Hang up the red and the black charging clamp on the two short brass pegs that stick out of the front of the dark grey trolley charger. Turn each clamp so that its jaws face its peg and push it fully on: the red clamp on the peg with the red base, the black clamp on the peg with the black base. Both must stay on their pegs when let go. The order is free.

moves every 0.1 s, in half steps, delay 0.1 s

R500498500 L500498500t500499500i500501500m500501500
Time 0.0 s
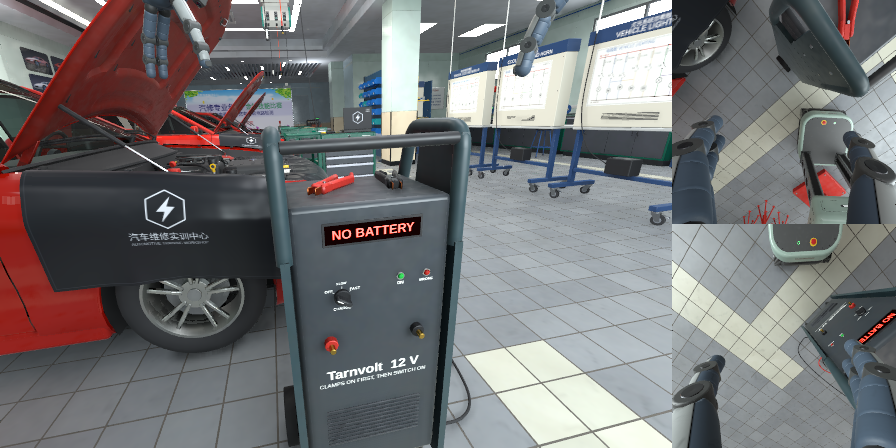C518 R573483341500600500416500555126t500425646i512574647m488574647e561429321 L434470399500600500583500445126t500575645i512426647m488426647e433420377

R499498488 L512502503500498500500t500488500i500512500m500512500
R500498470500504500500 L531506511500494500500i500512500m500512500
R500498450500506500500 L555512518500490500500t500490500i500511500m500511500
R499498436500508500500 L576518526500486500500t500493500i500511500m500511500
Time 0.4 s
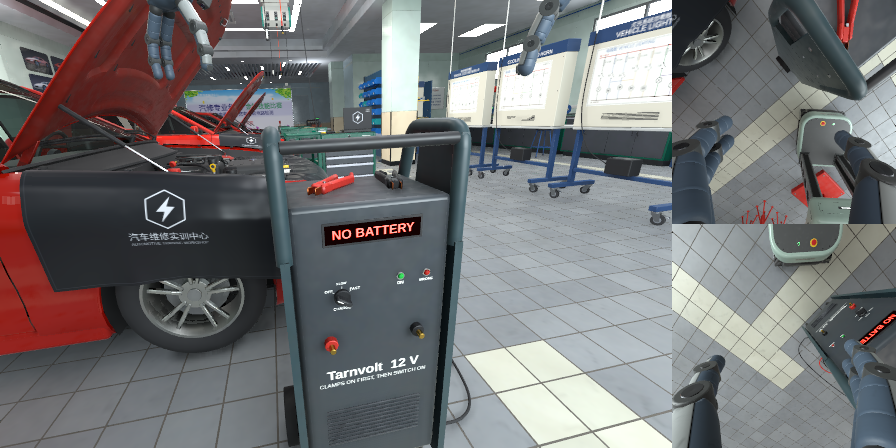C518 R573483339500600500417500556126t500425646i512574647m488574647e560430320 L437471400500600500584500446110t500564646i512437647m488437647e434420377

R499500432500508500500 L598524532500484500500t500494500i500511500m500511500
R499500436 L613530537500482500500t500494500i500511500m500511500
R500500454500506500500 L623534540502480500500t500494500i500511500m500511500
R500498474 L629536542502478498500t500493500i500509500m500509500
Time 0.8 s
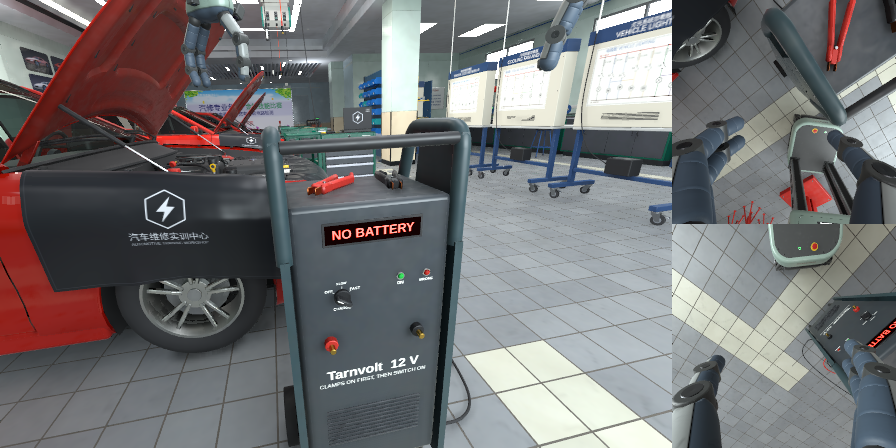C518 R573483328500600500419500559126t500425646i512574647m488574647e560430310 L452475406500600500589500454089t500556646i512450647m488450647e446423382

L629540542502476498500t500492500i500504500m500504500
R500498496 L629542542502476498500t500491500i500503500m500503500
L629546540502478498500t500501500i500501500m500501500
L629548538504478498500t500492499i500511499m500511499
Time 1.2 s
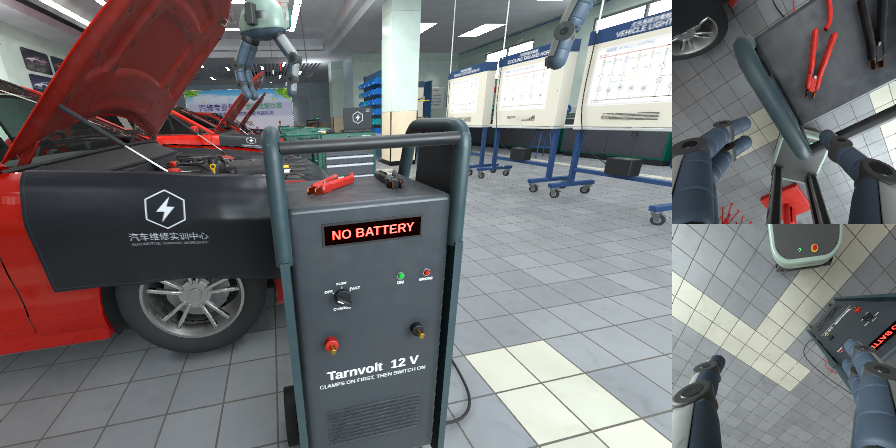C518 R573483326500600500420500560126t500425646i512574647m488574647e559430307 L473482413500600500594500466073t500547646i512457647m488457647e463428389

L626556534506478496500t500497500i500501500m500501500
L622566532508476495500t500496500i500499500m500499500
L616574529513476493500t500499500
L614580527517476491500
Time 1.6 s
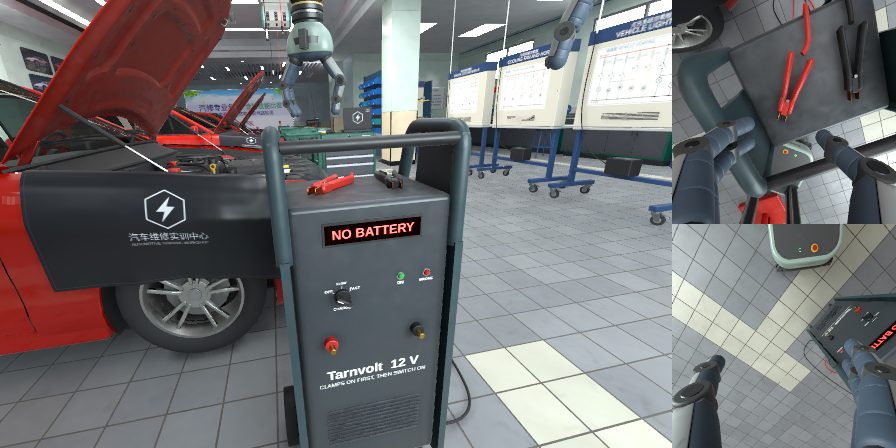C518 R573483326500600500420500560126t500425646i512574647m488574647e559430307 L494492419501600504598500478068t500544646i512459647m488459647e481435394

L610582529523478490500
L606580531527478488500
L598574532531480486500
L588562533531482486500
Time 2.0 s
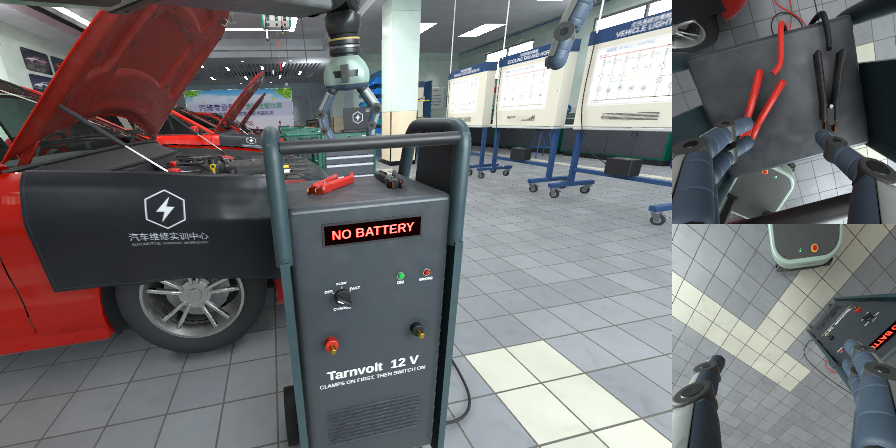C518 R573483326500600500420500560126t500425646i512574647m488574647e559430307 L511505424505599516600497491068t500543646i512458647m488458647e495447393

L572550530529486488500
L556536525525490488500
L537522517519494491500
L519512508
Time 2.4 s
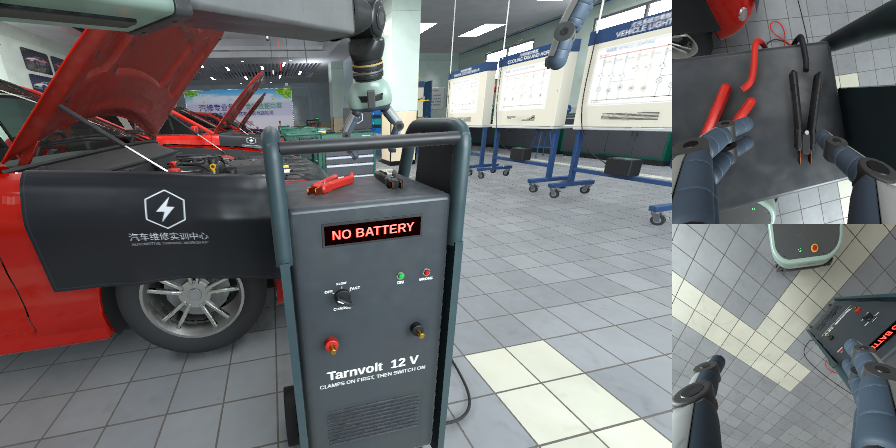C518 R573483326500600500420500560126t500425646i512574647m488574647e559430307 L523513429509595531600491498068t500543646i512458647m488458647e503457390

L508504503
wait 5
R500496500 L498496500
hold
hold
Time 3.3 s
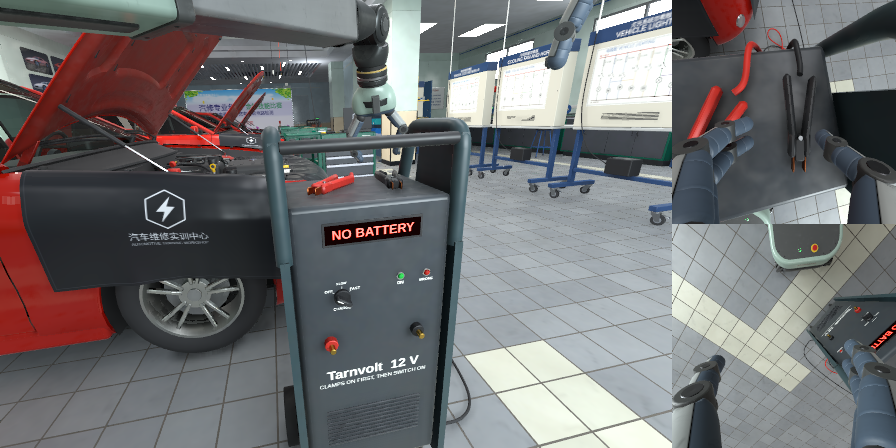C518 R573483326500600500420500560126t500425646i512574647m488574647e559430307 L525514430511593534599489498068t500543646i512458647m488458647e505459388

R498498498
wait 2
Lt500504500i500501500m500501500
R500498500 Lt500516500i500520500m500520500
Lt500514501i500522499m500522499
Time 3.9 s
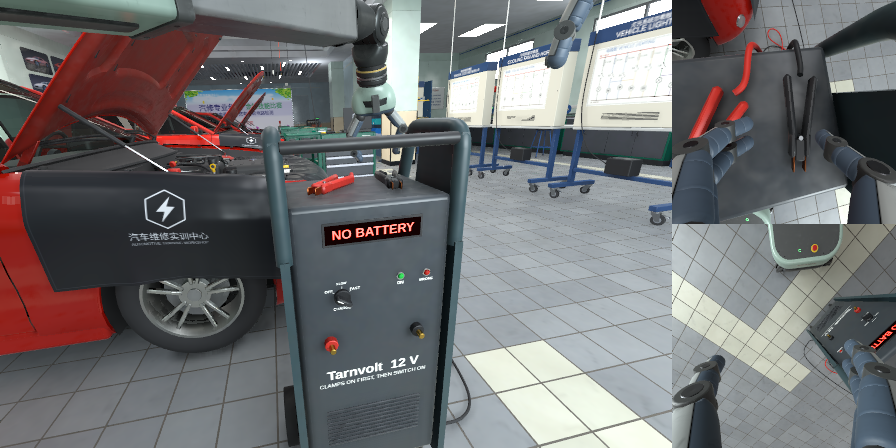C518 R573482326500600500420500560126t500425646i512574647m488574647e559430307 L525514430511593534599489498068t500544646i512459647m488459647e504459388

Lt500512501i500523497m500523497
Lt500510500i500522495m500522495
Lt500510499i500520495m500520495
Lt500510499i500516496m500516496
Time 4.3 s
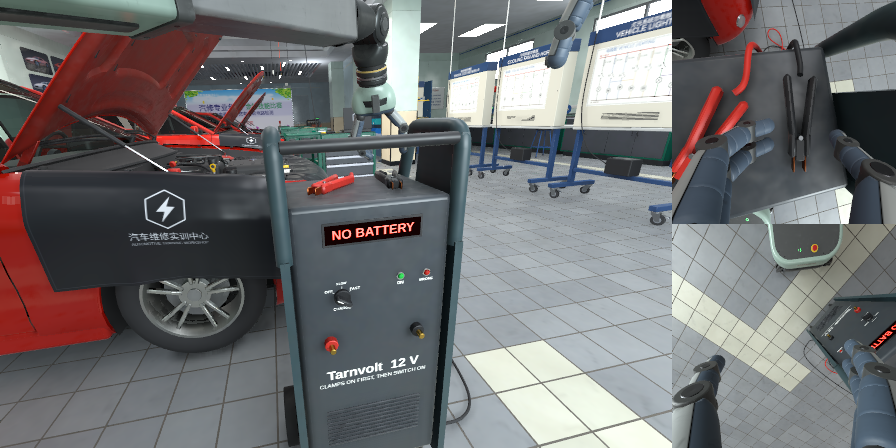C518 R573482326500600500420500560126t500425646i512574647m488574647e559430307 L525514430511593534599489498059t500561647i512485645m488485645e504459388

Lt500508499
hold
hold
L498518506498498500500
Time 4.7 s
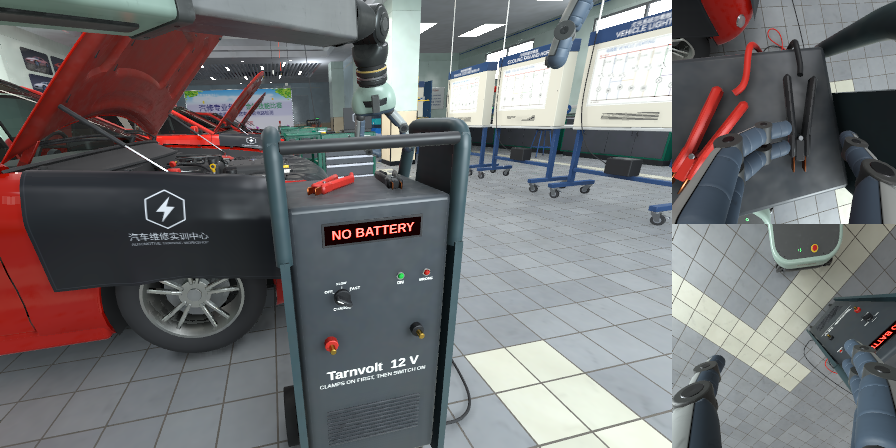C518 R573482326500600500420500560126t500425646i512574647m488574647e559430307 L525514430511593534599489498055t500572645i512500641m488500641e504459388

L495538512
L495562514498496500500
L497572510
L500568506
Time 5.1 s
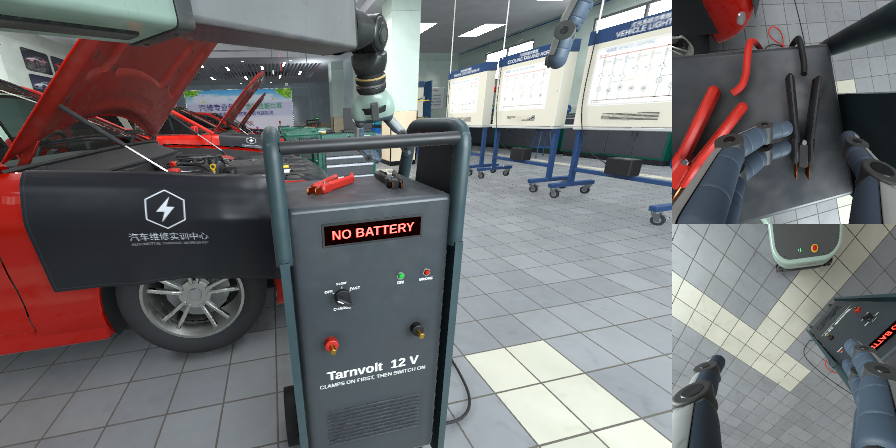C518 R573482326500600500420500560126t500425646i512574647m488574647e559430307 L524519431510594534599489499055t500572645i512501641m488501640e504463390

L500556502
L500534500
hold
hold
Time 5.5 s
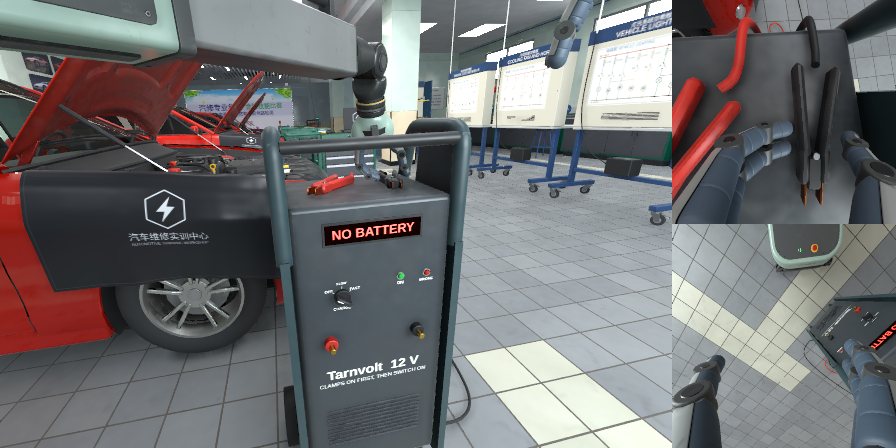C518 R573482326500600500420500560126t500425646i512574647m488574647e559430307 L524529432510594533599489500055t500572645i512501640m488501640e504471391

L500500500
hold
hold
Lt500485500i500494506m500494506
hold
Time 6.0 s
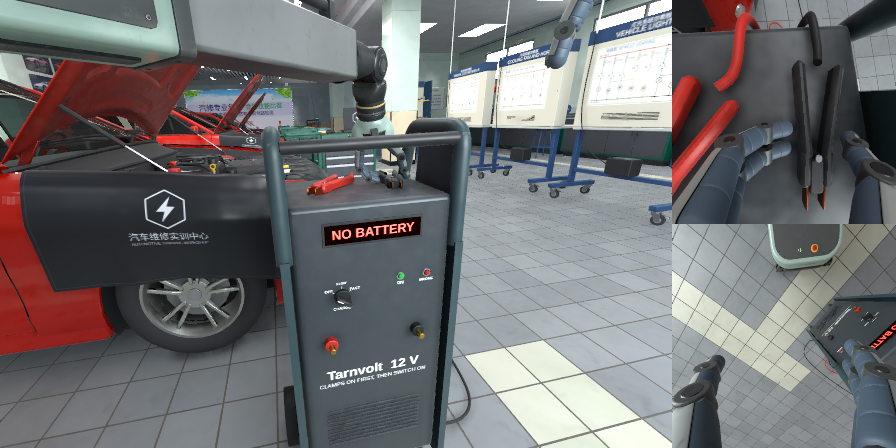C518 R573482326500600500420500560126t500425646i512574647m488574647e559430307 L524530432510594534599489500054t500572646i512500641m488500641e504472391

Lt500486499i500496504m500496504
Lt500492500
Lt500491501i500503499m500501500
Lt500488501i500506498m500504499
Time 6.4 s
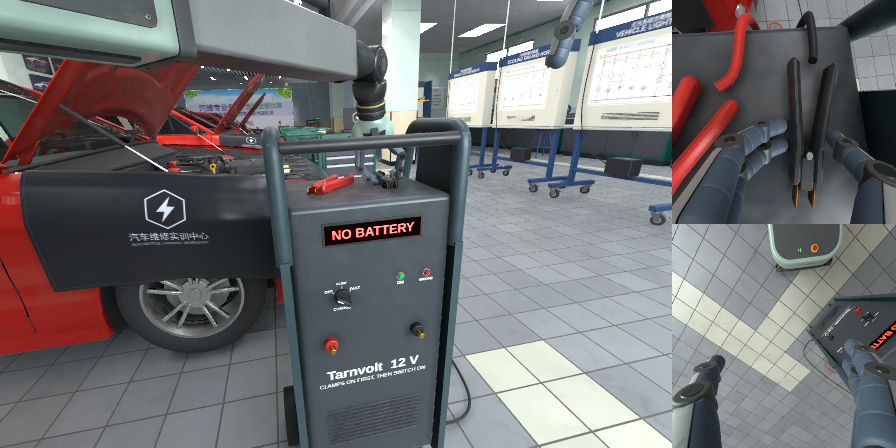C518 R573482326500600500420500560126t500425646i512574647m488574647e559430307 L524530432510594534599489500042t500555646i512495646m488497645e504472391

Lt500488500i500507497m500505498
Lt500490500i500508498m500507499
Lt500490499m500507498
Li500508497m500508498
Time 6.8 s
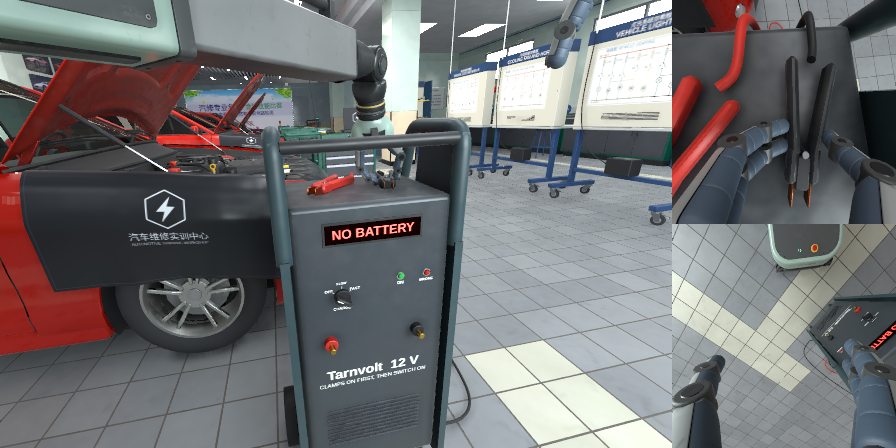C518 R573482326500600500420500560126t500425646i512574647m488574647e559430307 L524530432510594534599489500035t500550646i512498646m488499645e504472391

Lt500489500i500508496m500508497
Lm500507497
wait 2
L495500486494498502500
L488502471486496505500
L480502454475494506500
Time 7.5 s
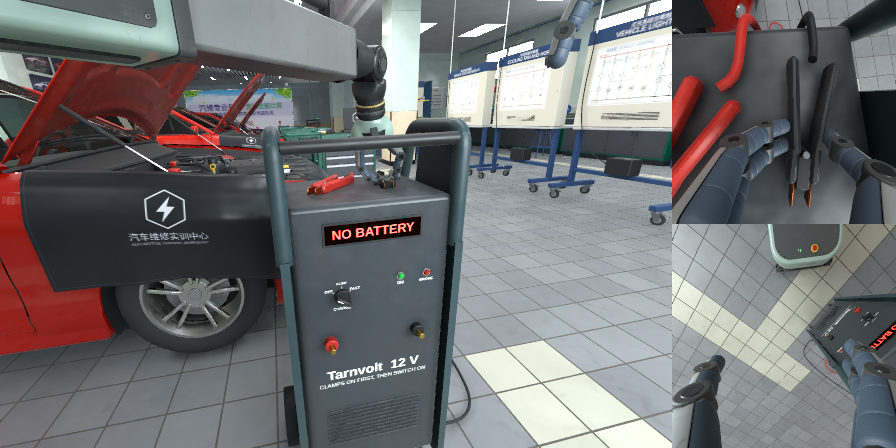C518 R573482326500600500420500560126t500425646i512574647m488574647e559430307 L524530432510594533599490501035t500551645i512498646m488499646e504472391

L474502446471492508500
L471502441467492507500
L469504441467492509500
L470504445467492509500
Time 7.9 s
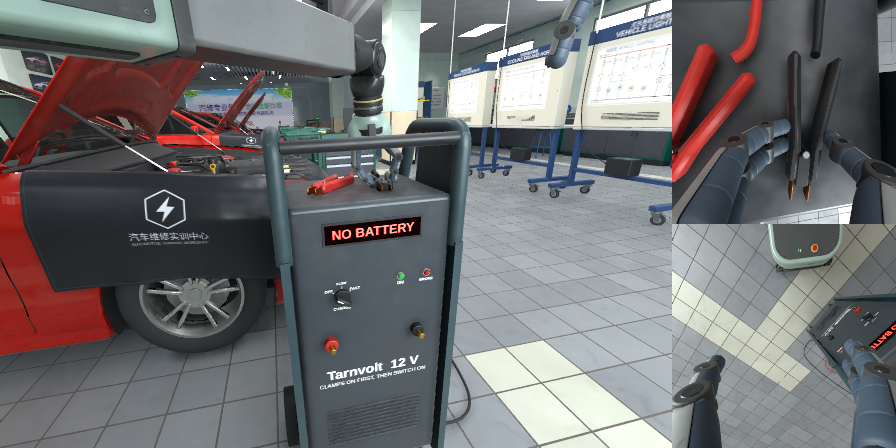C518 R573482326500600500420500560126t500425646i512574647m488574647e559430307 L520530424505598521600493506034t500551646i512499645m488499646e504470391

L476504452471494508500
L483504467
hold
hold
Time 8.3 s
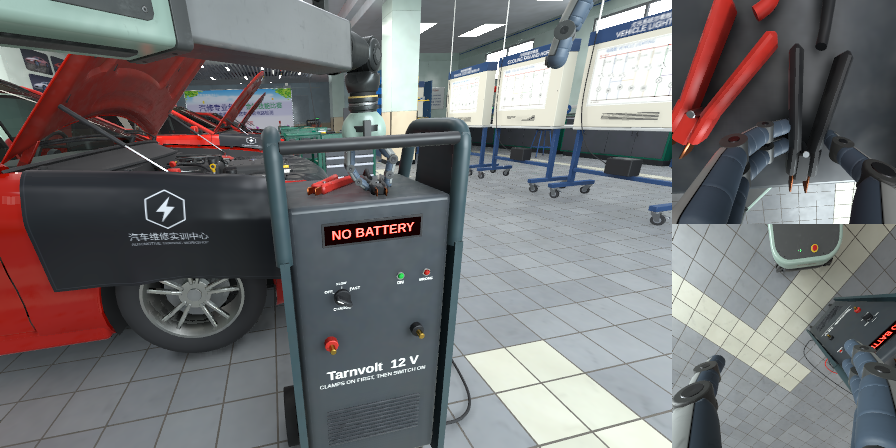C518 R573482326500600500420500560126t500425646i512574647m488574647e559430307 L516530417502600506599498510034t500551646i512499645m488500646e502469392

Lt500488500i500506498m500507496
hold
L498504496498500502500
hold
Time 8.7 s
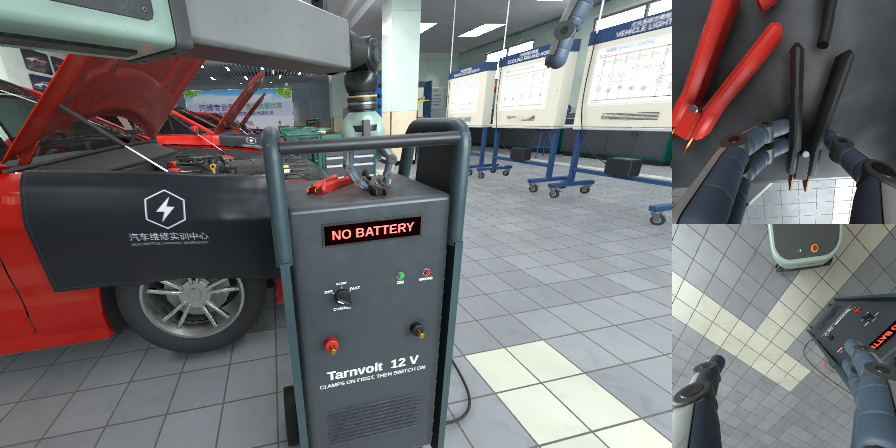C518 R573482326500600500420500560126t500425646i512574647m488574647e559430307 L516530416501600505599498510034t500551645i512499646m488500645e502469392

hold
L498504498
hold
Lt500481499i500511495m500512493
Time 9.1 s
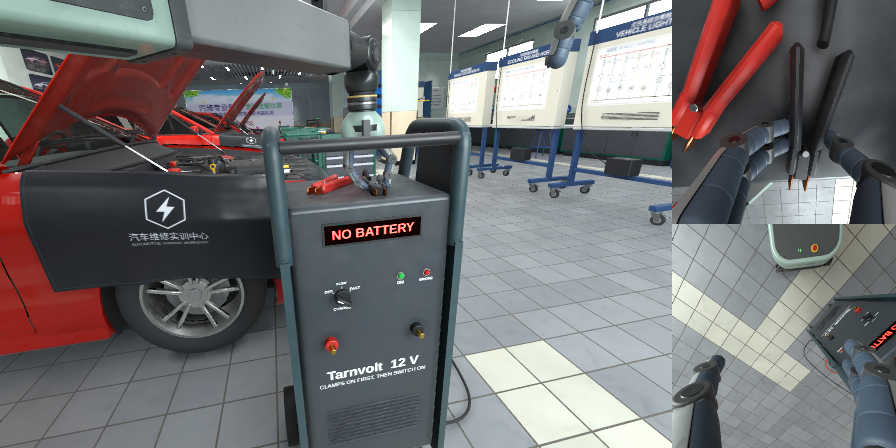C518 R573482326500600500420500560126t500425646i512574647m488574647e559430307 L516530416501600504599498511034t500551645i512499646m488500646e502469392

Lt500466495i500520489m500521487
Lt500455489i500527482m500528480
Lt500455489
Lt500454488i500529481m500530479
hold
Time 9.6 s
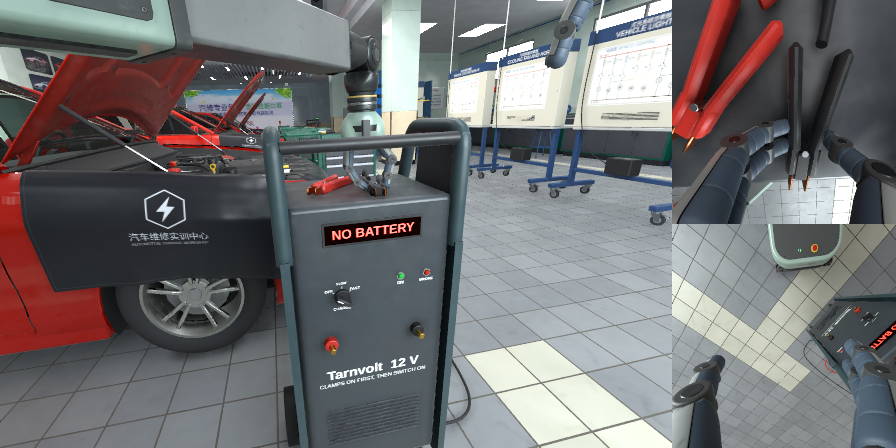C518 R573482326500600500420500560126t500425646i512574647m488574647e559430307 L516530415501600504599498510032t500549645i512499645m488500645e502469392

hold
L496482500500502502500
L492460501500506502500
L483434511502516500500
L472420518502528498500
L462418523504538498500
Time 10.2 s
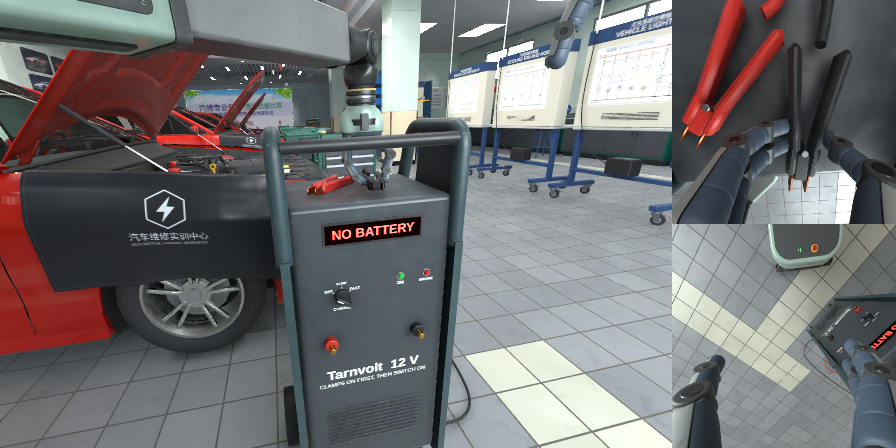C518 R573483326500600500420500560126t500425646i512574647m488574647e559430307 L515525416500600504600499507032t500549645i512499646m488500645e501465392

L460420525506546498500
L460426523506550500500
L467428517506552500500
L475430508506552500500i500531480
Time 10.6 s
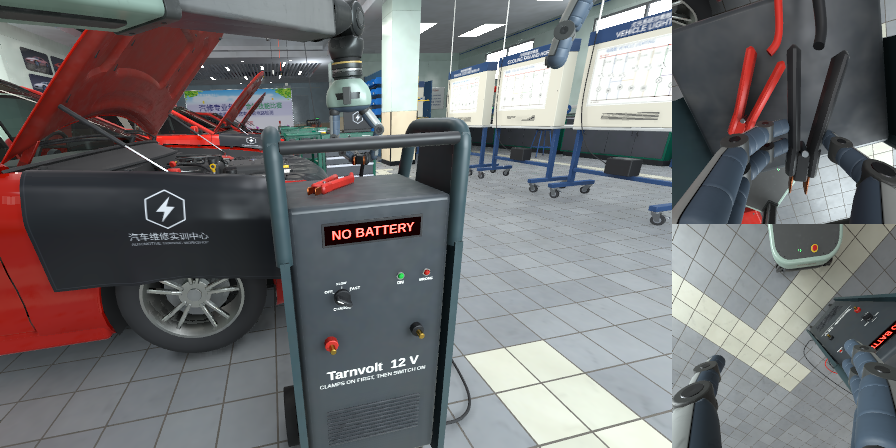C518 R573482326500600500420500560126t500425646i512574647m488574647e559430307 L509513420503600507599499484032t500549645i512499646m488500645e495454394

L484432499504552502500
L495432488502552502500
L506436476500552504500
L517440463498552504500
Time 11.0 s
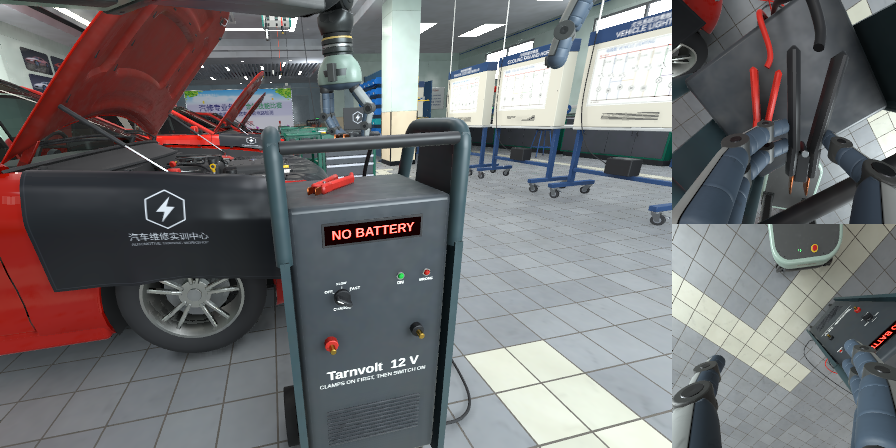C518 R573482326500600500420500560126t500425646i512574647m488574647e559430307 L506502421504600508590500456032t500549645i512499647m488500645e492445394

L524446452498552504500
L531454440498552504500
L536460433498552504500
L540468427498552504500
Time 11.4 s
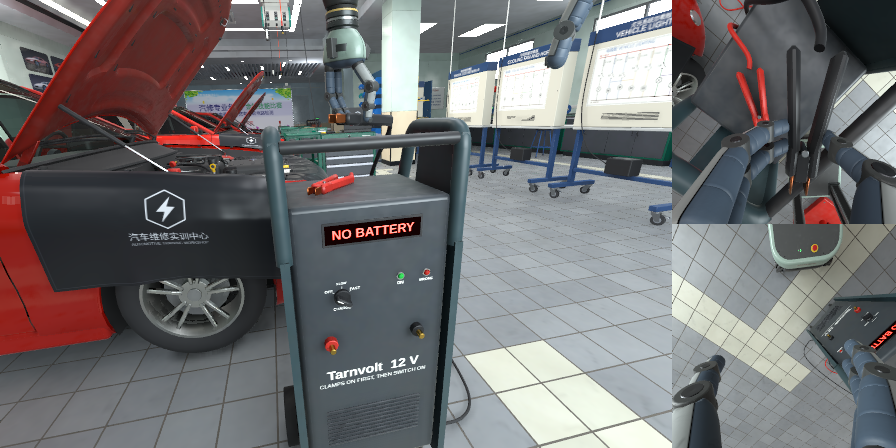C518 R573482326500600500420500560126t500425646i512574647m488574647e559430307 L509493414503600506574502432032t500549645i512499647m488500645e495438389

L540476423498552502500i500531478m500531478
L542488421498554502500
L545502419498554502500
L547516419498554502500
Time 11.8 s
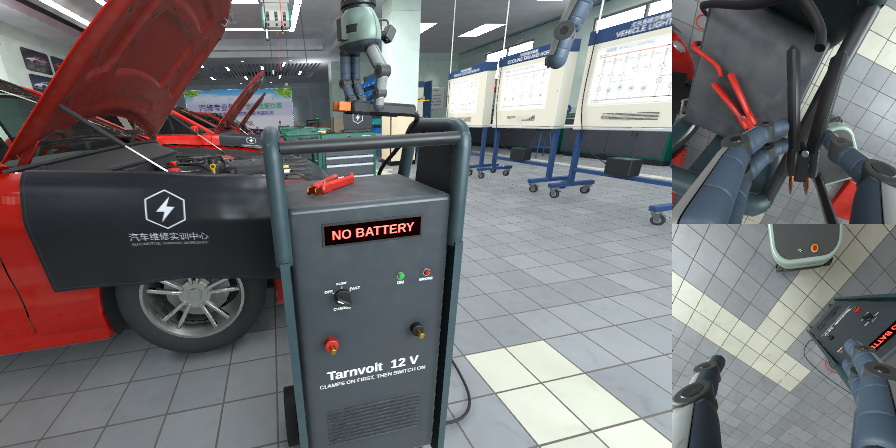C518 R573482326500600500420500560126t500425646i512574647m488574647e559430307 L515490402502600504551502414032t500549645i512499647m488500645e500435379

L547528419498552502500
L546542423498552500500
L546552427498552500500
L546560431498554500500
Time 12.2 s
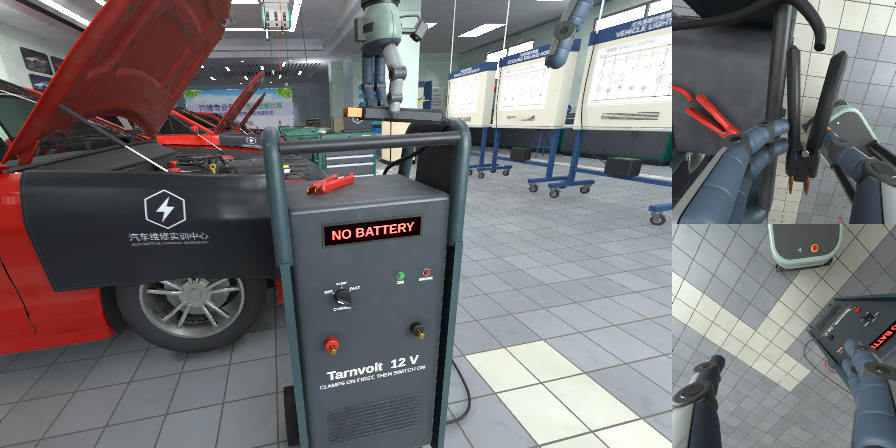C518 R573482326500600500420500560126t500425646i512574647m488574647e559430307 L523494389502600503524502403032t500549645i512499647m488500645e506438369

L545568433500554500500
L543576439500554500500
L543580445500554500500
L540588457500552500500
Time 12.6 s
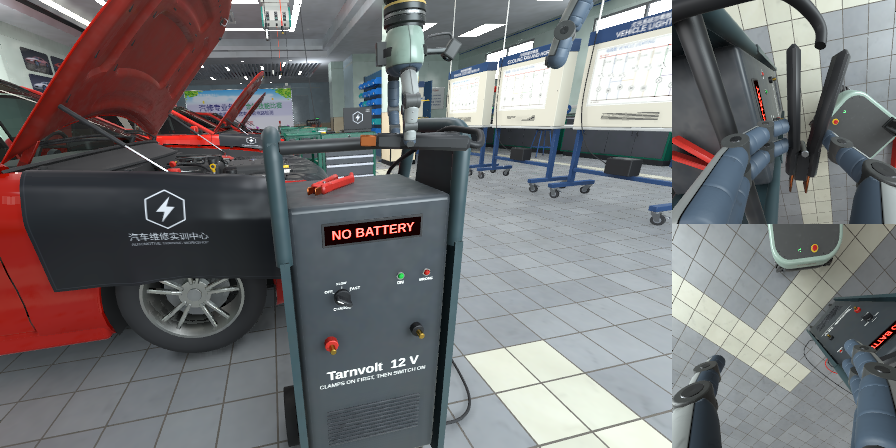C518 R573482326500600500420500560126t500425646i512574647m488574647e559430307 L530505378502600502494502400032t500549645i512499646m488500645e512448359

L539592465500552498500
L536598473500552498500
L536602479500554498500
L533606485500554496500
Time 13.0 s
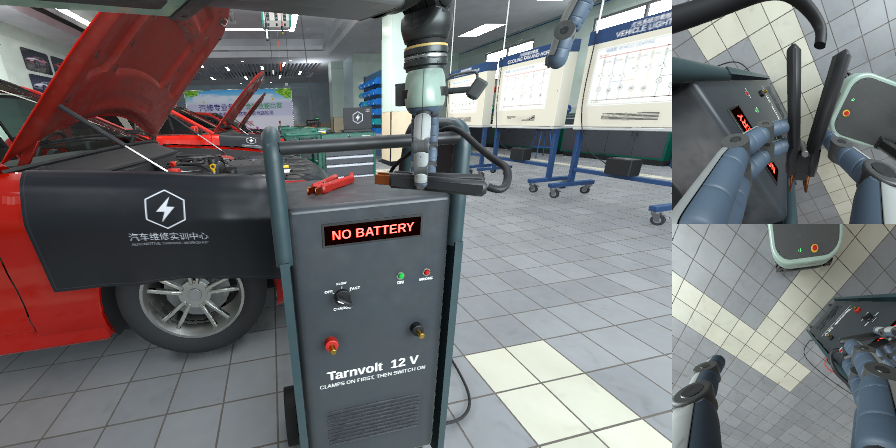C518 R573482326500600500420500560126t500425646i512574647m488574647e559430307 L537520372503600501466502406032t500549645i512499646m488500645e517460354

L533608487502554496500i500532478m500531477
L533608491502552494500
L533608493502552494500
L531610494503552492500
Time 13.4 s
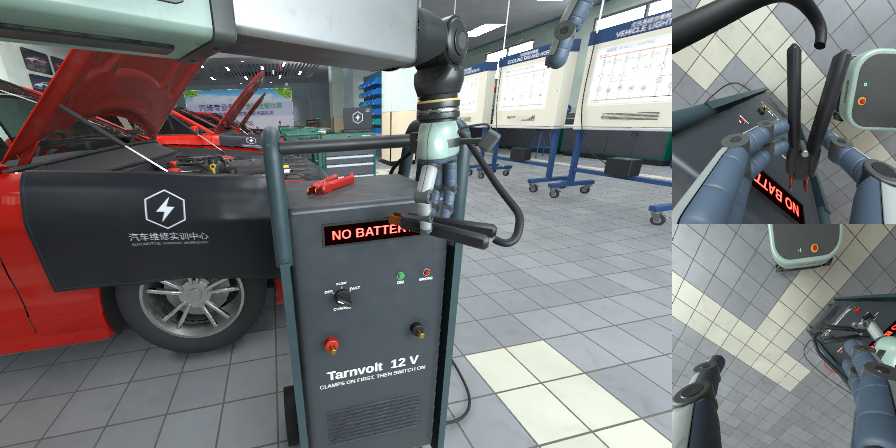C518 R573482326500600500420500560126t500425646i512574647m488574647e559430307 L542537370505600501440504420032t500549645i512499646m488500645e520475353

L530610496505552490500
L530610496505552490500
L530610496507550489500
L528608496507550489500
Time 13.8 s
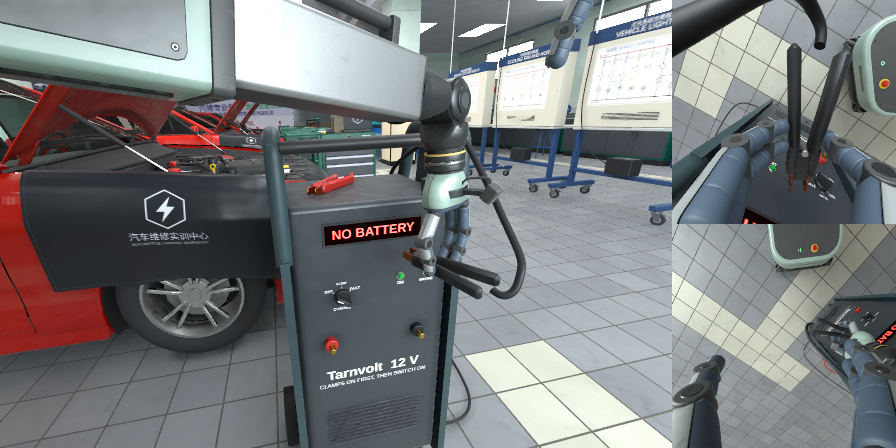C518 R573482326500600500420500560126t500425646i512574647m488574647e559430307 L548556369510599501420509441032t500549645i512499646m488500645e523491353

L526604498507548487500
L524594498509544489500
L522580500507536489500
L514554499507524493500
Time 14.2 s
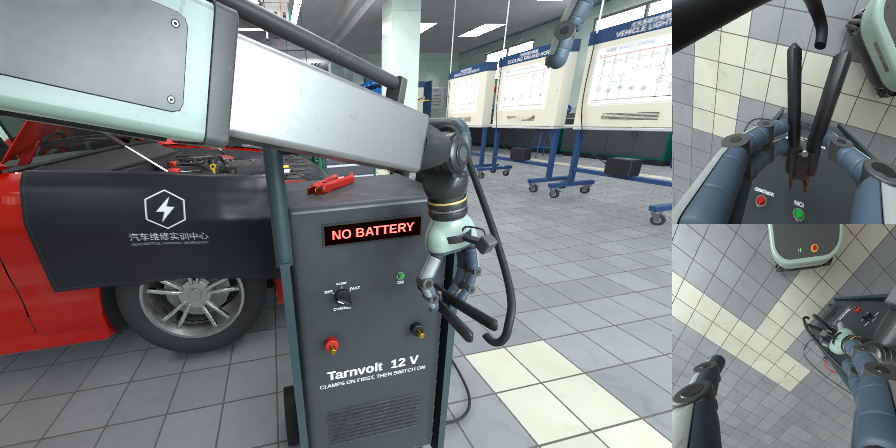C518 R573482326500600500420500560126t500425646i512574647m488574647e559430307 L552573369517598500408516465032t500549645i512499646m488500645e524506353

hold
hold
hold
Lt500454489i500532477m500532476
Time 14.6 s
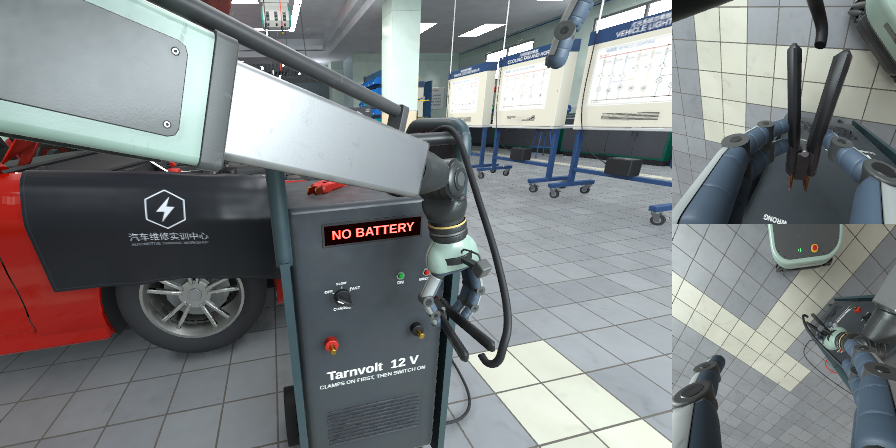C518 R573482326500600500420500560126t500425646i512574647m488574647e559430307 L554580369521598501405520475032t500549645i512499646m488500645e524512353

hold
hold
hold
R500500500 L500500500
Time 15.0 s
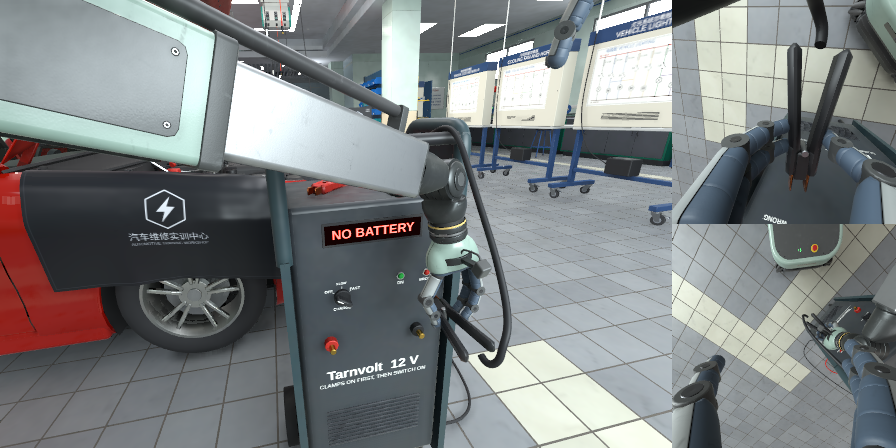C518 R573482326500600500420500560126t500425646i512574647m488574647e559430307 L554580369521598501405520475032t500549645i512499646m488501645e524512353

R500510500e500512500 L500510500e502512498
R500526500e500528500 L500526500e502528498
R498546500e500548500 L500544500e502546498
R498560500e500560500 L500560500e504560498
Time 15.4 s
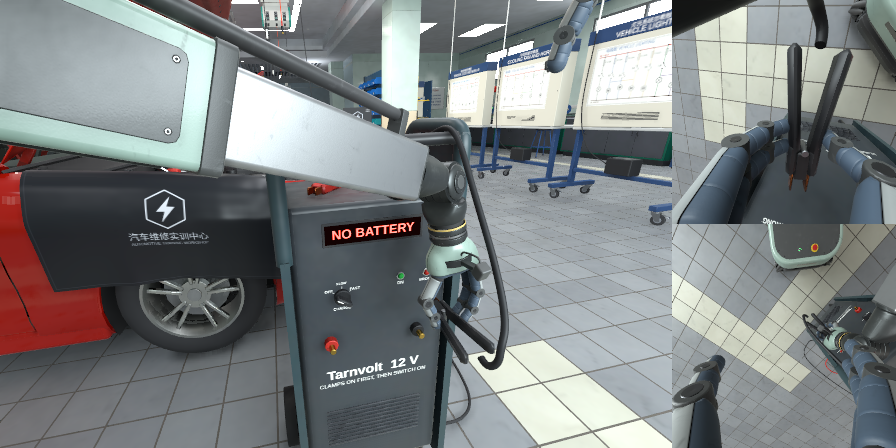C518 R573484326500600500420500560126t500425646i512574647m488574647e559432307 L554582369521598501405520475032t500549645i512499646m488501645e524514353

R498566500e500566500 L498566500502500502500e502566498
R500562500e500562500 L498562498e502562498
R500560500e500562500 L500560498e502560498
R500558500e502560500 L500558498e500560500
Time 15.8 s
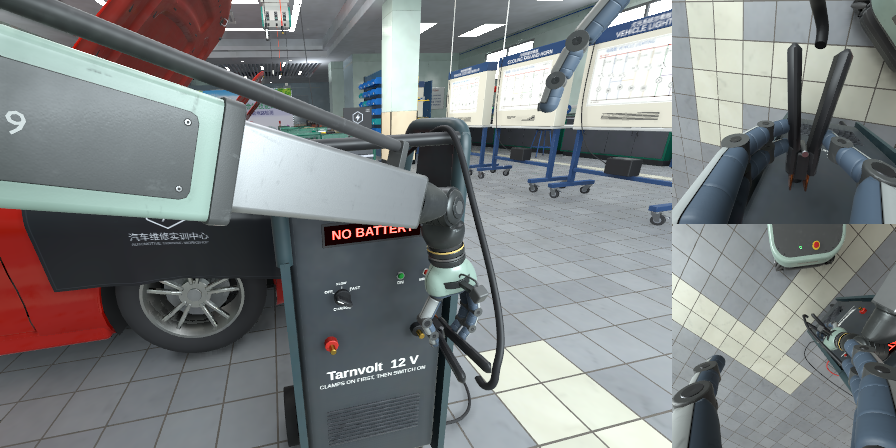C518 R573494326500600500420500560126t500425646i512574647m488574647e559442307 L554592369520598501405520475032t500549645i512499646m488501645e524524353

R500558498e500560500 L500558500e500560500
R500552500e500554500 L500552500e498554500
R500542500e500544500 L500540500e498544500
R498526500e502530502 L500524500e500530502
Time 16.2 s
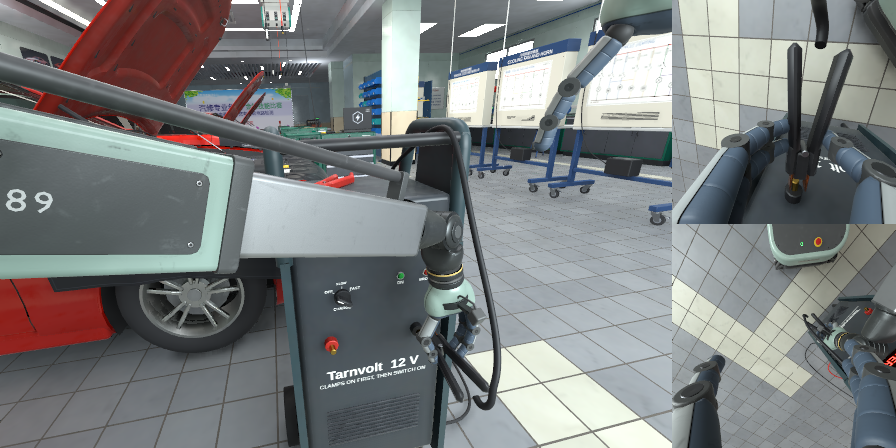C518 R573504326500600500420500560126t500425646i512574647m488574647e559451307 L554602369520598501405520475032t500549645i512499646m488501645e524534353

hold
hold
Li500533476m500533475
hold
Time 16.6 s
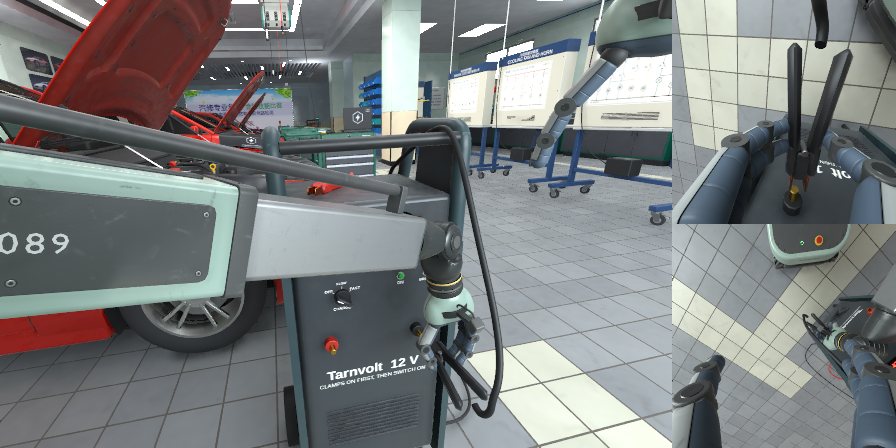C518 R573507326500600500420500560126t500425646i512574647m488574647e559455307 L554605369520598501405520475032t500549645i512499646m488501645e524537353

hold
hold
R500498500
hold
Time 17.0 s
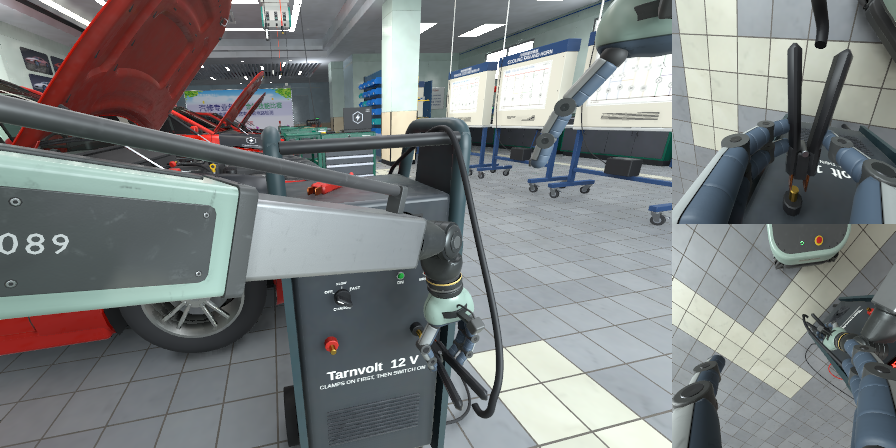C518 R573507326500600500420500560126t500425646i512574647m488574647e559455307 L554605369520598501405520475032t500549645i512499646m488501645e524537353

L498498500500500500500
hold
hold
hold
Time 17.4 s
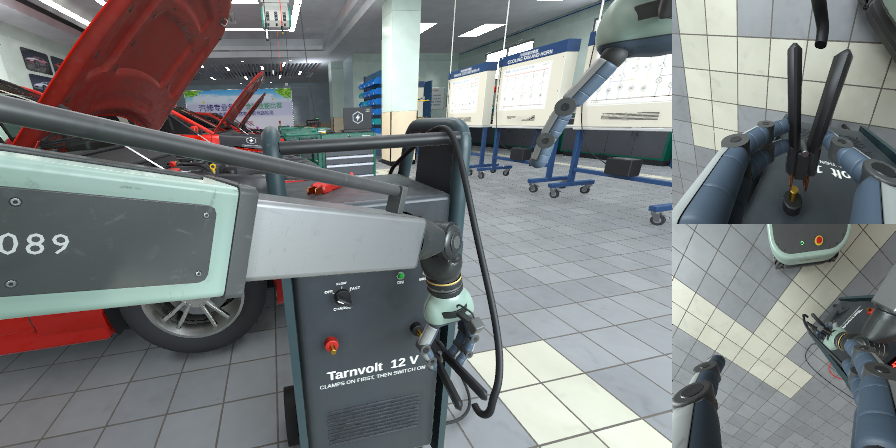C518 R573507326500600500420500560126t500425646i512574647m488574647e559455307 L554605369520598501405520475032t500549645i512499646m488501645e524537353

hold
hold
hold
L500498502
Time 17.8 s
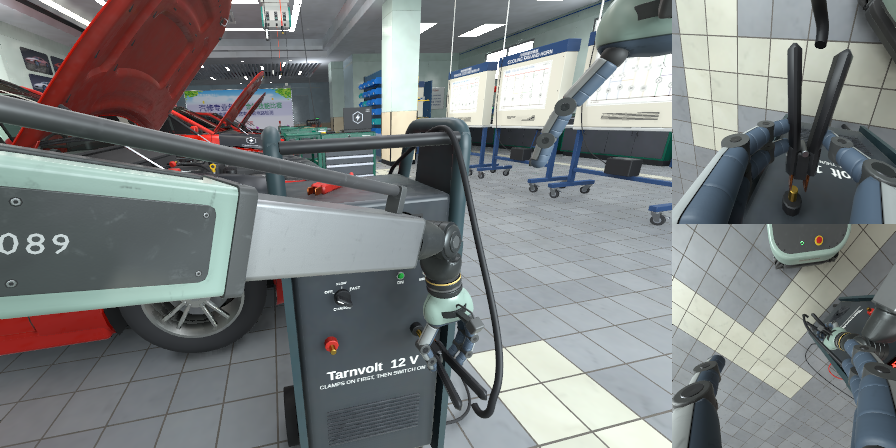C518 R573507326500600500420500560126t500425646i512574647m488574647e559455307 L554605369520598501405520475032t500549645i512499646m488501645e524537353

L497500514
L492502529500502500500
L491504537
L491504535
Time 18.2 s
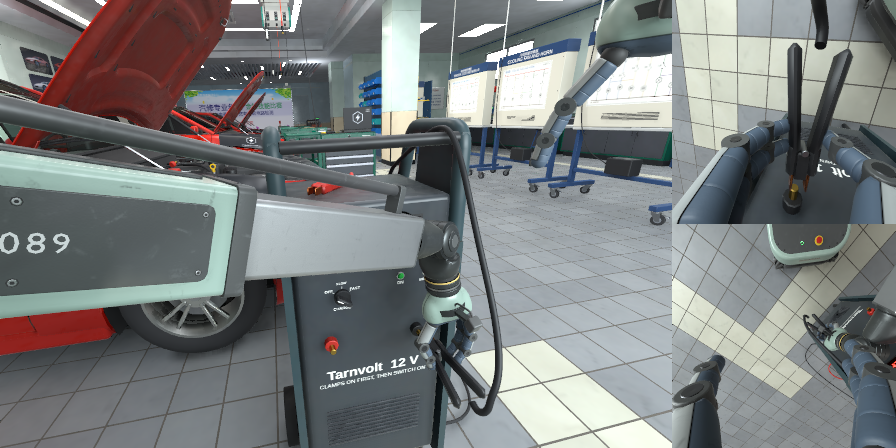C518 R573507326500600500420500560126t500425646i512574647m488574647e559455307 L554605371520598501405520475032t500549645i512499646m488501645e524538354

L494508530
L496512522
L499514516
L499512514t500453489i500533475m500533474
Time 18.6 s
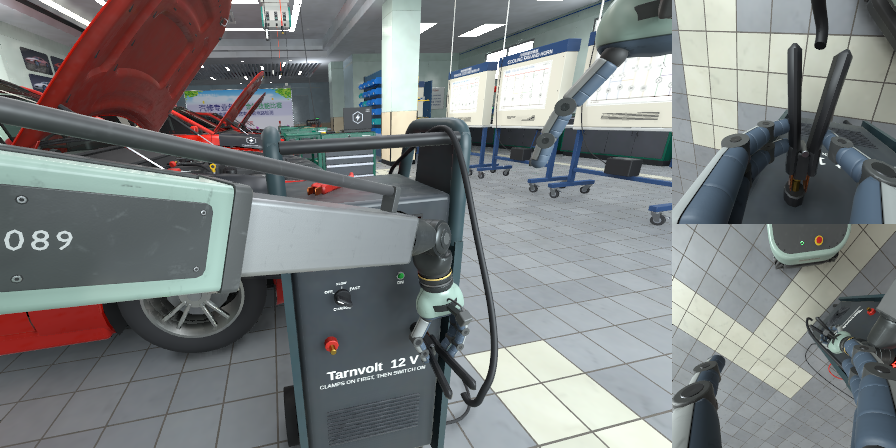C518 R573507326500600500420500560126t500425646i512574647m488574647e559455307 L553607376520598501405520476032t500549645i512499646m488501645e523539359

L499508514
L499504514
L497502514
L497500516
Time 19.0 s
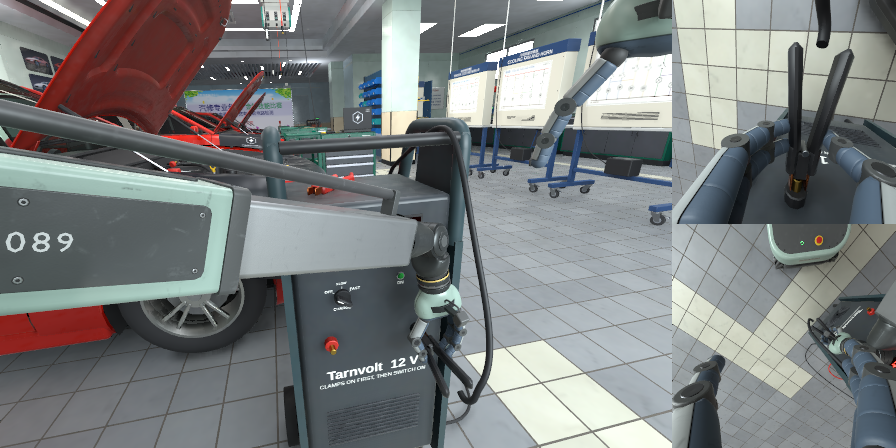C518 R573507326500600500420500560126t500425646i512574647m488574647e559455307 L553608378520598501405520476032t500549645i512500646m488501645e523541362

L494500520
L494500526
L492498529
L491500533t500454488i500529481m500527482
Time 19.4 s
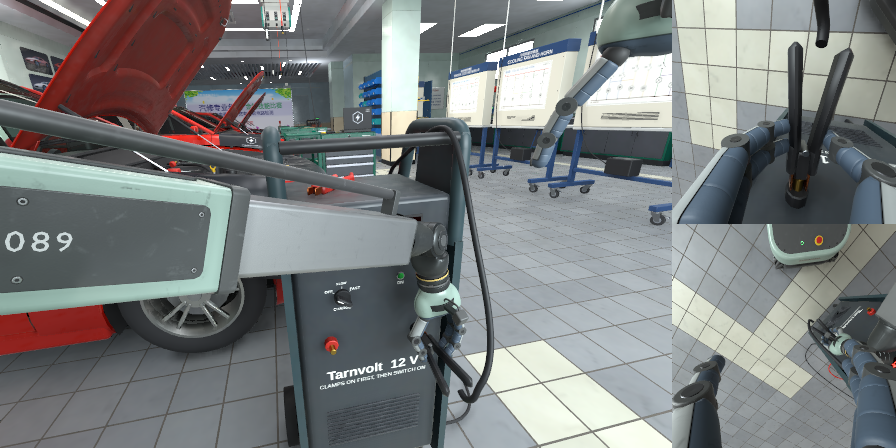C518 R573507326500600500420500560126t500425646i512574647m488574647e559455307 L553609379520598500405520475032t500549645i512500645m488501645e523541363

R500500502
hold
R500500502 L491500531504502500500
hold
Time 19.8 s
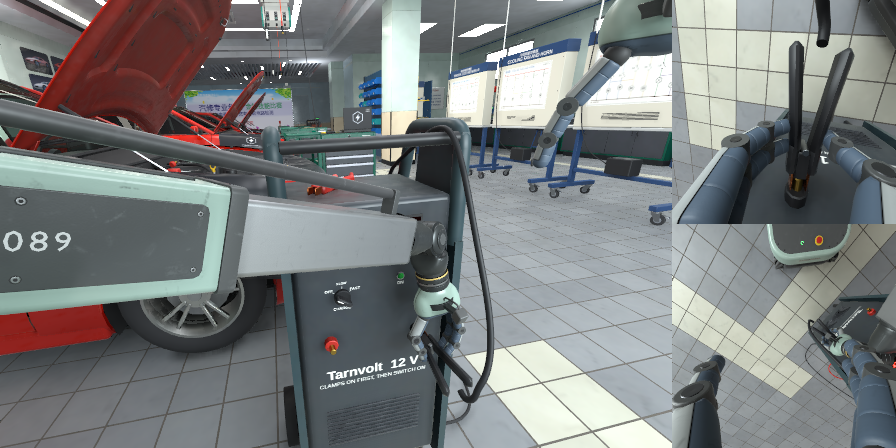C518 R573507325500600500420500560126t500425646i512574647m488574647e559455307 L553609379520598499405519474032t500549645i512500646m488501645e523541364

hold
hold
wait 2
L495500514
L498500498
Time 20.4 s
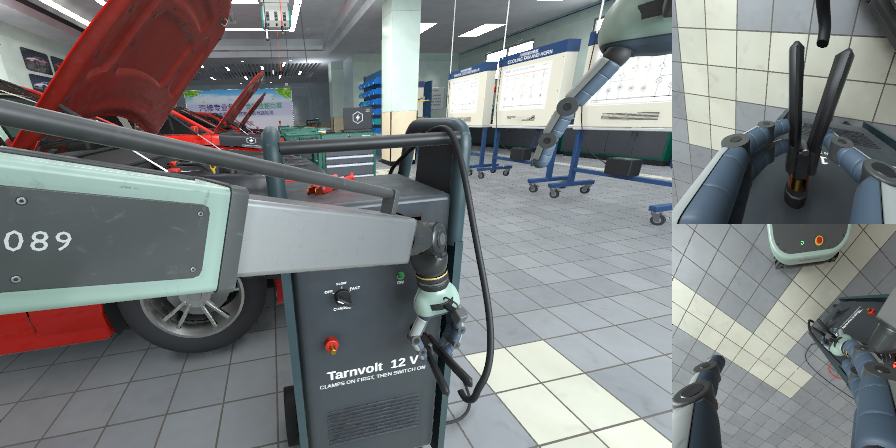C518 R573507325500600500420500560126t500425646i512574647m488574647e559455307 L553609379520598499405519474032t500549645i512500646m488501645e523541364

L498500494
L498500494
R498498502
hold
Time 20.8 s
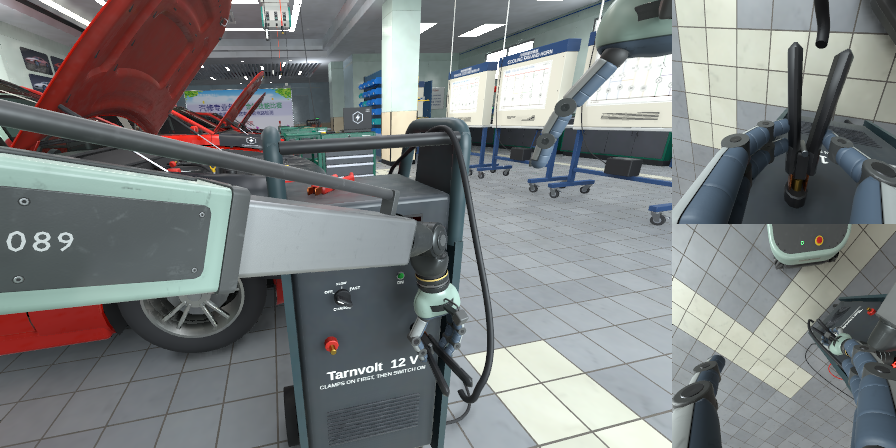C518 R573508326500600500420500560126t500425646i512574647m488574647e559455307 L553609379521598500405520475032t500549645i512499646m488500646e523541362

L498500498
R500498498 L500500496
hold
R500498500 L498500498
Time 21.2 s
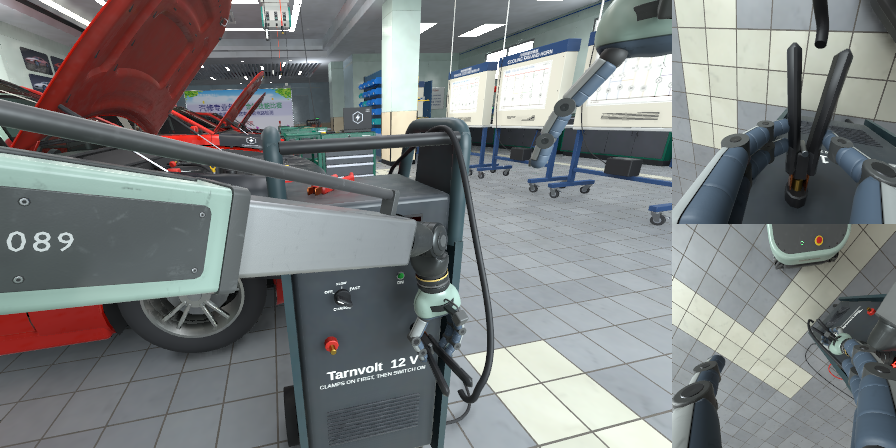C518 R573507326500600500420500560126t500425646i512574647m488574647e559455307 L553609379521598501405520476032t500549645i512499646m488501646e523541362

Lt500476498i500516492m500515492
L498500500t500499500i500501500m500501500
Lt500502500i500498500m500498500
Lt500504500i500496500m500496500
Lt500509500i500484499m500483499
R500498500 Lt500521499i500460498m500463499
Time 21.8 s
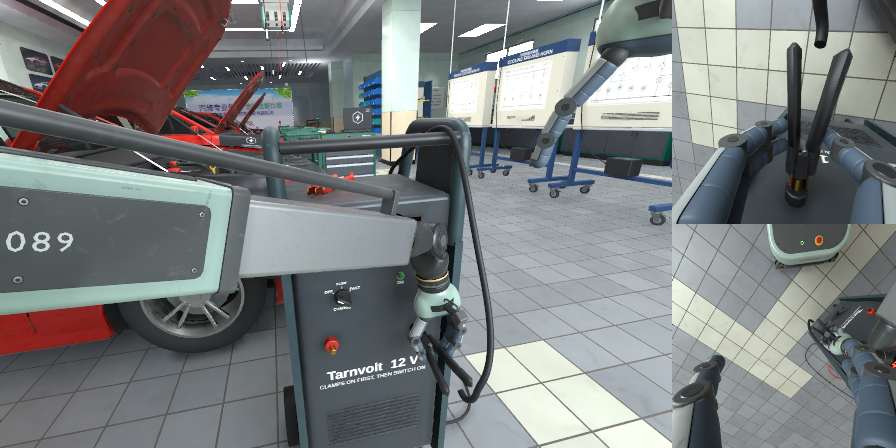C518 R573507326500600500420500560126t500425646i512574647m488574647e559455307 L553609379520598501405520476038t500552645i512496647m488498646e523541362

L498488502t500519501i500453501m500447500
L494468500i500461500m500460500
L482444499500498500500t500505500i500479499
L466424495498494500500t500499499
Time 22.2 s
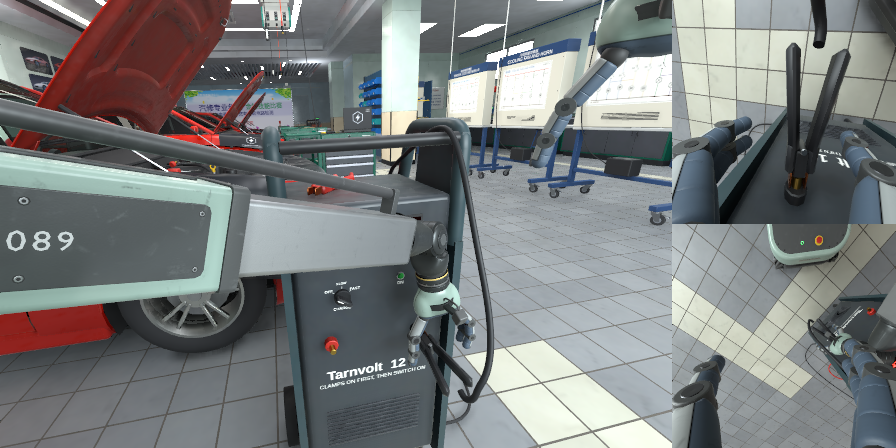C518 R573507326500600500420500560126t500425646i512574647m488574647e559455307 L552607379520598501405520476105t500573646i512452648m488451647e523540362

L448408494498488502500t500495500
L433396489496478504500t500491500i500499500m500499500
L427386482495470508500t500491500
L430376478493462509500t500491499
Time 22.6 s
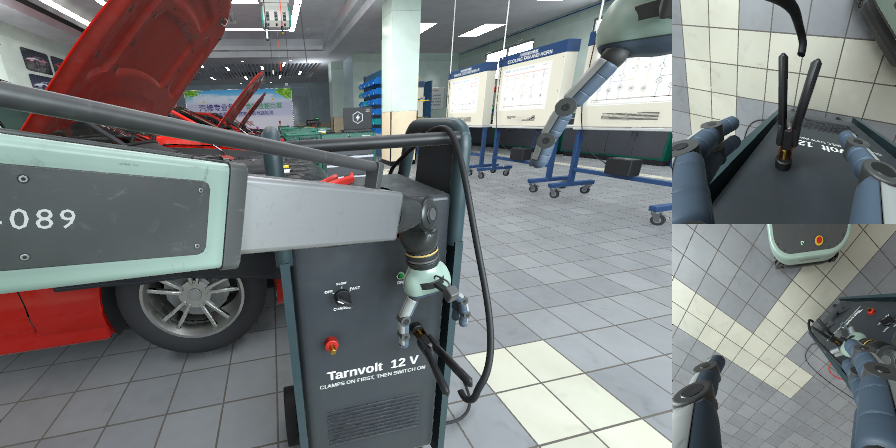C518 R573507326500600500420500560126t500425646i512574647m488574647e559455307 L545594378520598501406519470108t500568646i512443646m488444646e516528360

L442368477493458511500t500493499
L452362478493454513500t500496500
L460358479493452513500
L466358477495452512500
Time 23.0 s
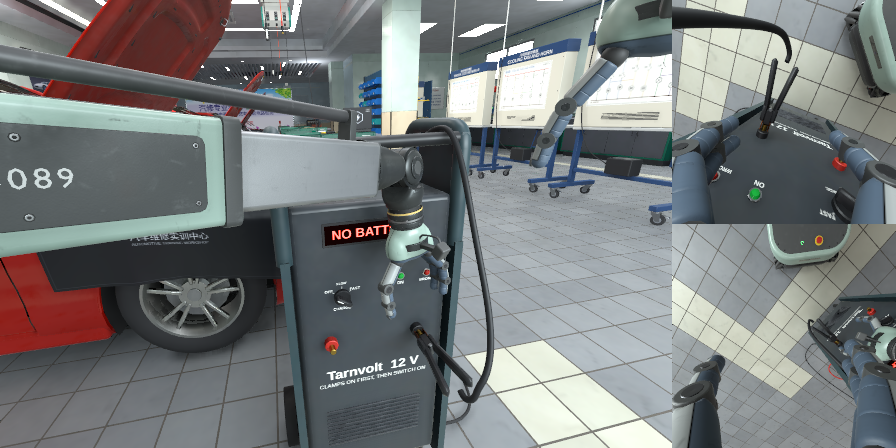C518 R573507326500600500420500560126t500425646i512574647m488574647e559455307 L535574375514599501415513449098t500559645i512443646m488443646e509510356

L472356476495450512500
L474358476495450510500
L476358478495450508500
L478360480497450508500
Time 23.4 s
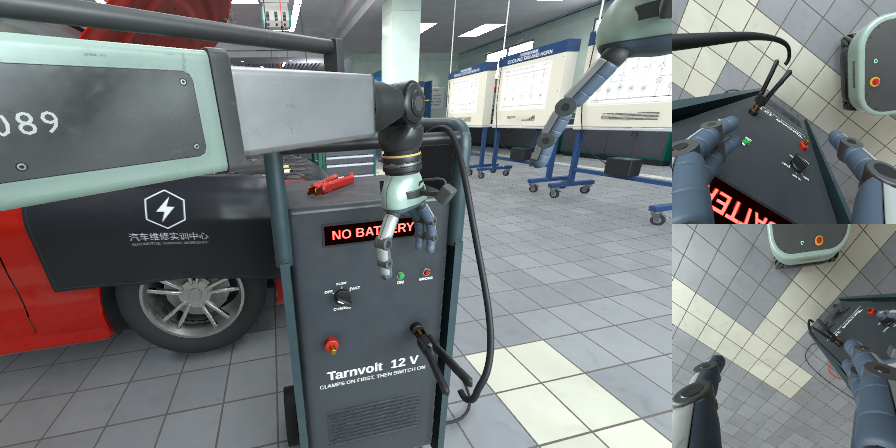C518 R573507326500600500420500560126t500425646i512574647m488574647e559455307 L530550371507600501431506428098t500558646i512443646m488443646e508490352

L478360480498450506500
L479362482500450506500
L477366486500450504500
L479370492500450504500
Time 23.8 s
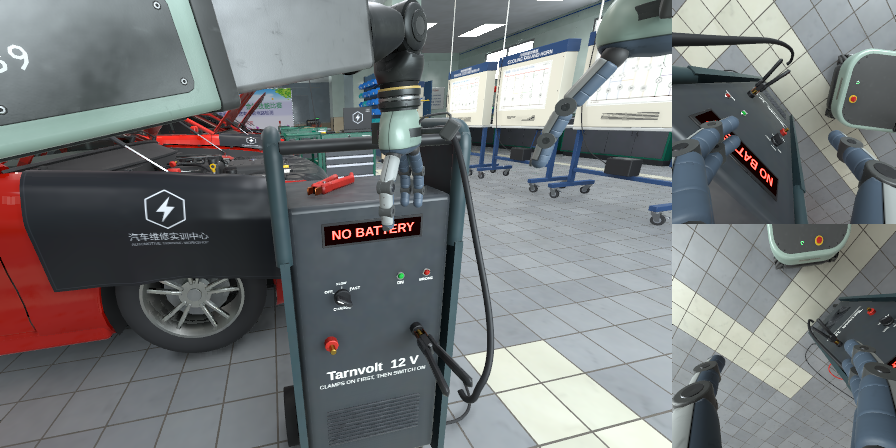C518 R573507326500600500420500560126t500425646i512574647m488574647e559455307 L526528368504600501454503411098t500558646i512443646m488443646e506472350

L478376500500450502500
L475384508500448502500
L472394522500448500500
L469408536500448500500
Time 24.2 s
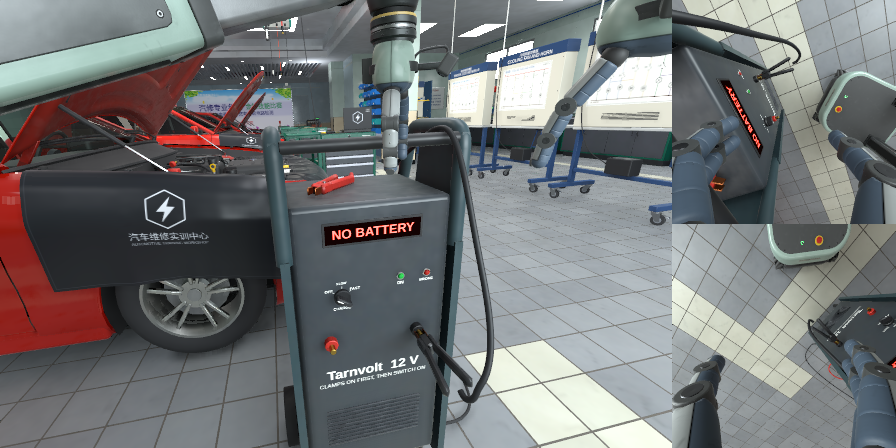C518 R573507326500600500420500560126t500425646i512574647m488574647e559455307 L523508367502600502481503402098t500558646i512443646m488443646e505455349

L466422553500450500500
L464438567500450498500
L461454583502450498500
L458466593502450498500
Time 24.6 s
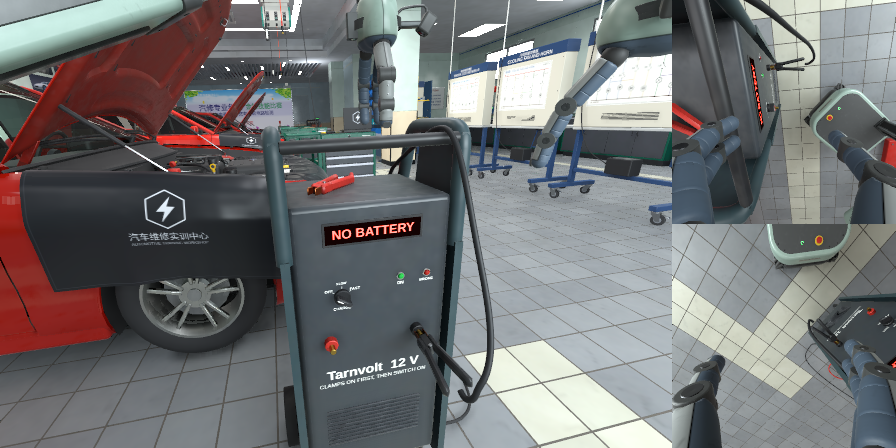C518 R573507326500600500420500560126t500425646i512574647m488574647e559455307 L517494375501600503510503400098t500558646i512443646m488443646e501443356

L458478601502450498500
L455488605502450496500
L455498607502450496500
L457508607504450496500
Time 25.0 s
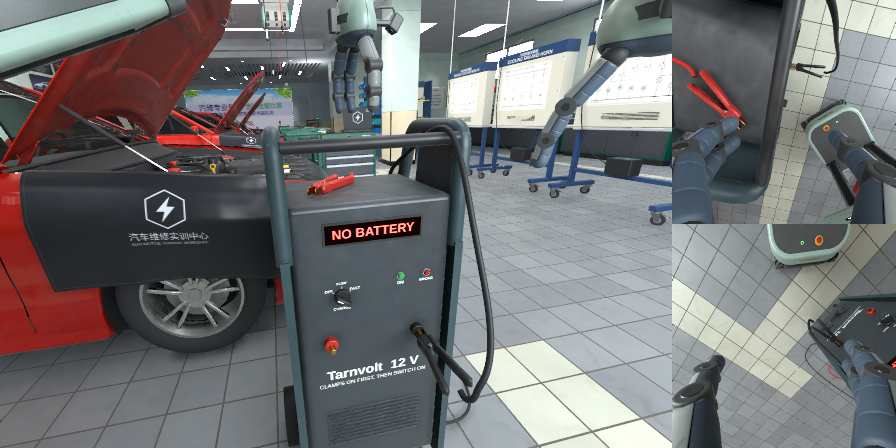C518 R573507326500600500420500560126t500425646i512574647m488574647e559455307 L511490390502600504537503407098t500558646i512443646m488443646e496439369

L460522603504450496500
L462538597506450494500
L465556589506450494500
L469572584508450495500
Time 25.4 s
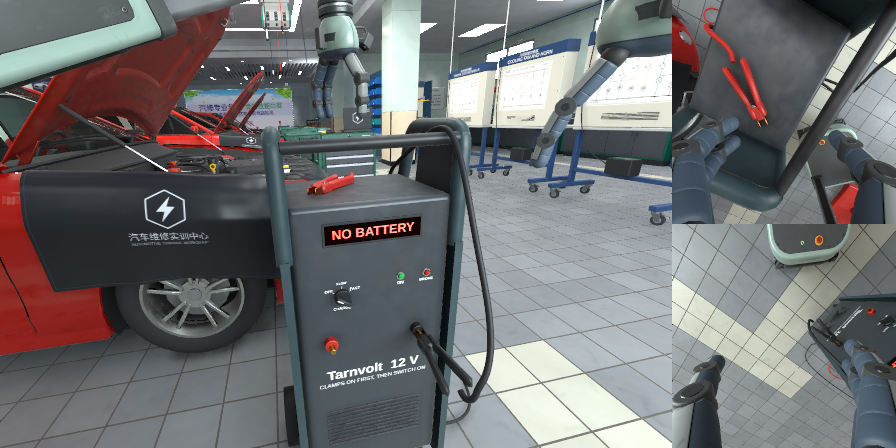C518 R573507326500600500420500560126t500425646i512574647m488574647e559455307 L504493407503600506561503421098t500558646i512443646m488443646e491441383

L474580574508452495500
L479580565508456497500
L484572553508464497500
L487562543506472496500
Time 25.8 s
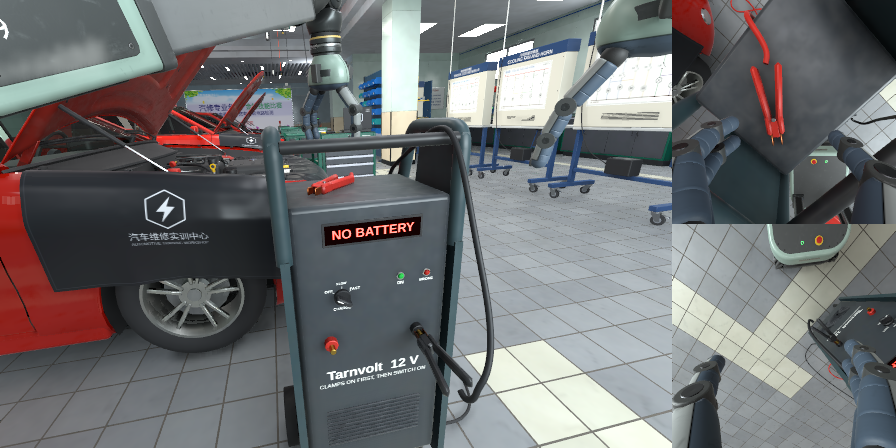C518 R573507326500600500420500560126t500425646i512574647m488574647e559455307 L500505420503599511581504441098t500558646i512443646m488443646e487452392

L490544529506480498500
L495524518
hold
hold
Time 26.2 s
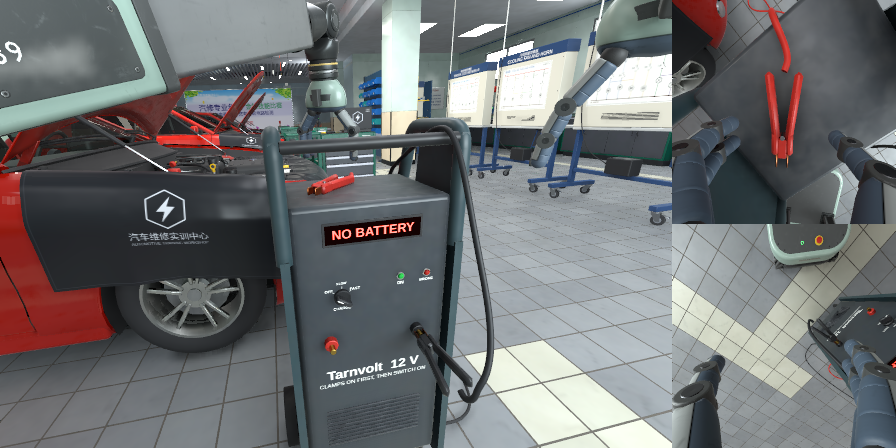C518 R573507326500600500420500560126t500425646i512574647m488574647e559455307 L498514426502599515588505452098t500558646i512443646m488443646e486459395

hold
L500498498
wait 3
L500498498
hold
hold
L496518498496498500500t500489500i500512500m500513500
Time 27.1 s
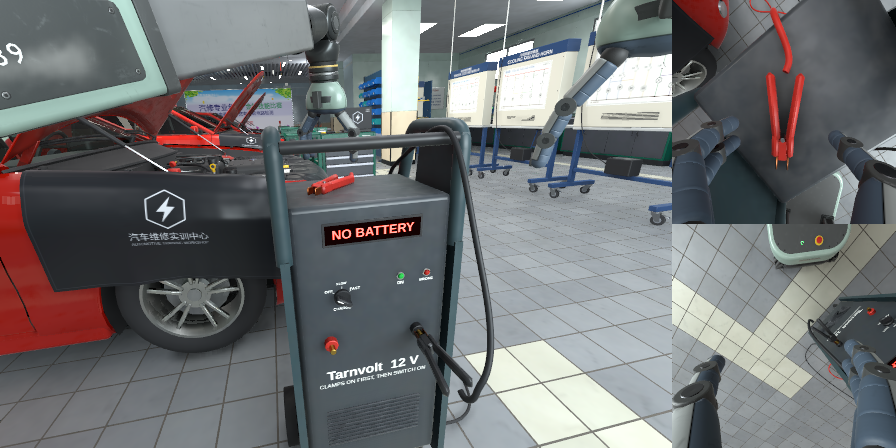C518 R573507326500600500420500560126t500425646i512574647m488574647e559455307 L498514426502599515588505453098t500558646i512443646m488443646e486460395

L494538498492496499500
L494560504490496499500t500491500i500512500m500512500
L499570508t500495500i500512500m500512500
L503568510t500496500i500510500m500505500
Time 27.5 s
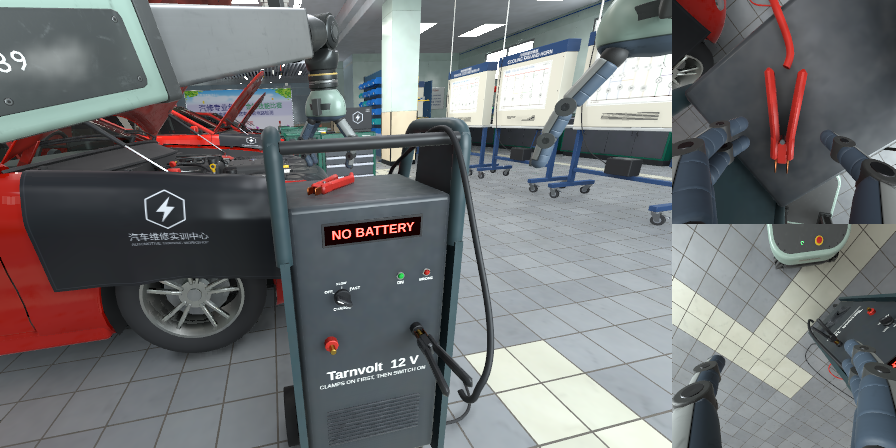C518 R573507326500600500420500560126t500425646i512574647m488574647e559455307 L497519426502599512589504454076t500548646i512454646m488455646e485464397

L503558508t500494500i500505500m500505500
L502536506t500492500i500503500m500504500
Lt500501500i500502500m500502500
Lt500491499i500510499m500510499
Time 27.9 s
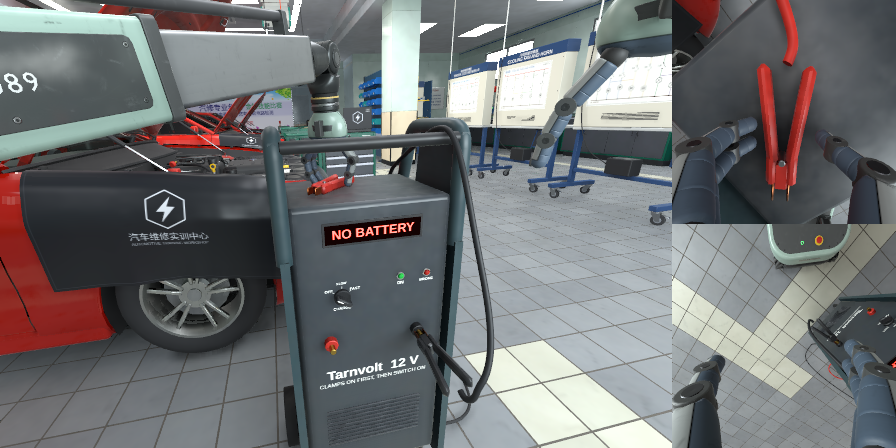C518 R573507326500600500420500560126t500425646i512574647m488574647e559455307 L498529427502599510589503454062t500542646i512463647m488462646e486472399

Lt500495500i500501500m500501500
Lt500485498i500509499m500510499
Lt500499500i500497500m500497500
Lt500495500i500504500m500504500
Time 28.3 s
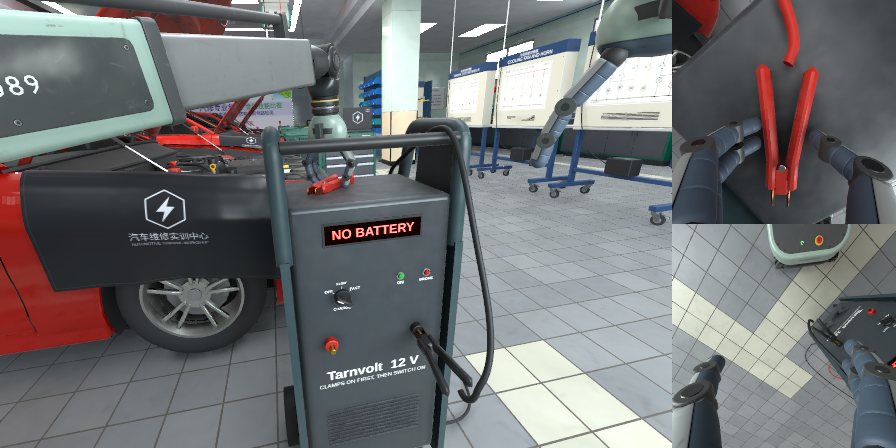C518 R573507326500600500420500560126t500425646i512574647m488574647e559455307 L498530428502599511589503454048t500534645i512468646m488468646e486473399

Lt500496501i500499501m500504501
Lt500496500m500504500
Lt500499500m500504500
Li500501500m500501500
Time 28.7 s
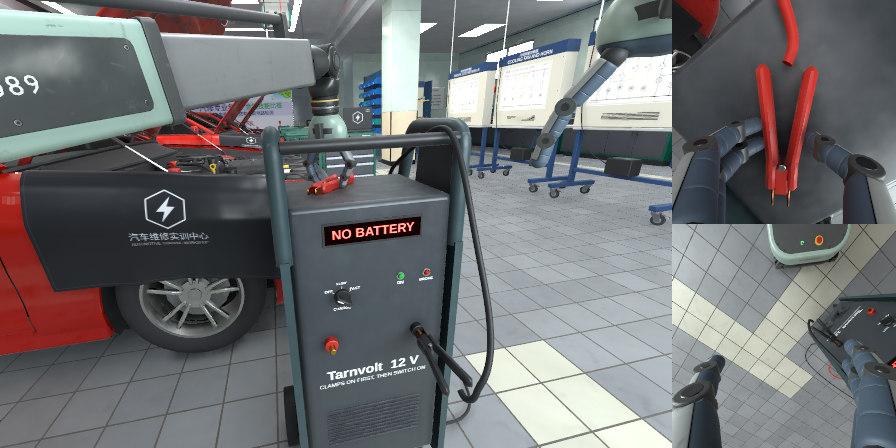C518 R573507326500600500420500560126t500425646i512574647m488574647e559455307 L498530428502599511589503454042t500529645i512469647m488472646e486473399

Lt500484495i500513497m500511497
Lt500469488i500524493m500522493
Lt500461480i500532488m500531488
L500498498
Lt500462480i500533487m500532487
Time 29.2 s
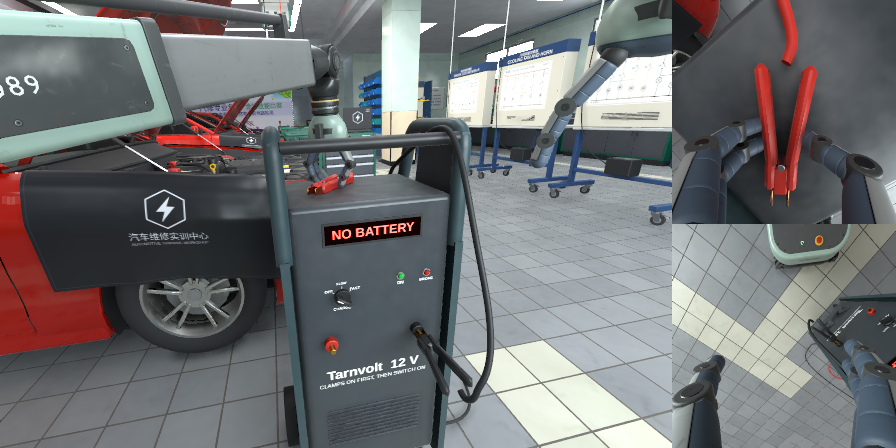C518 R573507326500600500420500560126t500425646i512574647m488574647e559455307 L498530428502599510589503454036t500525644i512471646m488474646e486473399

hold
Lt500463481
L500498500
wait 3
L498478494
L497456488500504500500
L500428474498512502500
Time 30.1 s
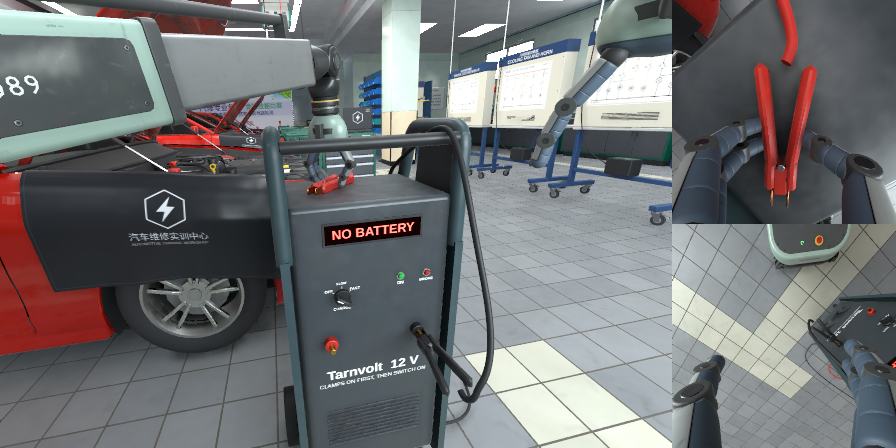C518 R573507326500600500420500560126t500425646i512574647m488574647e559455307 L498530428502599510589503454036t500525644i512471646m488474646e486473399

L503410460496524504500
L510400449496534506500
L513398443494544506500
L517402441494548506500
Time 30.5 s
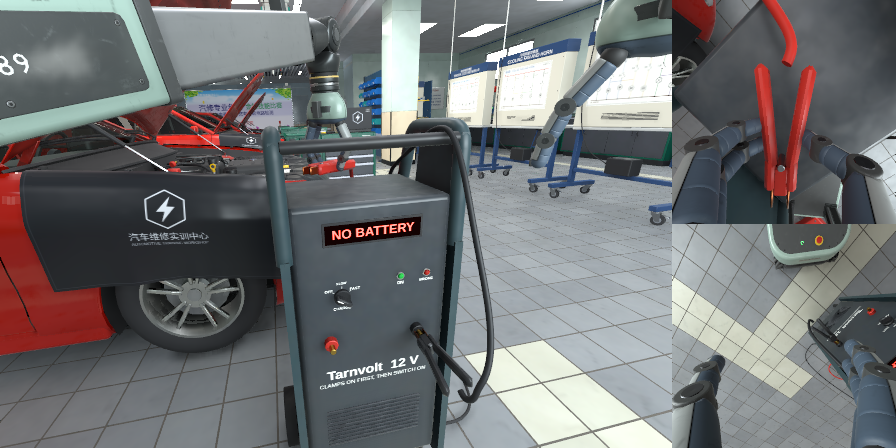C518 R573507326500600500420500560126t500425646i512574647m488574647e559455307 L498517423502600509584503445036t500525644i512471646m488474646e486462395

L519406441494550504500
L521414437494550504500
L522422432496550502500
L518434425496552502500
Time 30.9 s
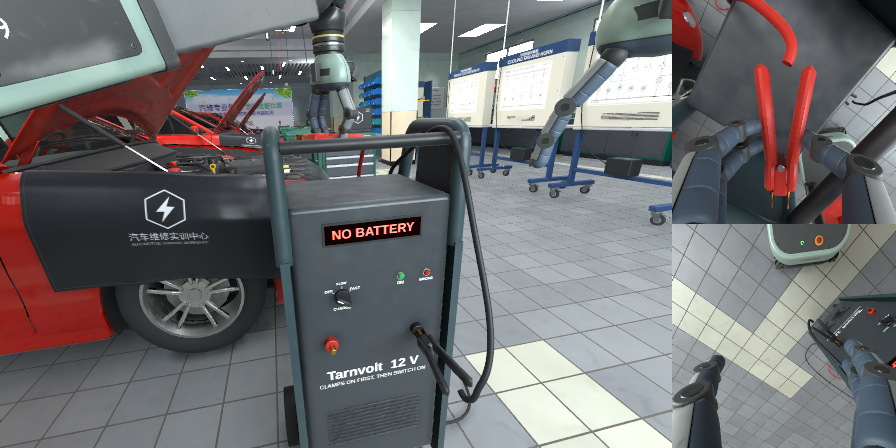C518 R573507326500600500420500560126t500425646i512574647m488574647e559455307 L501502413501600505566503425036t500525644i512471646m488474646e489449389

L517442419498552502500
L517452415498552500500
L515462411498552500500
L513478409500552500500
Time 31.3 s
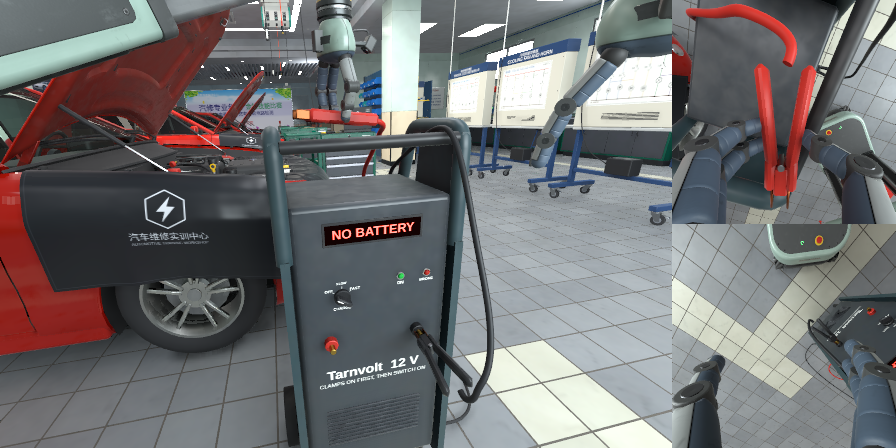C518 R573507326500600500420500560126t500425646i512574647m488574647e559455307 L504493401501600503542503409036t500525644i512471646m488474646e491441379

L514494407500552500500
L512514407500550500500
L509528410498550500500
L505548414498552500500
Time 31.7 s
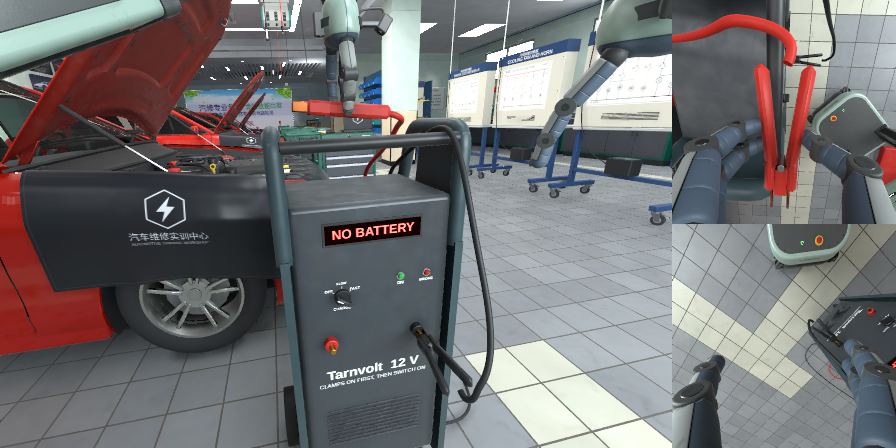C518 R573507326500600500420500560126t500425646i512574647m488574647e559455307 L506491386502600503515503401036t500525644i512471646m488474646e492440365

L502564422498552500500
L500582430498552502500
L499596438498552502500
L496612448498552502500
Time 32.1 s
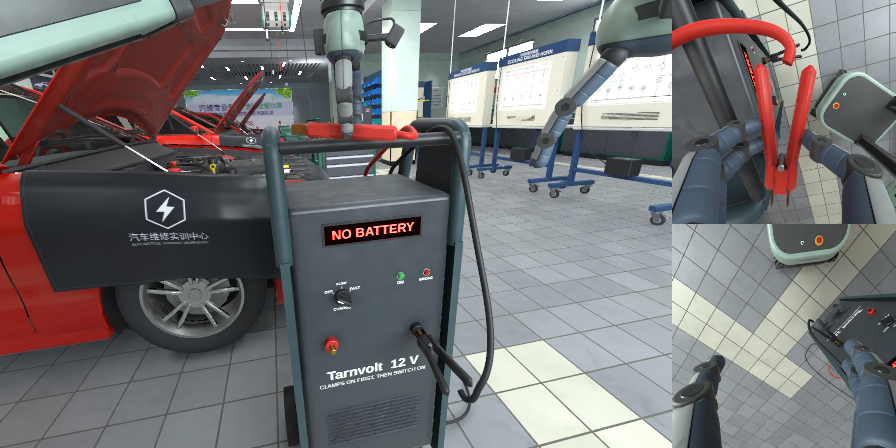C518 R573507326500600500420500560126t500425646i512574647m488574647e559455307 L507501373502600502486502401036t500525644i512471646m488474646e491449354

L494622453498552502500
L491632461498550502500
L489636465498550500500
L488640469498550500500
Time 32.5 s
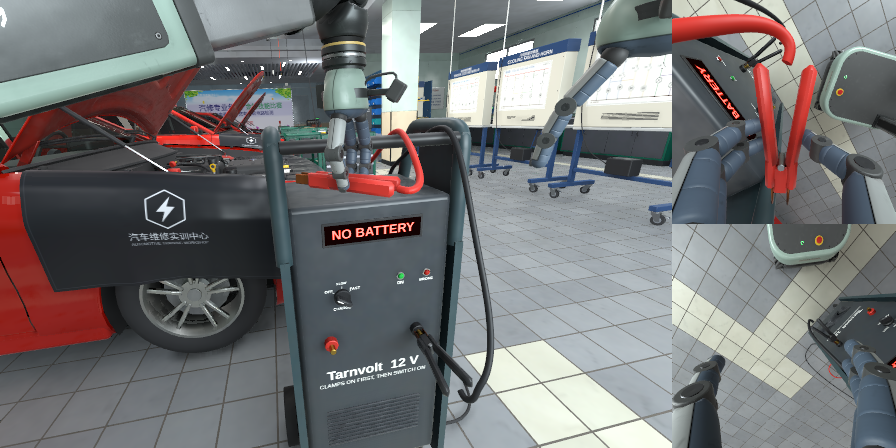C518 R573507326500600500420500560126t500425646i512574647m488574647e559455307 L506520365501600500459501409036t500525644i512471646m488474646e490466346

L488640471498550500500
L488642473498548500500
L488642473498546498500
L488644475498546498500
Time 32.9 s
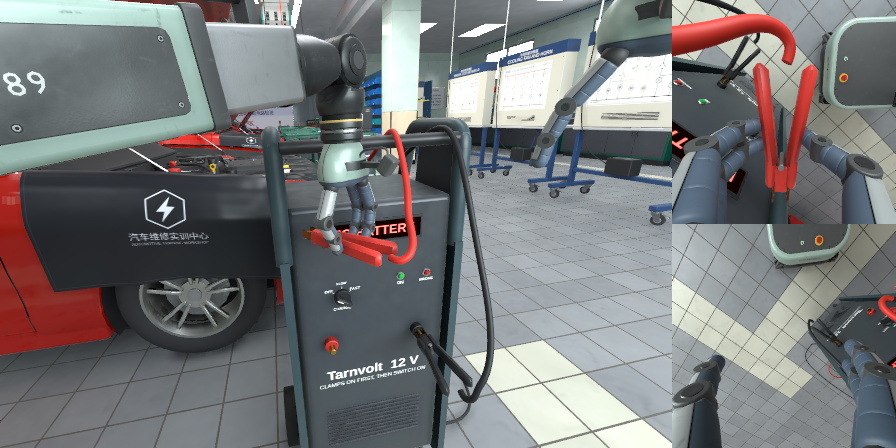C518 R573507326500600500420500560126t500425646i512574647m488574647e559455307 L504543360502600499436500423036t500525644i512471646m488474646e487485342

L490642477498546496500
L490644479498546496500
L489642481496546496500
L489642483496546494500
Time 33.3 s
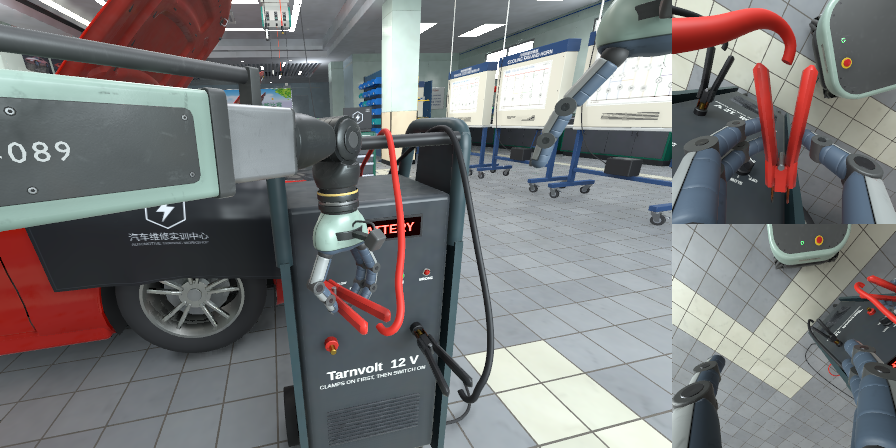C518 R573507326500600500420500560126t500425646i512574647m488574647e559455307 L503567357503600497418500442036t500525644i512471646m488474646e485504340

L491642485496544494500
L493634489497542492500
L495622492497538492500
L494600496499532492500
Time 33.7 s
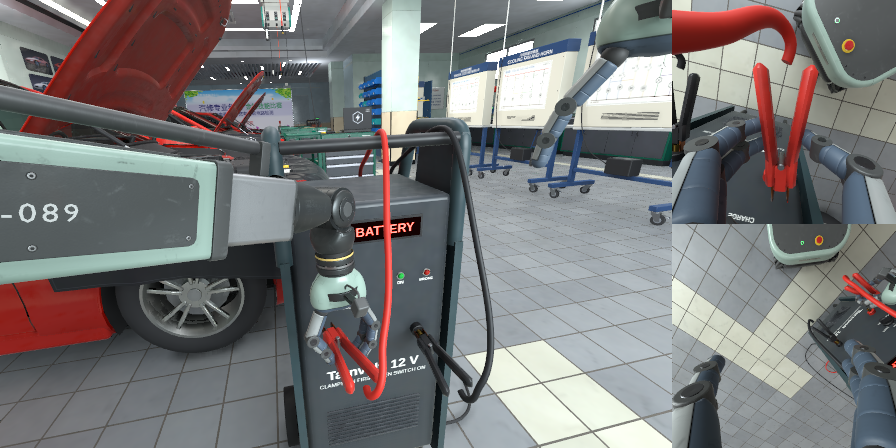C518 R573507326500600500420500560126t500425646i512574647m488574647e559455307 L502590354505600493407502464036t500525644i512471646m488474646e483523340

L496580498498526494500
L498550498
hold
hold
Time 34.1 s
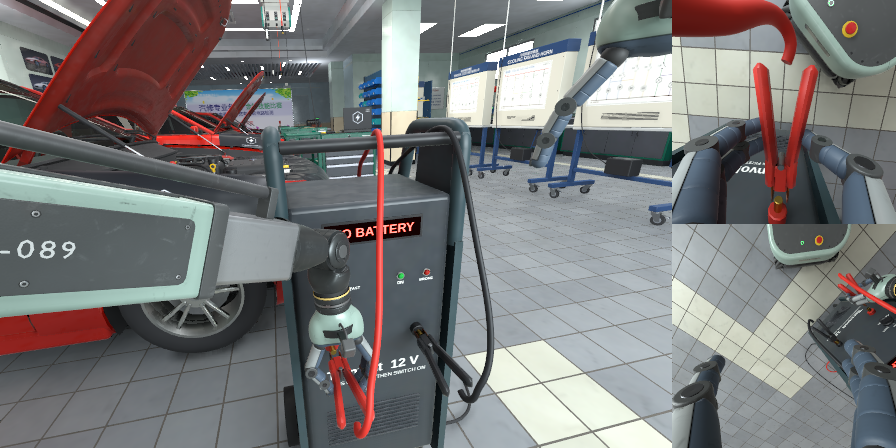C518 R573507326500600500420500560126t500425646i512574647m488574647e559455307 L501605353508599490402506479036t500525644i512471646m488474646e482535341

L498500500502502500500
hold
hold
L500498500502500500500
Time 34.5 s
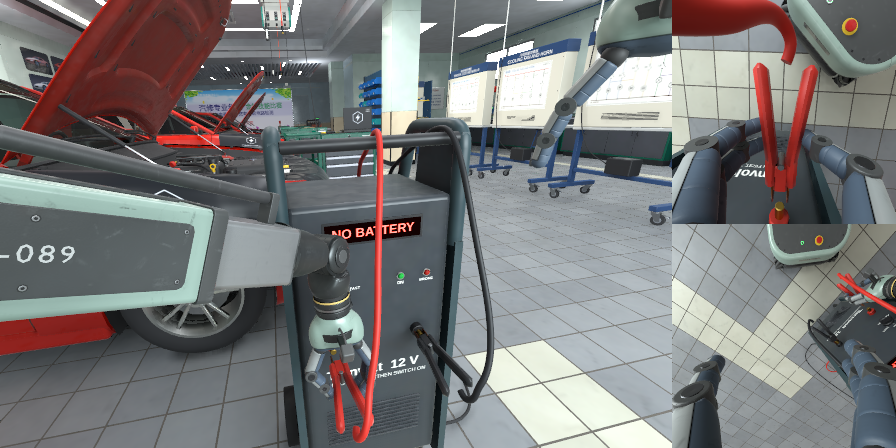C518 R573507326500600500420500560126t500425646i512574647m488574647e559455307 L501606353508599490402506481036t500525644i512471646m488474646e482536341

hold
hold
hold
hold
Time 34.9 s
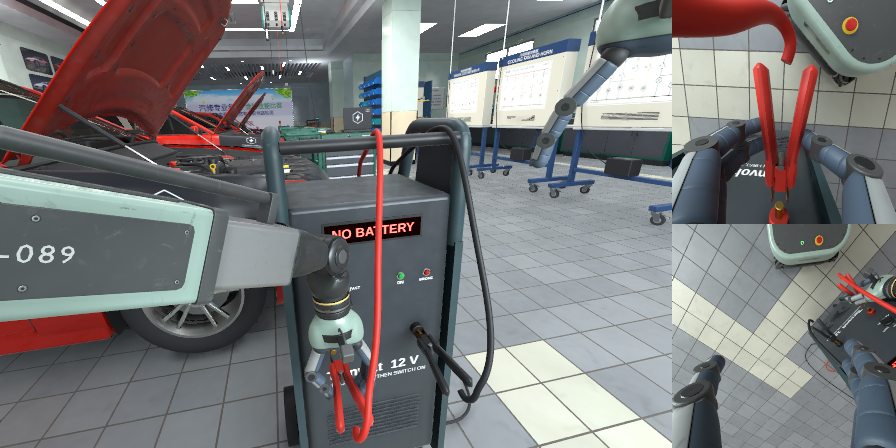C518 R573507326500600500420500560126t500425646i512574647m488574647e559455307 L501606353508599491402506481036t500525644i512471646m488474646e482536341

hold
hold
hold
hold
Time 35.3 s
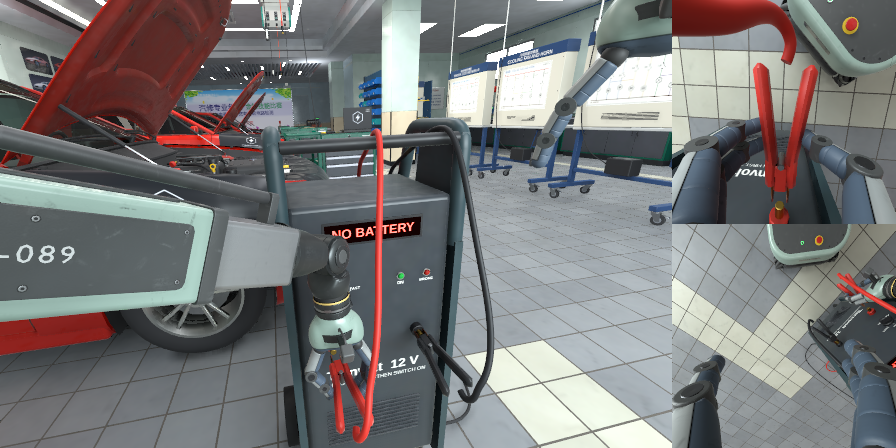C518 R573507326500600500420500560126t500425646i512574647m488574647e559455307 L501606353508599491402506481036t500525644i512471646m488474646e482536341

hold
hold
hold
L497500514508500503500
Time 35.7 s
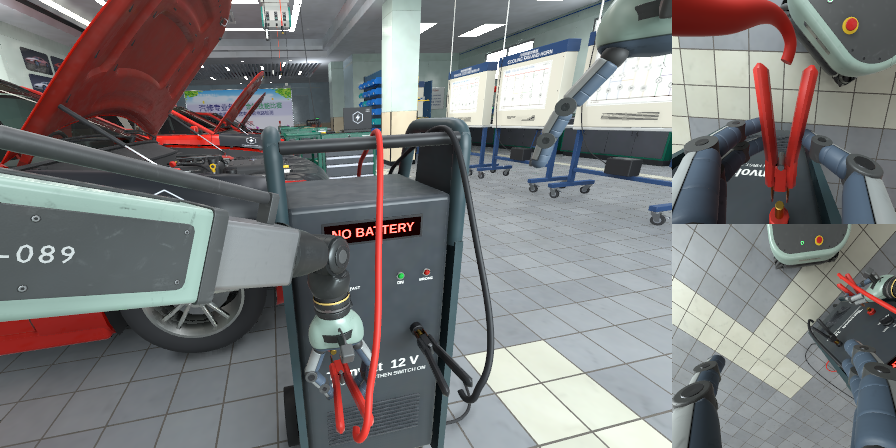C518 R573507326500600500420500560126t500425646i512574647m488574647e559455307 L501606353508599491402506481036t500525644i512471646m488474646e482536341

L496502528514500503500
L493504536
L493504536
L494508530
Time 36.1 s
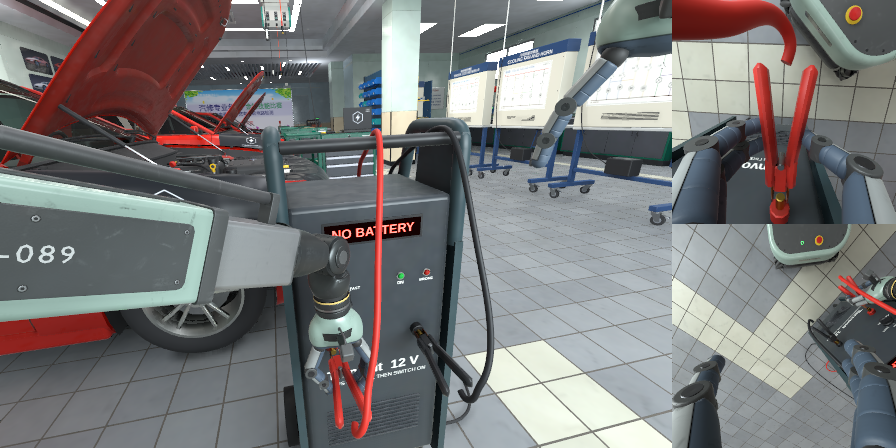C518 R573507326500600500420500560126t500425646i512574647m488574647e559455307 L500607357507600495402506481036t500525644i512471646m488474646e482536341

L496512524
L497514518
L497514514
L497510512
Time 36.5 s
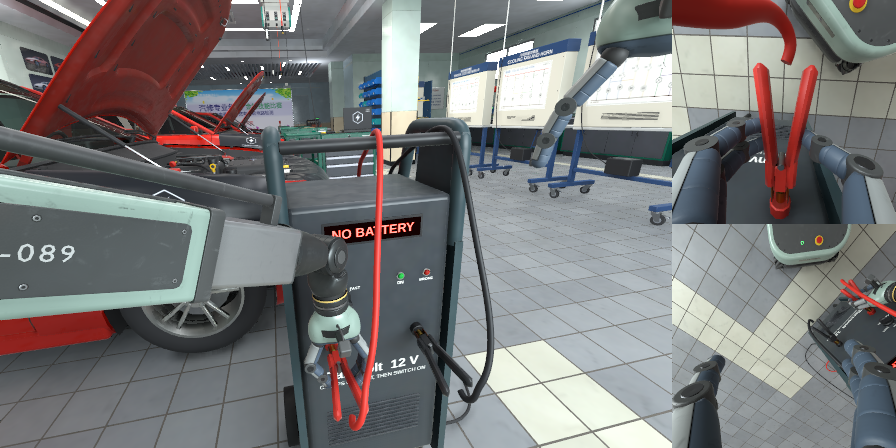C518 R573507326500600500420500560126t500425646i512574647m488574647e559455307 L500609361507600496402506481036t500525644i512471646m488474646e482538345

L497506512
L497502512
L497500514
L497498516
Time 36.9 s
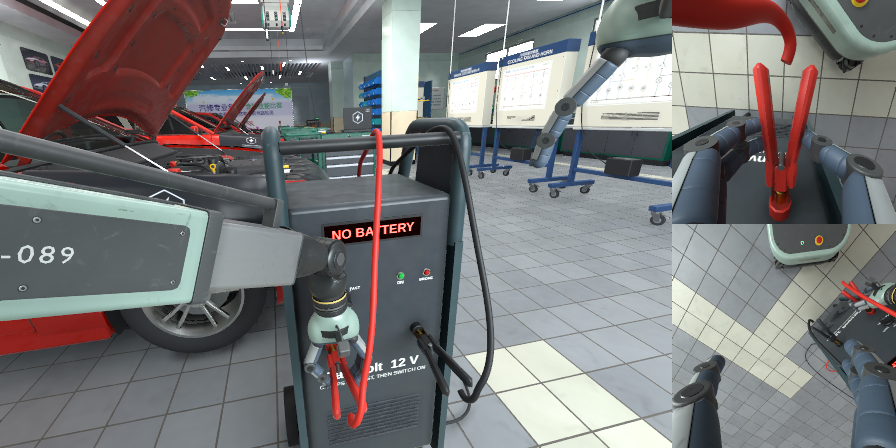C518 R573507326500600500420500560126t500425646i512574647m488574647e559455307 L499610363507600496402506481036t500525644i512471646m488474646e482539347

L496498522
L494498526504500500500
L494498530
hold
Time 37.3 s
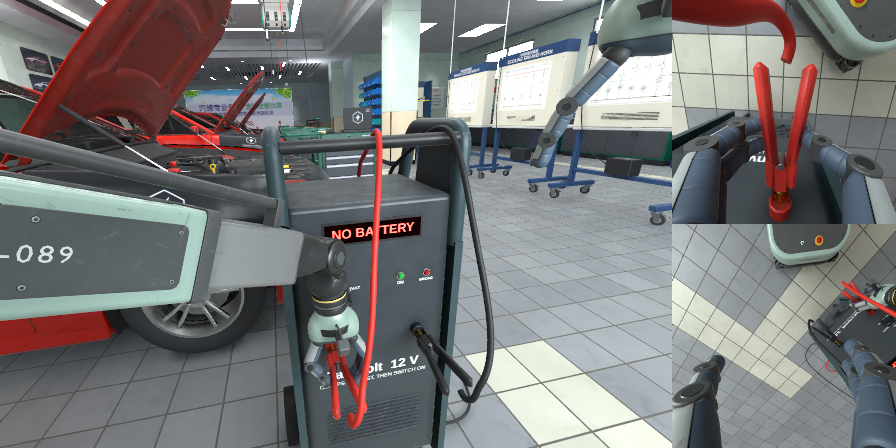C518 R573507326500600500420500560126t500425646i512574647m488574647e559455307 L499610364507600495402506481036t500525644i512471646m488474646e482539348

L496498528
R498500502
hold
hold
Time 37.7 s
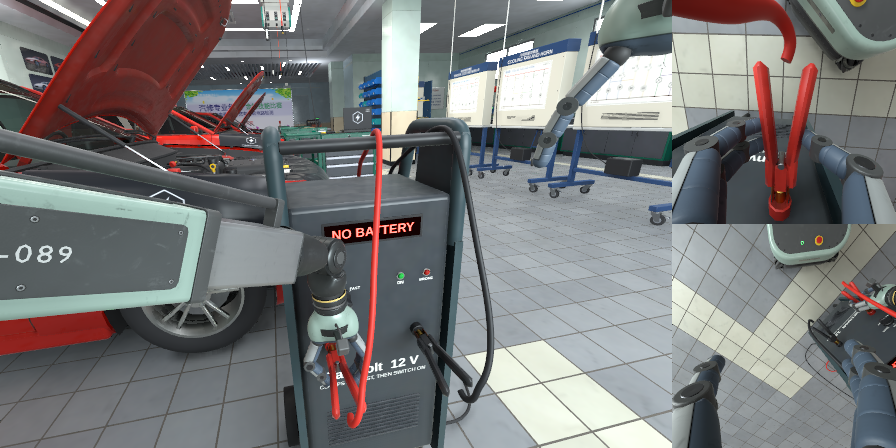C518 R573507325500600500420500560126t500425646i512574647m488574647e559455307 L499610364507600495402506481036t500525644i512471646m488474646e482539348

hold
hold
hold
hold
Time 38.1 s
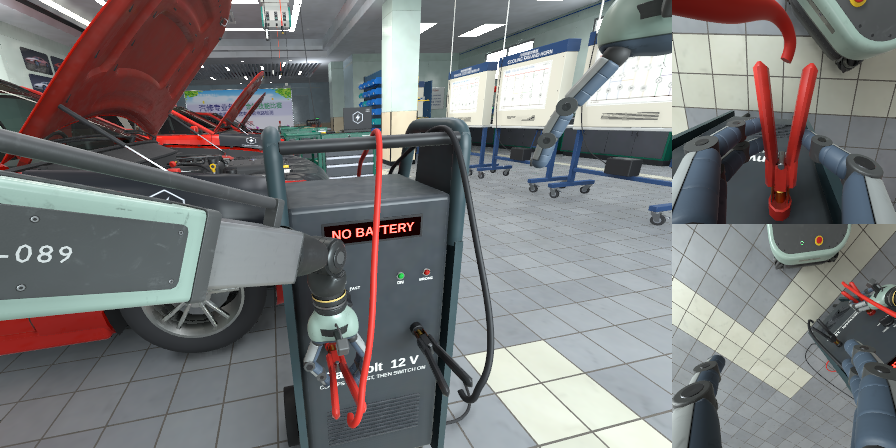C518 R573507325500600500420500560126t500425646i512574647m488574647e559455307 L499610364507600495402506481035t500525644i512471646m488474646e482539348

L496498528
L496498524
L499498510
R500498504 L502498498
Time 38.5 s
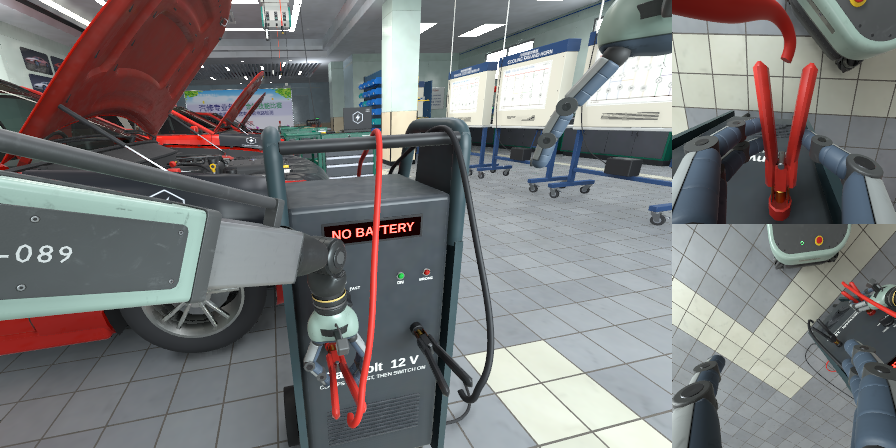C518 R573507325500600500420500560126t500425646i512574647m488574647e559455307 L499610364507600495402506481035t500525644i512471646m488474646e482539348

L502498496
L502498496
hold
R500500500
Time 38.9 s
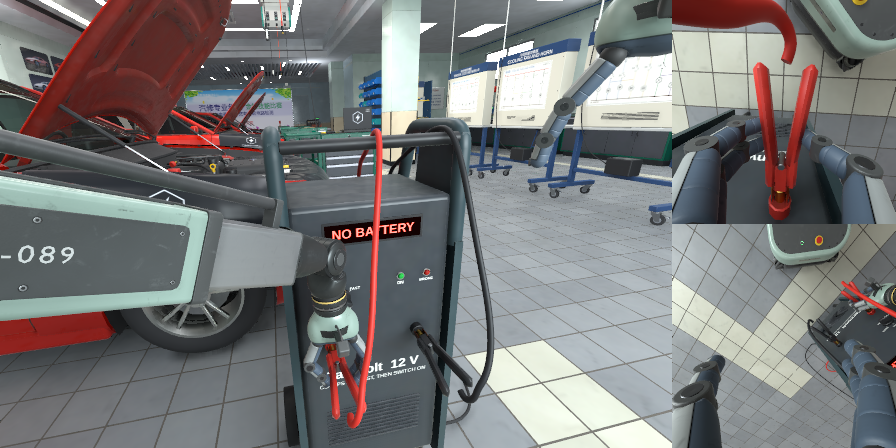C518 R573507326500600500420500560126t500425646i512574647m488574647e559455307 L499610363507600497402506481036t500525644i512471646m488474646e481539347

R500500498 L502498496
hold
hold
R500498500 L500498500t500465483i500529490m500528489
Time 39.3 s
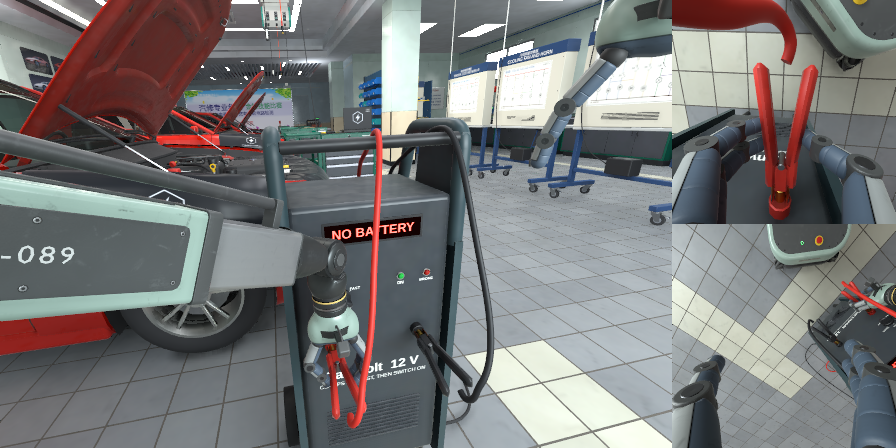C518 R573507326500600500420500560126t500425646i512574647m488574647e559455307 L499610363507600497402506481036t500525644i512471646m488474646e482539346

L500498502498500500500t500483495i500514497m500513497
Lt500501500i500500501m500499500
L500494500t500503500i500498500m500498500
L500478500t500504500i500496500m500496500
R500498500 L498454498t500513500i500487500m500487500
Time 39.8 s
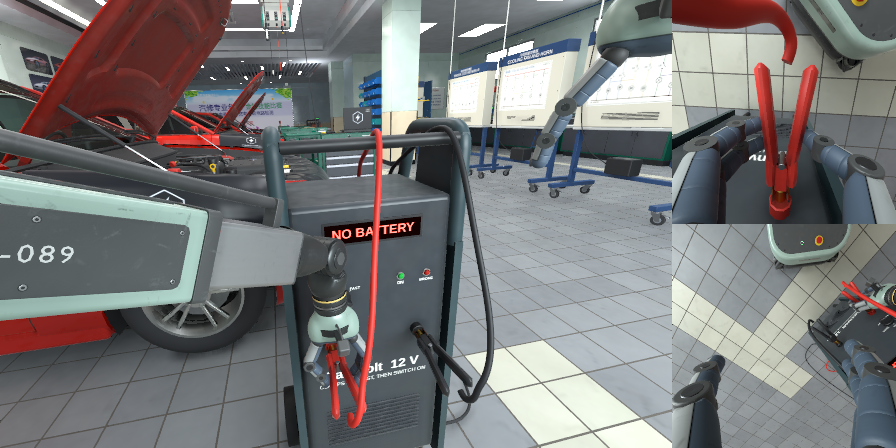C518 R573507326500600500420500560126t500425646i512574647m488574647e559455307 L499610363507600496402506481040t500528645i512469647m488472647e482539347

L492424495t500519500i500483500m500483500
L485402489t500515500i500489500
L468388475500500502500t500507501
L455384462498500504500
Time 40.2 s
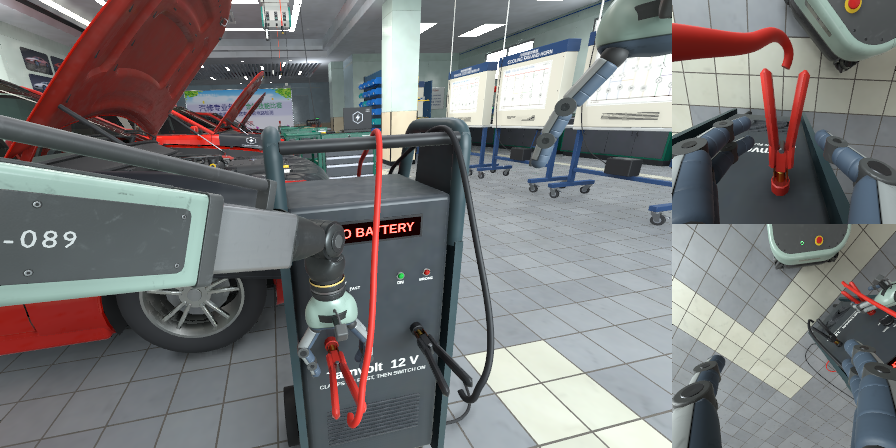C518 R573507326500600500420500560126t500425646i512574647m488574647e559455307 L498600363507600497402506481072t500545645i512455647m488457647e480531346

L446392453496500504500
L444406451
L449426456496500502500
L459444465496500502500t500500499
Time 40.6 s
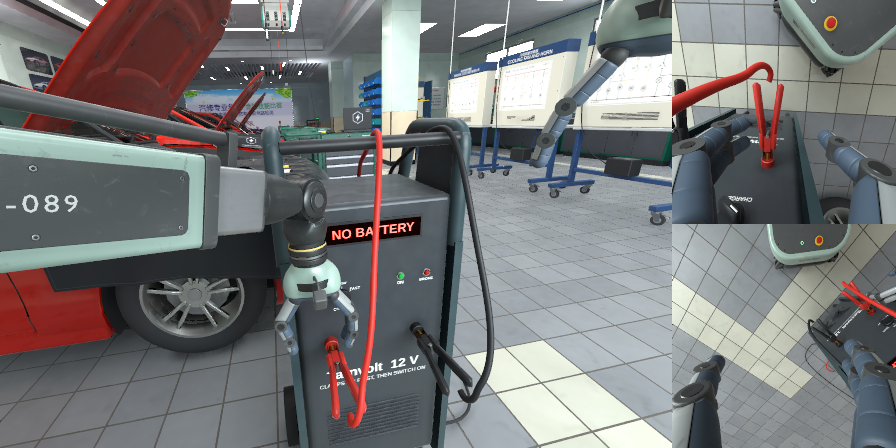C518 R573507326500600500420500560126t500425646i512574647m488574647e559455307 L490583356505600495402504481075t500547646i512454647m488455646e473516339

L474466478
L487482489
hold
hold
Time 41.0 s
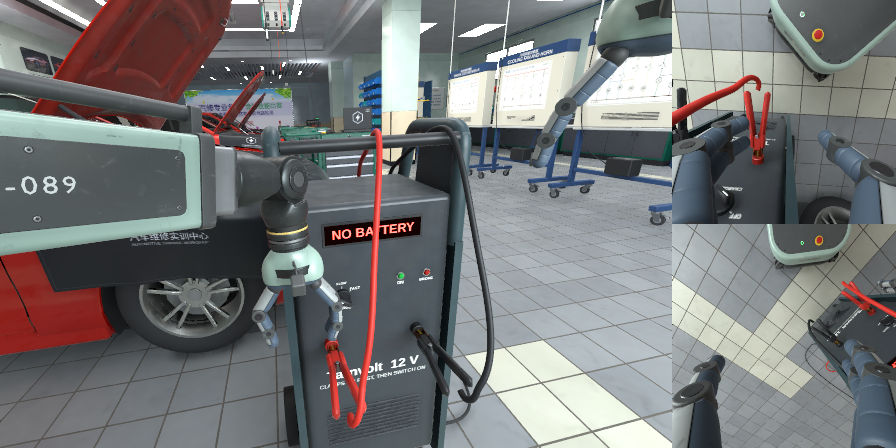C518 R573507326500600500420500560126t500425646i512574647m488574647e559455307 L485576352505600494402503481075t500546645i512454647m488455646e469510335

hold
hold
hold
hold
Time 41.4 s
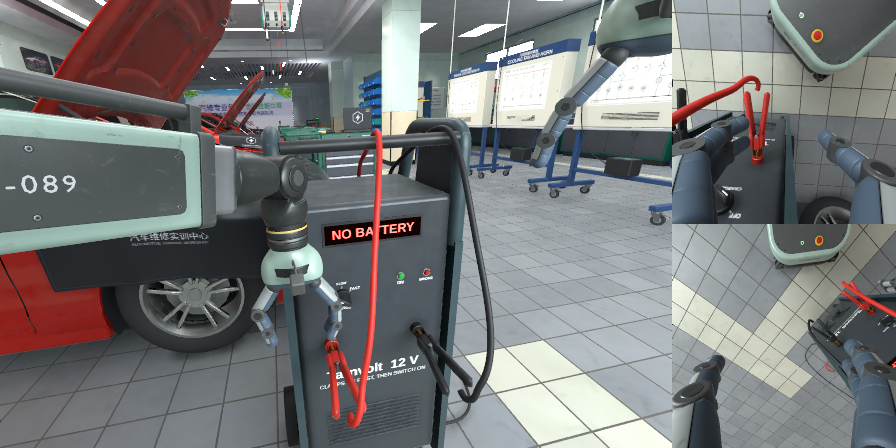C518 R573507326500600500420500560126t500425646i512574647m488574647e559455307 L485576352505600493402503481075t500546645i512454647m488455646e469510335

hold
hold
hold
hold
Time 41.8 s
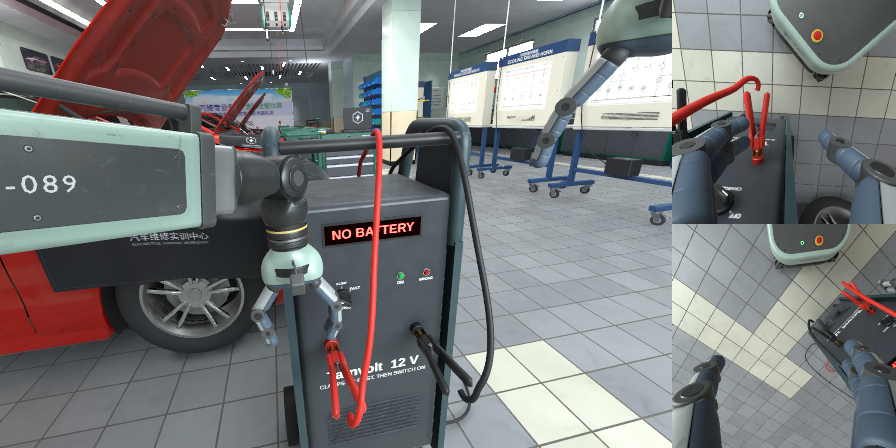C518 R573507326500600500420500560126t500425646i512574647m488574647e559455307 L485576352504600493402503481075t500546645i512454647m488455646e469510335

done
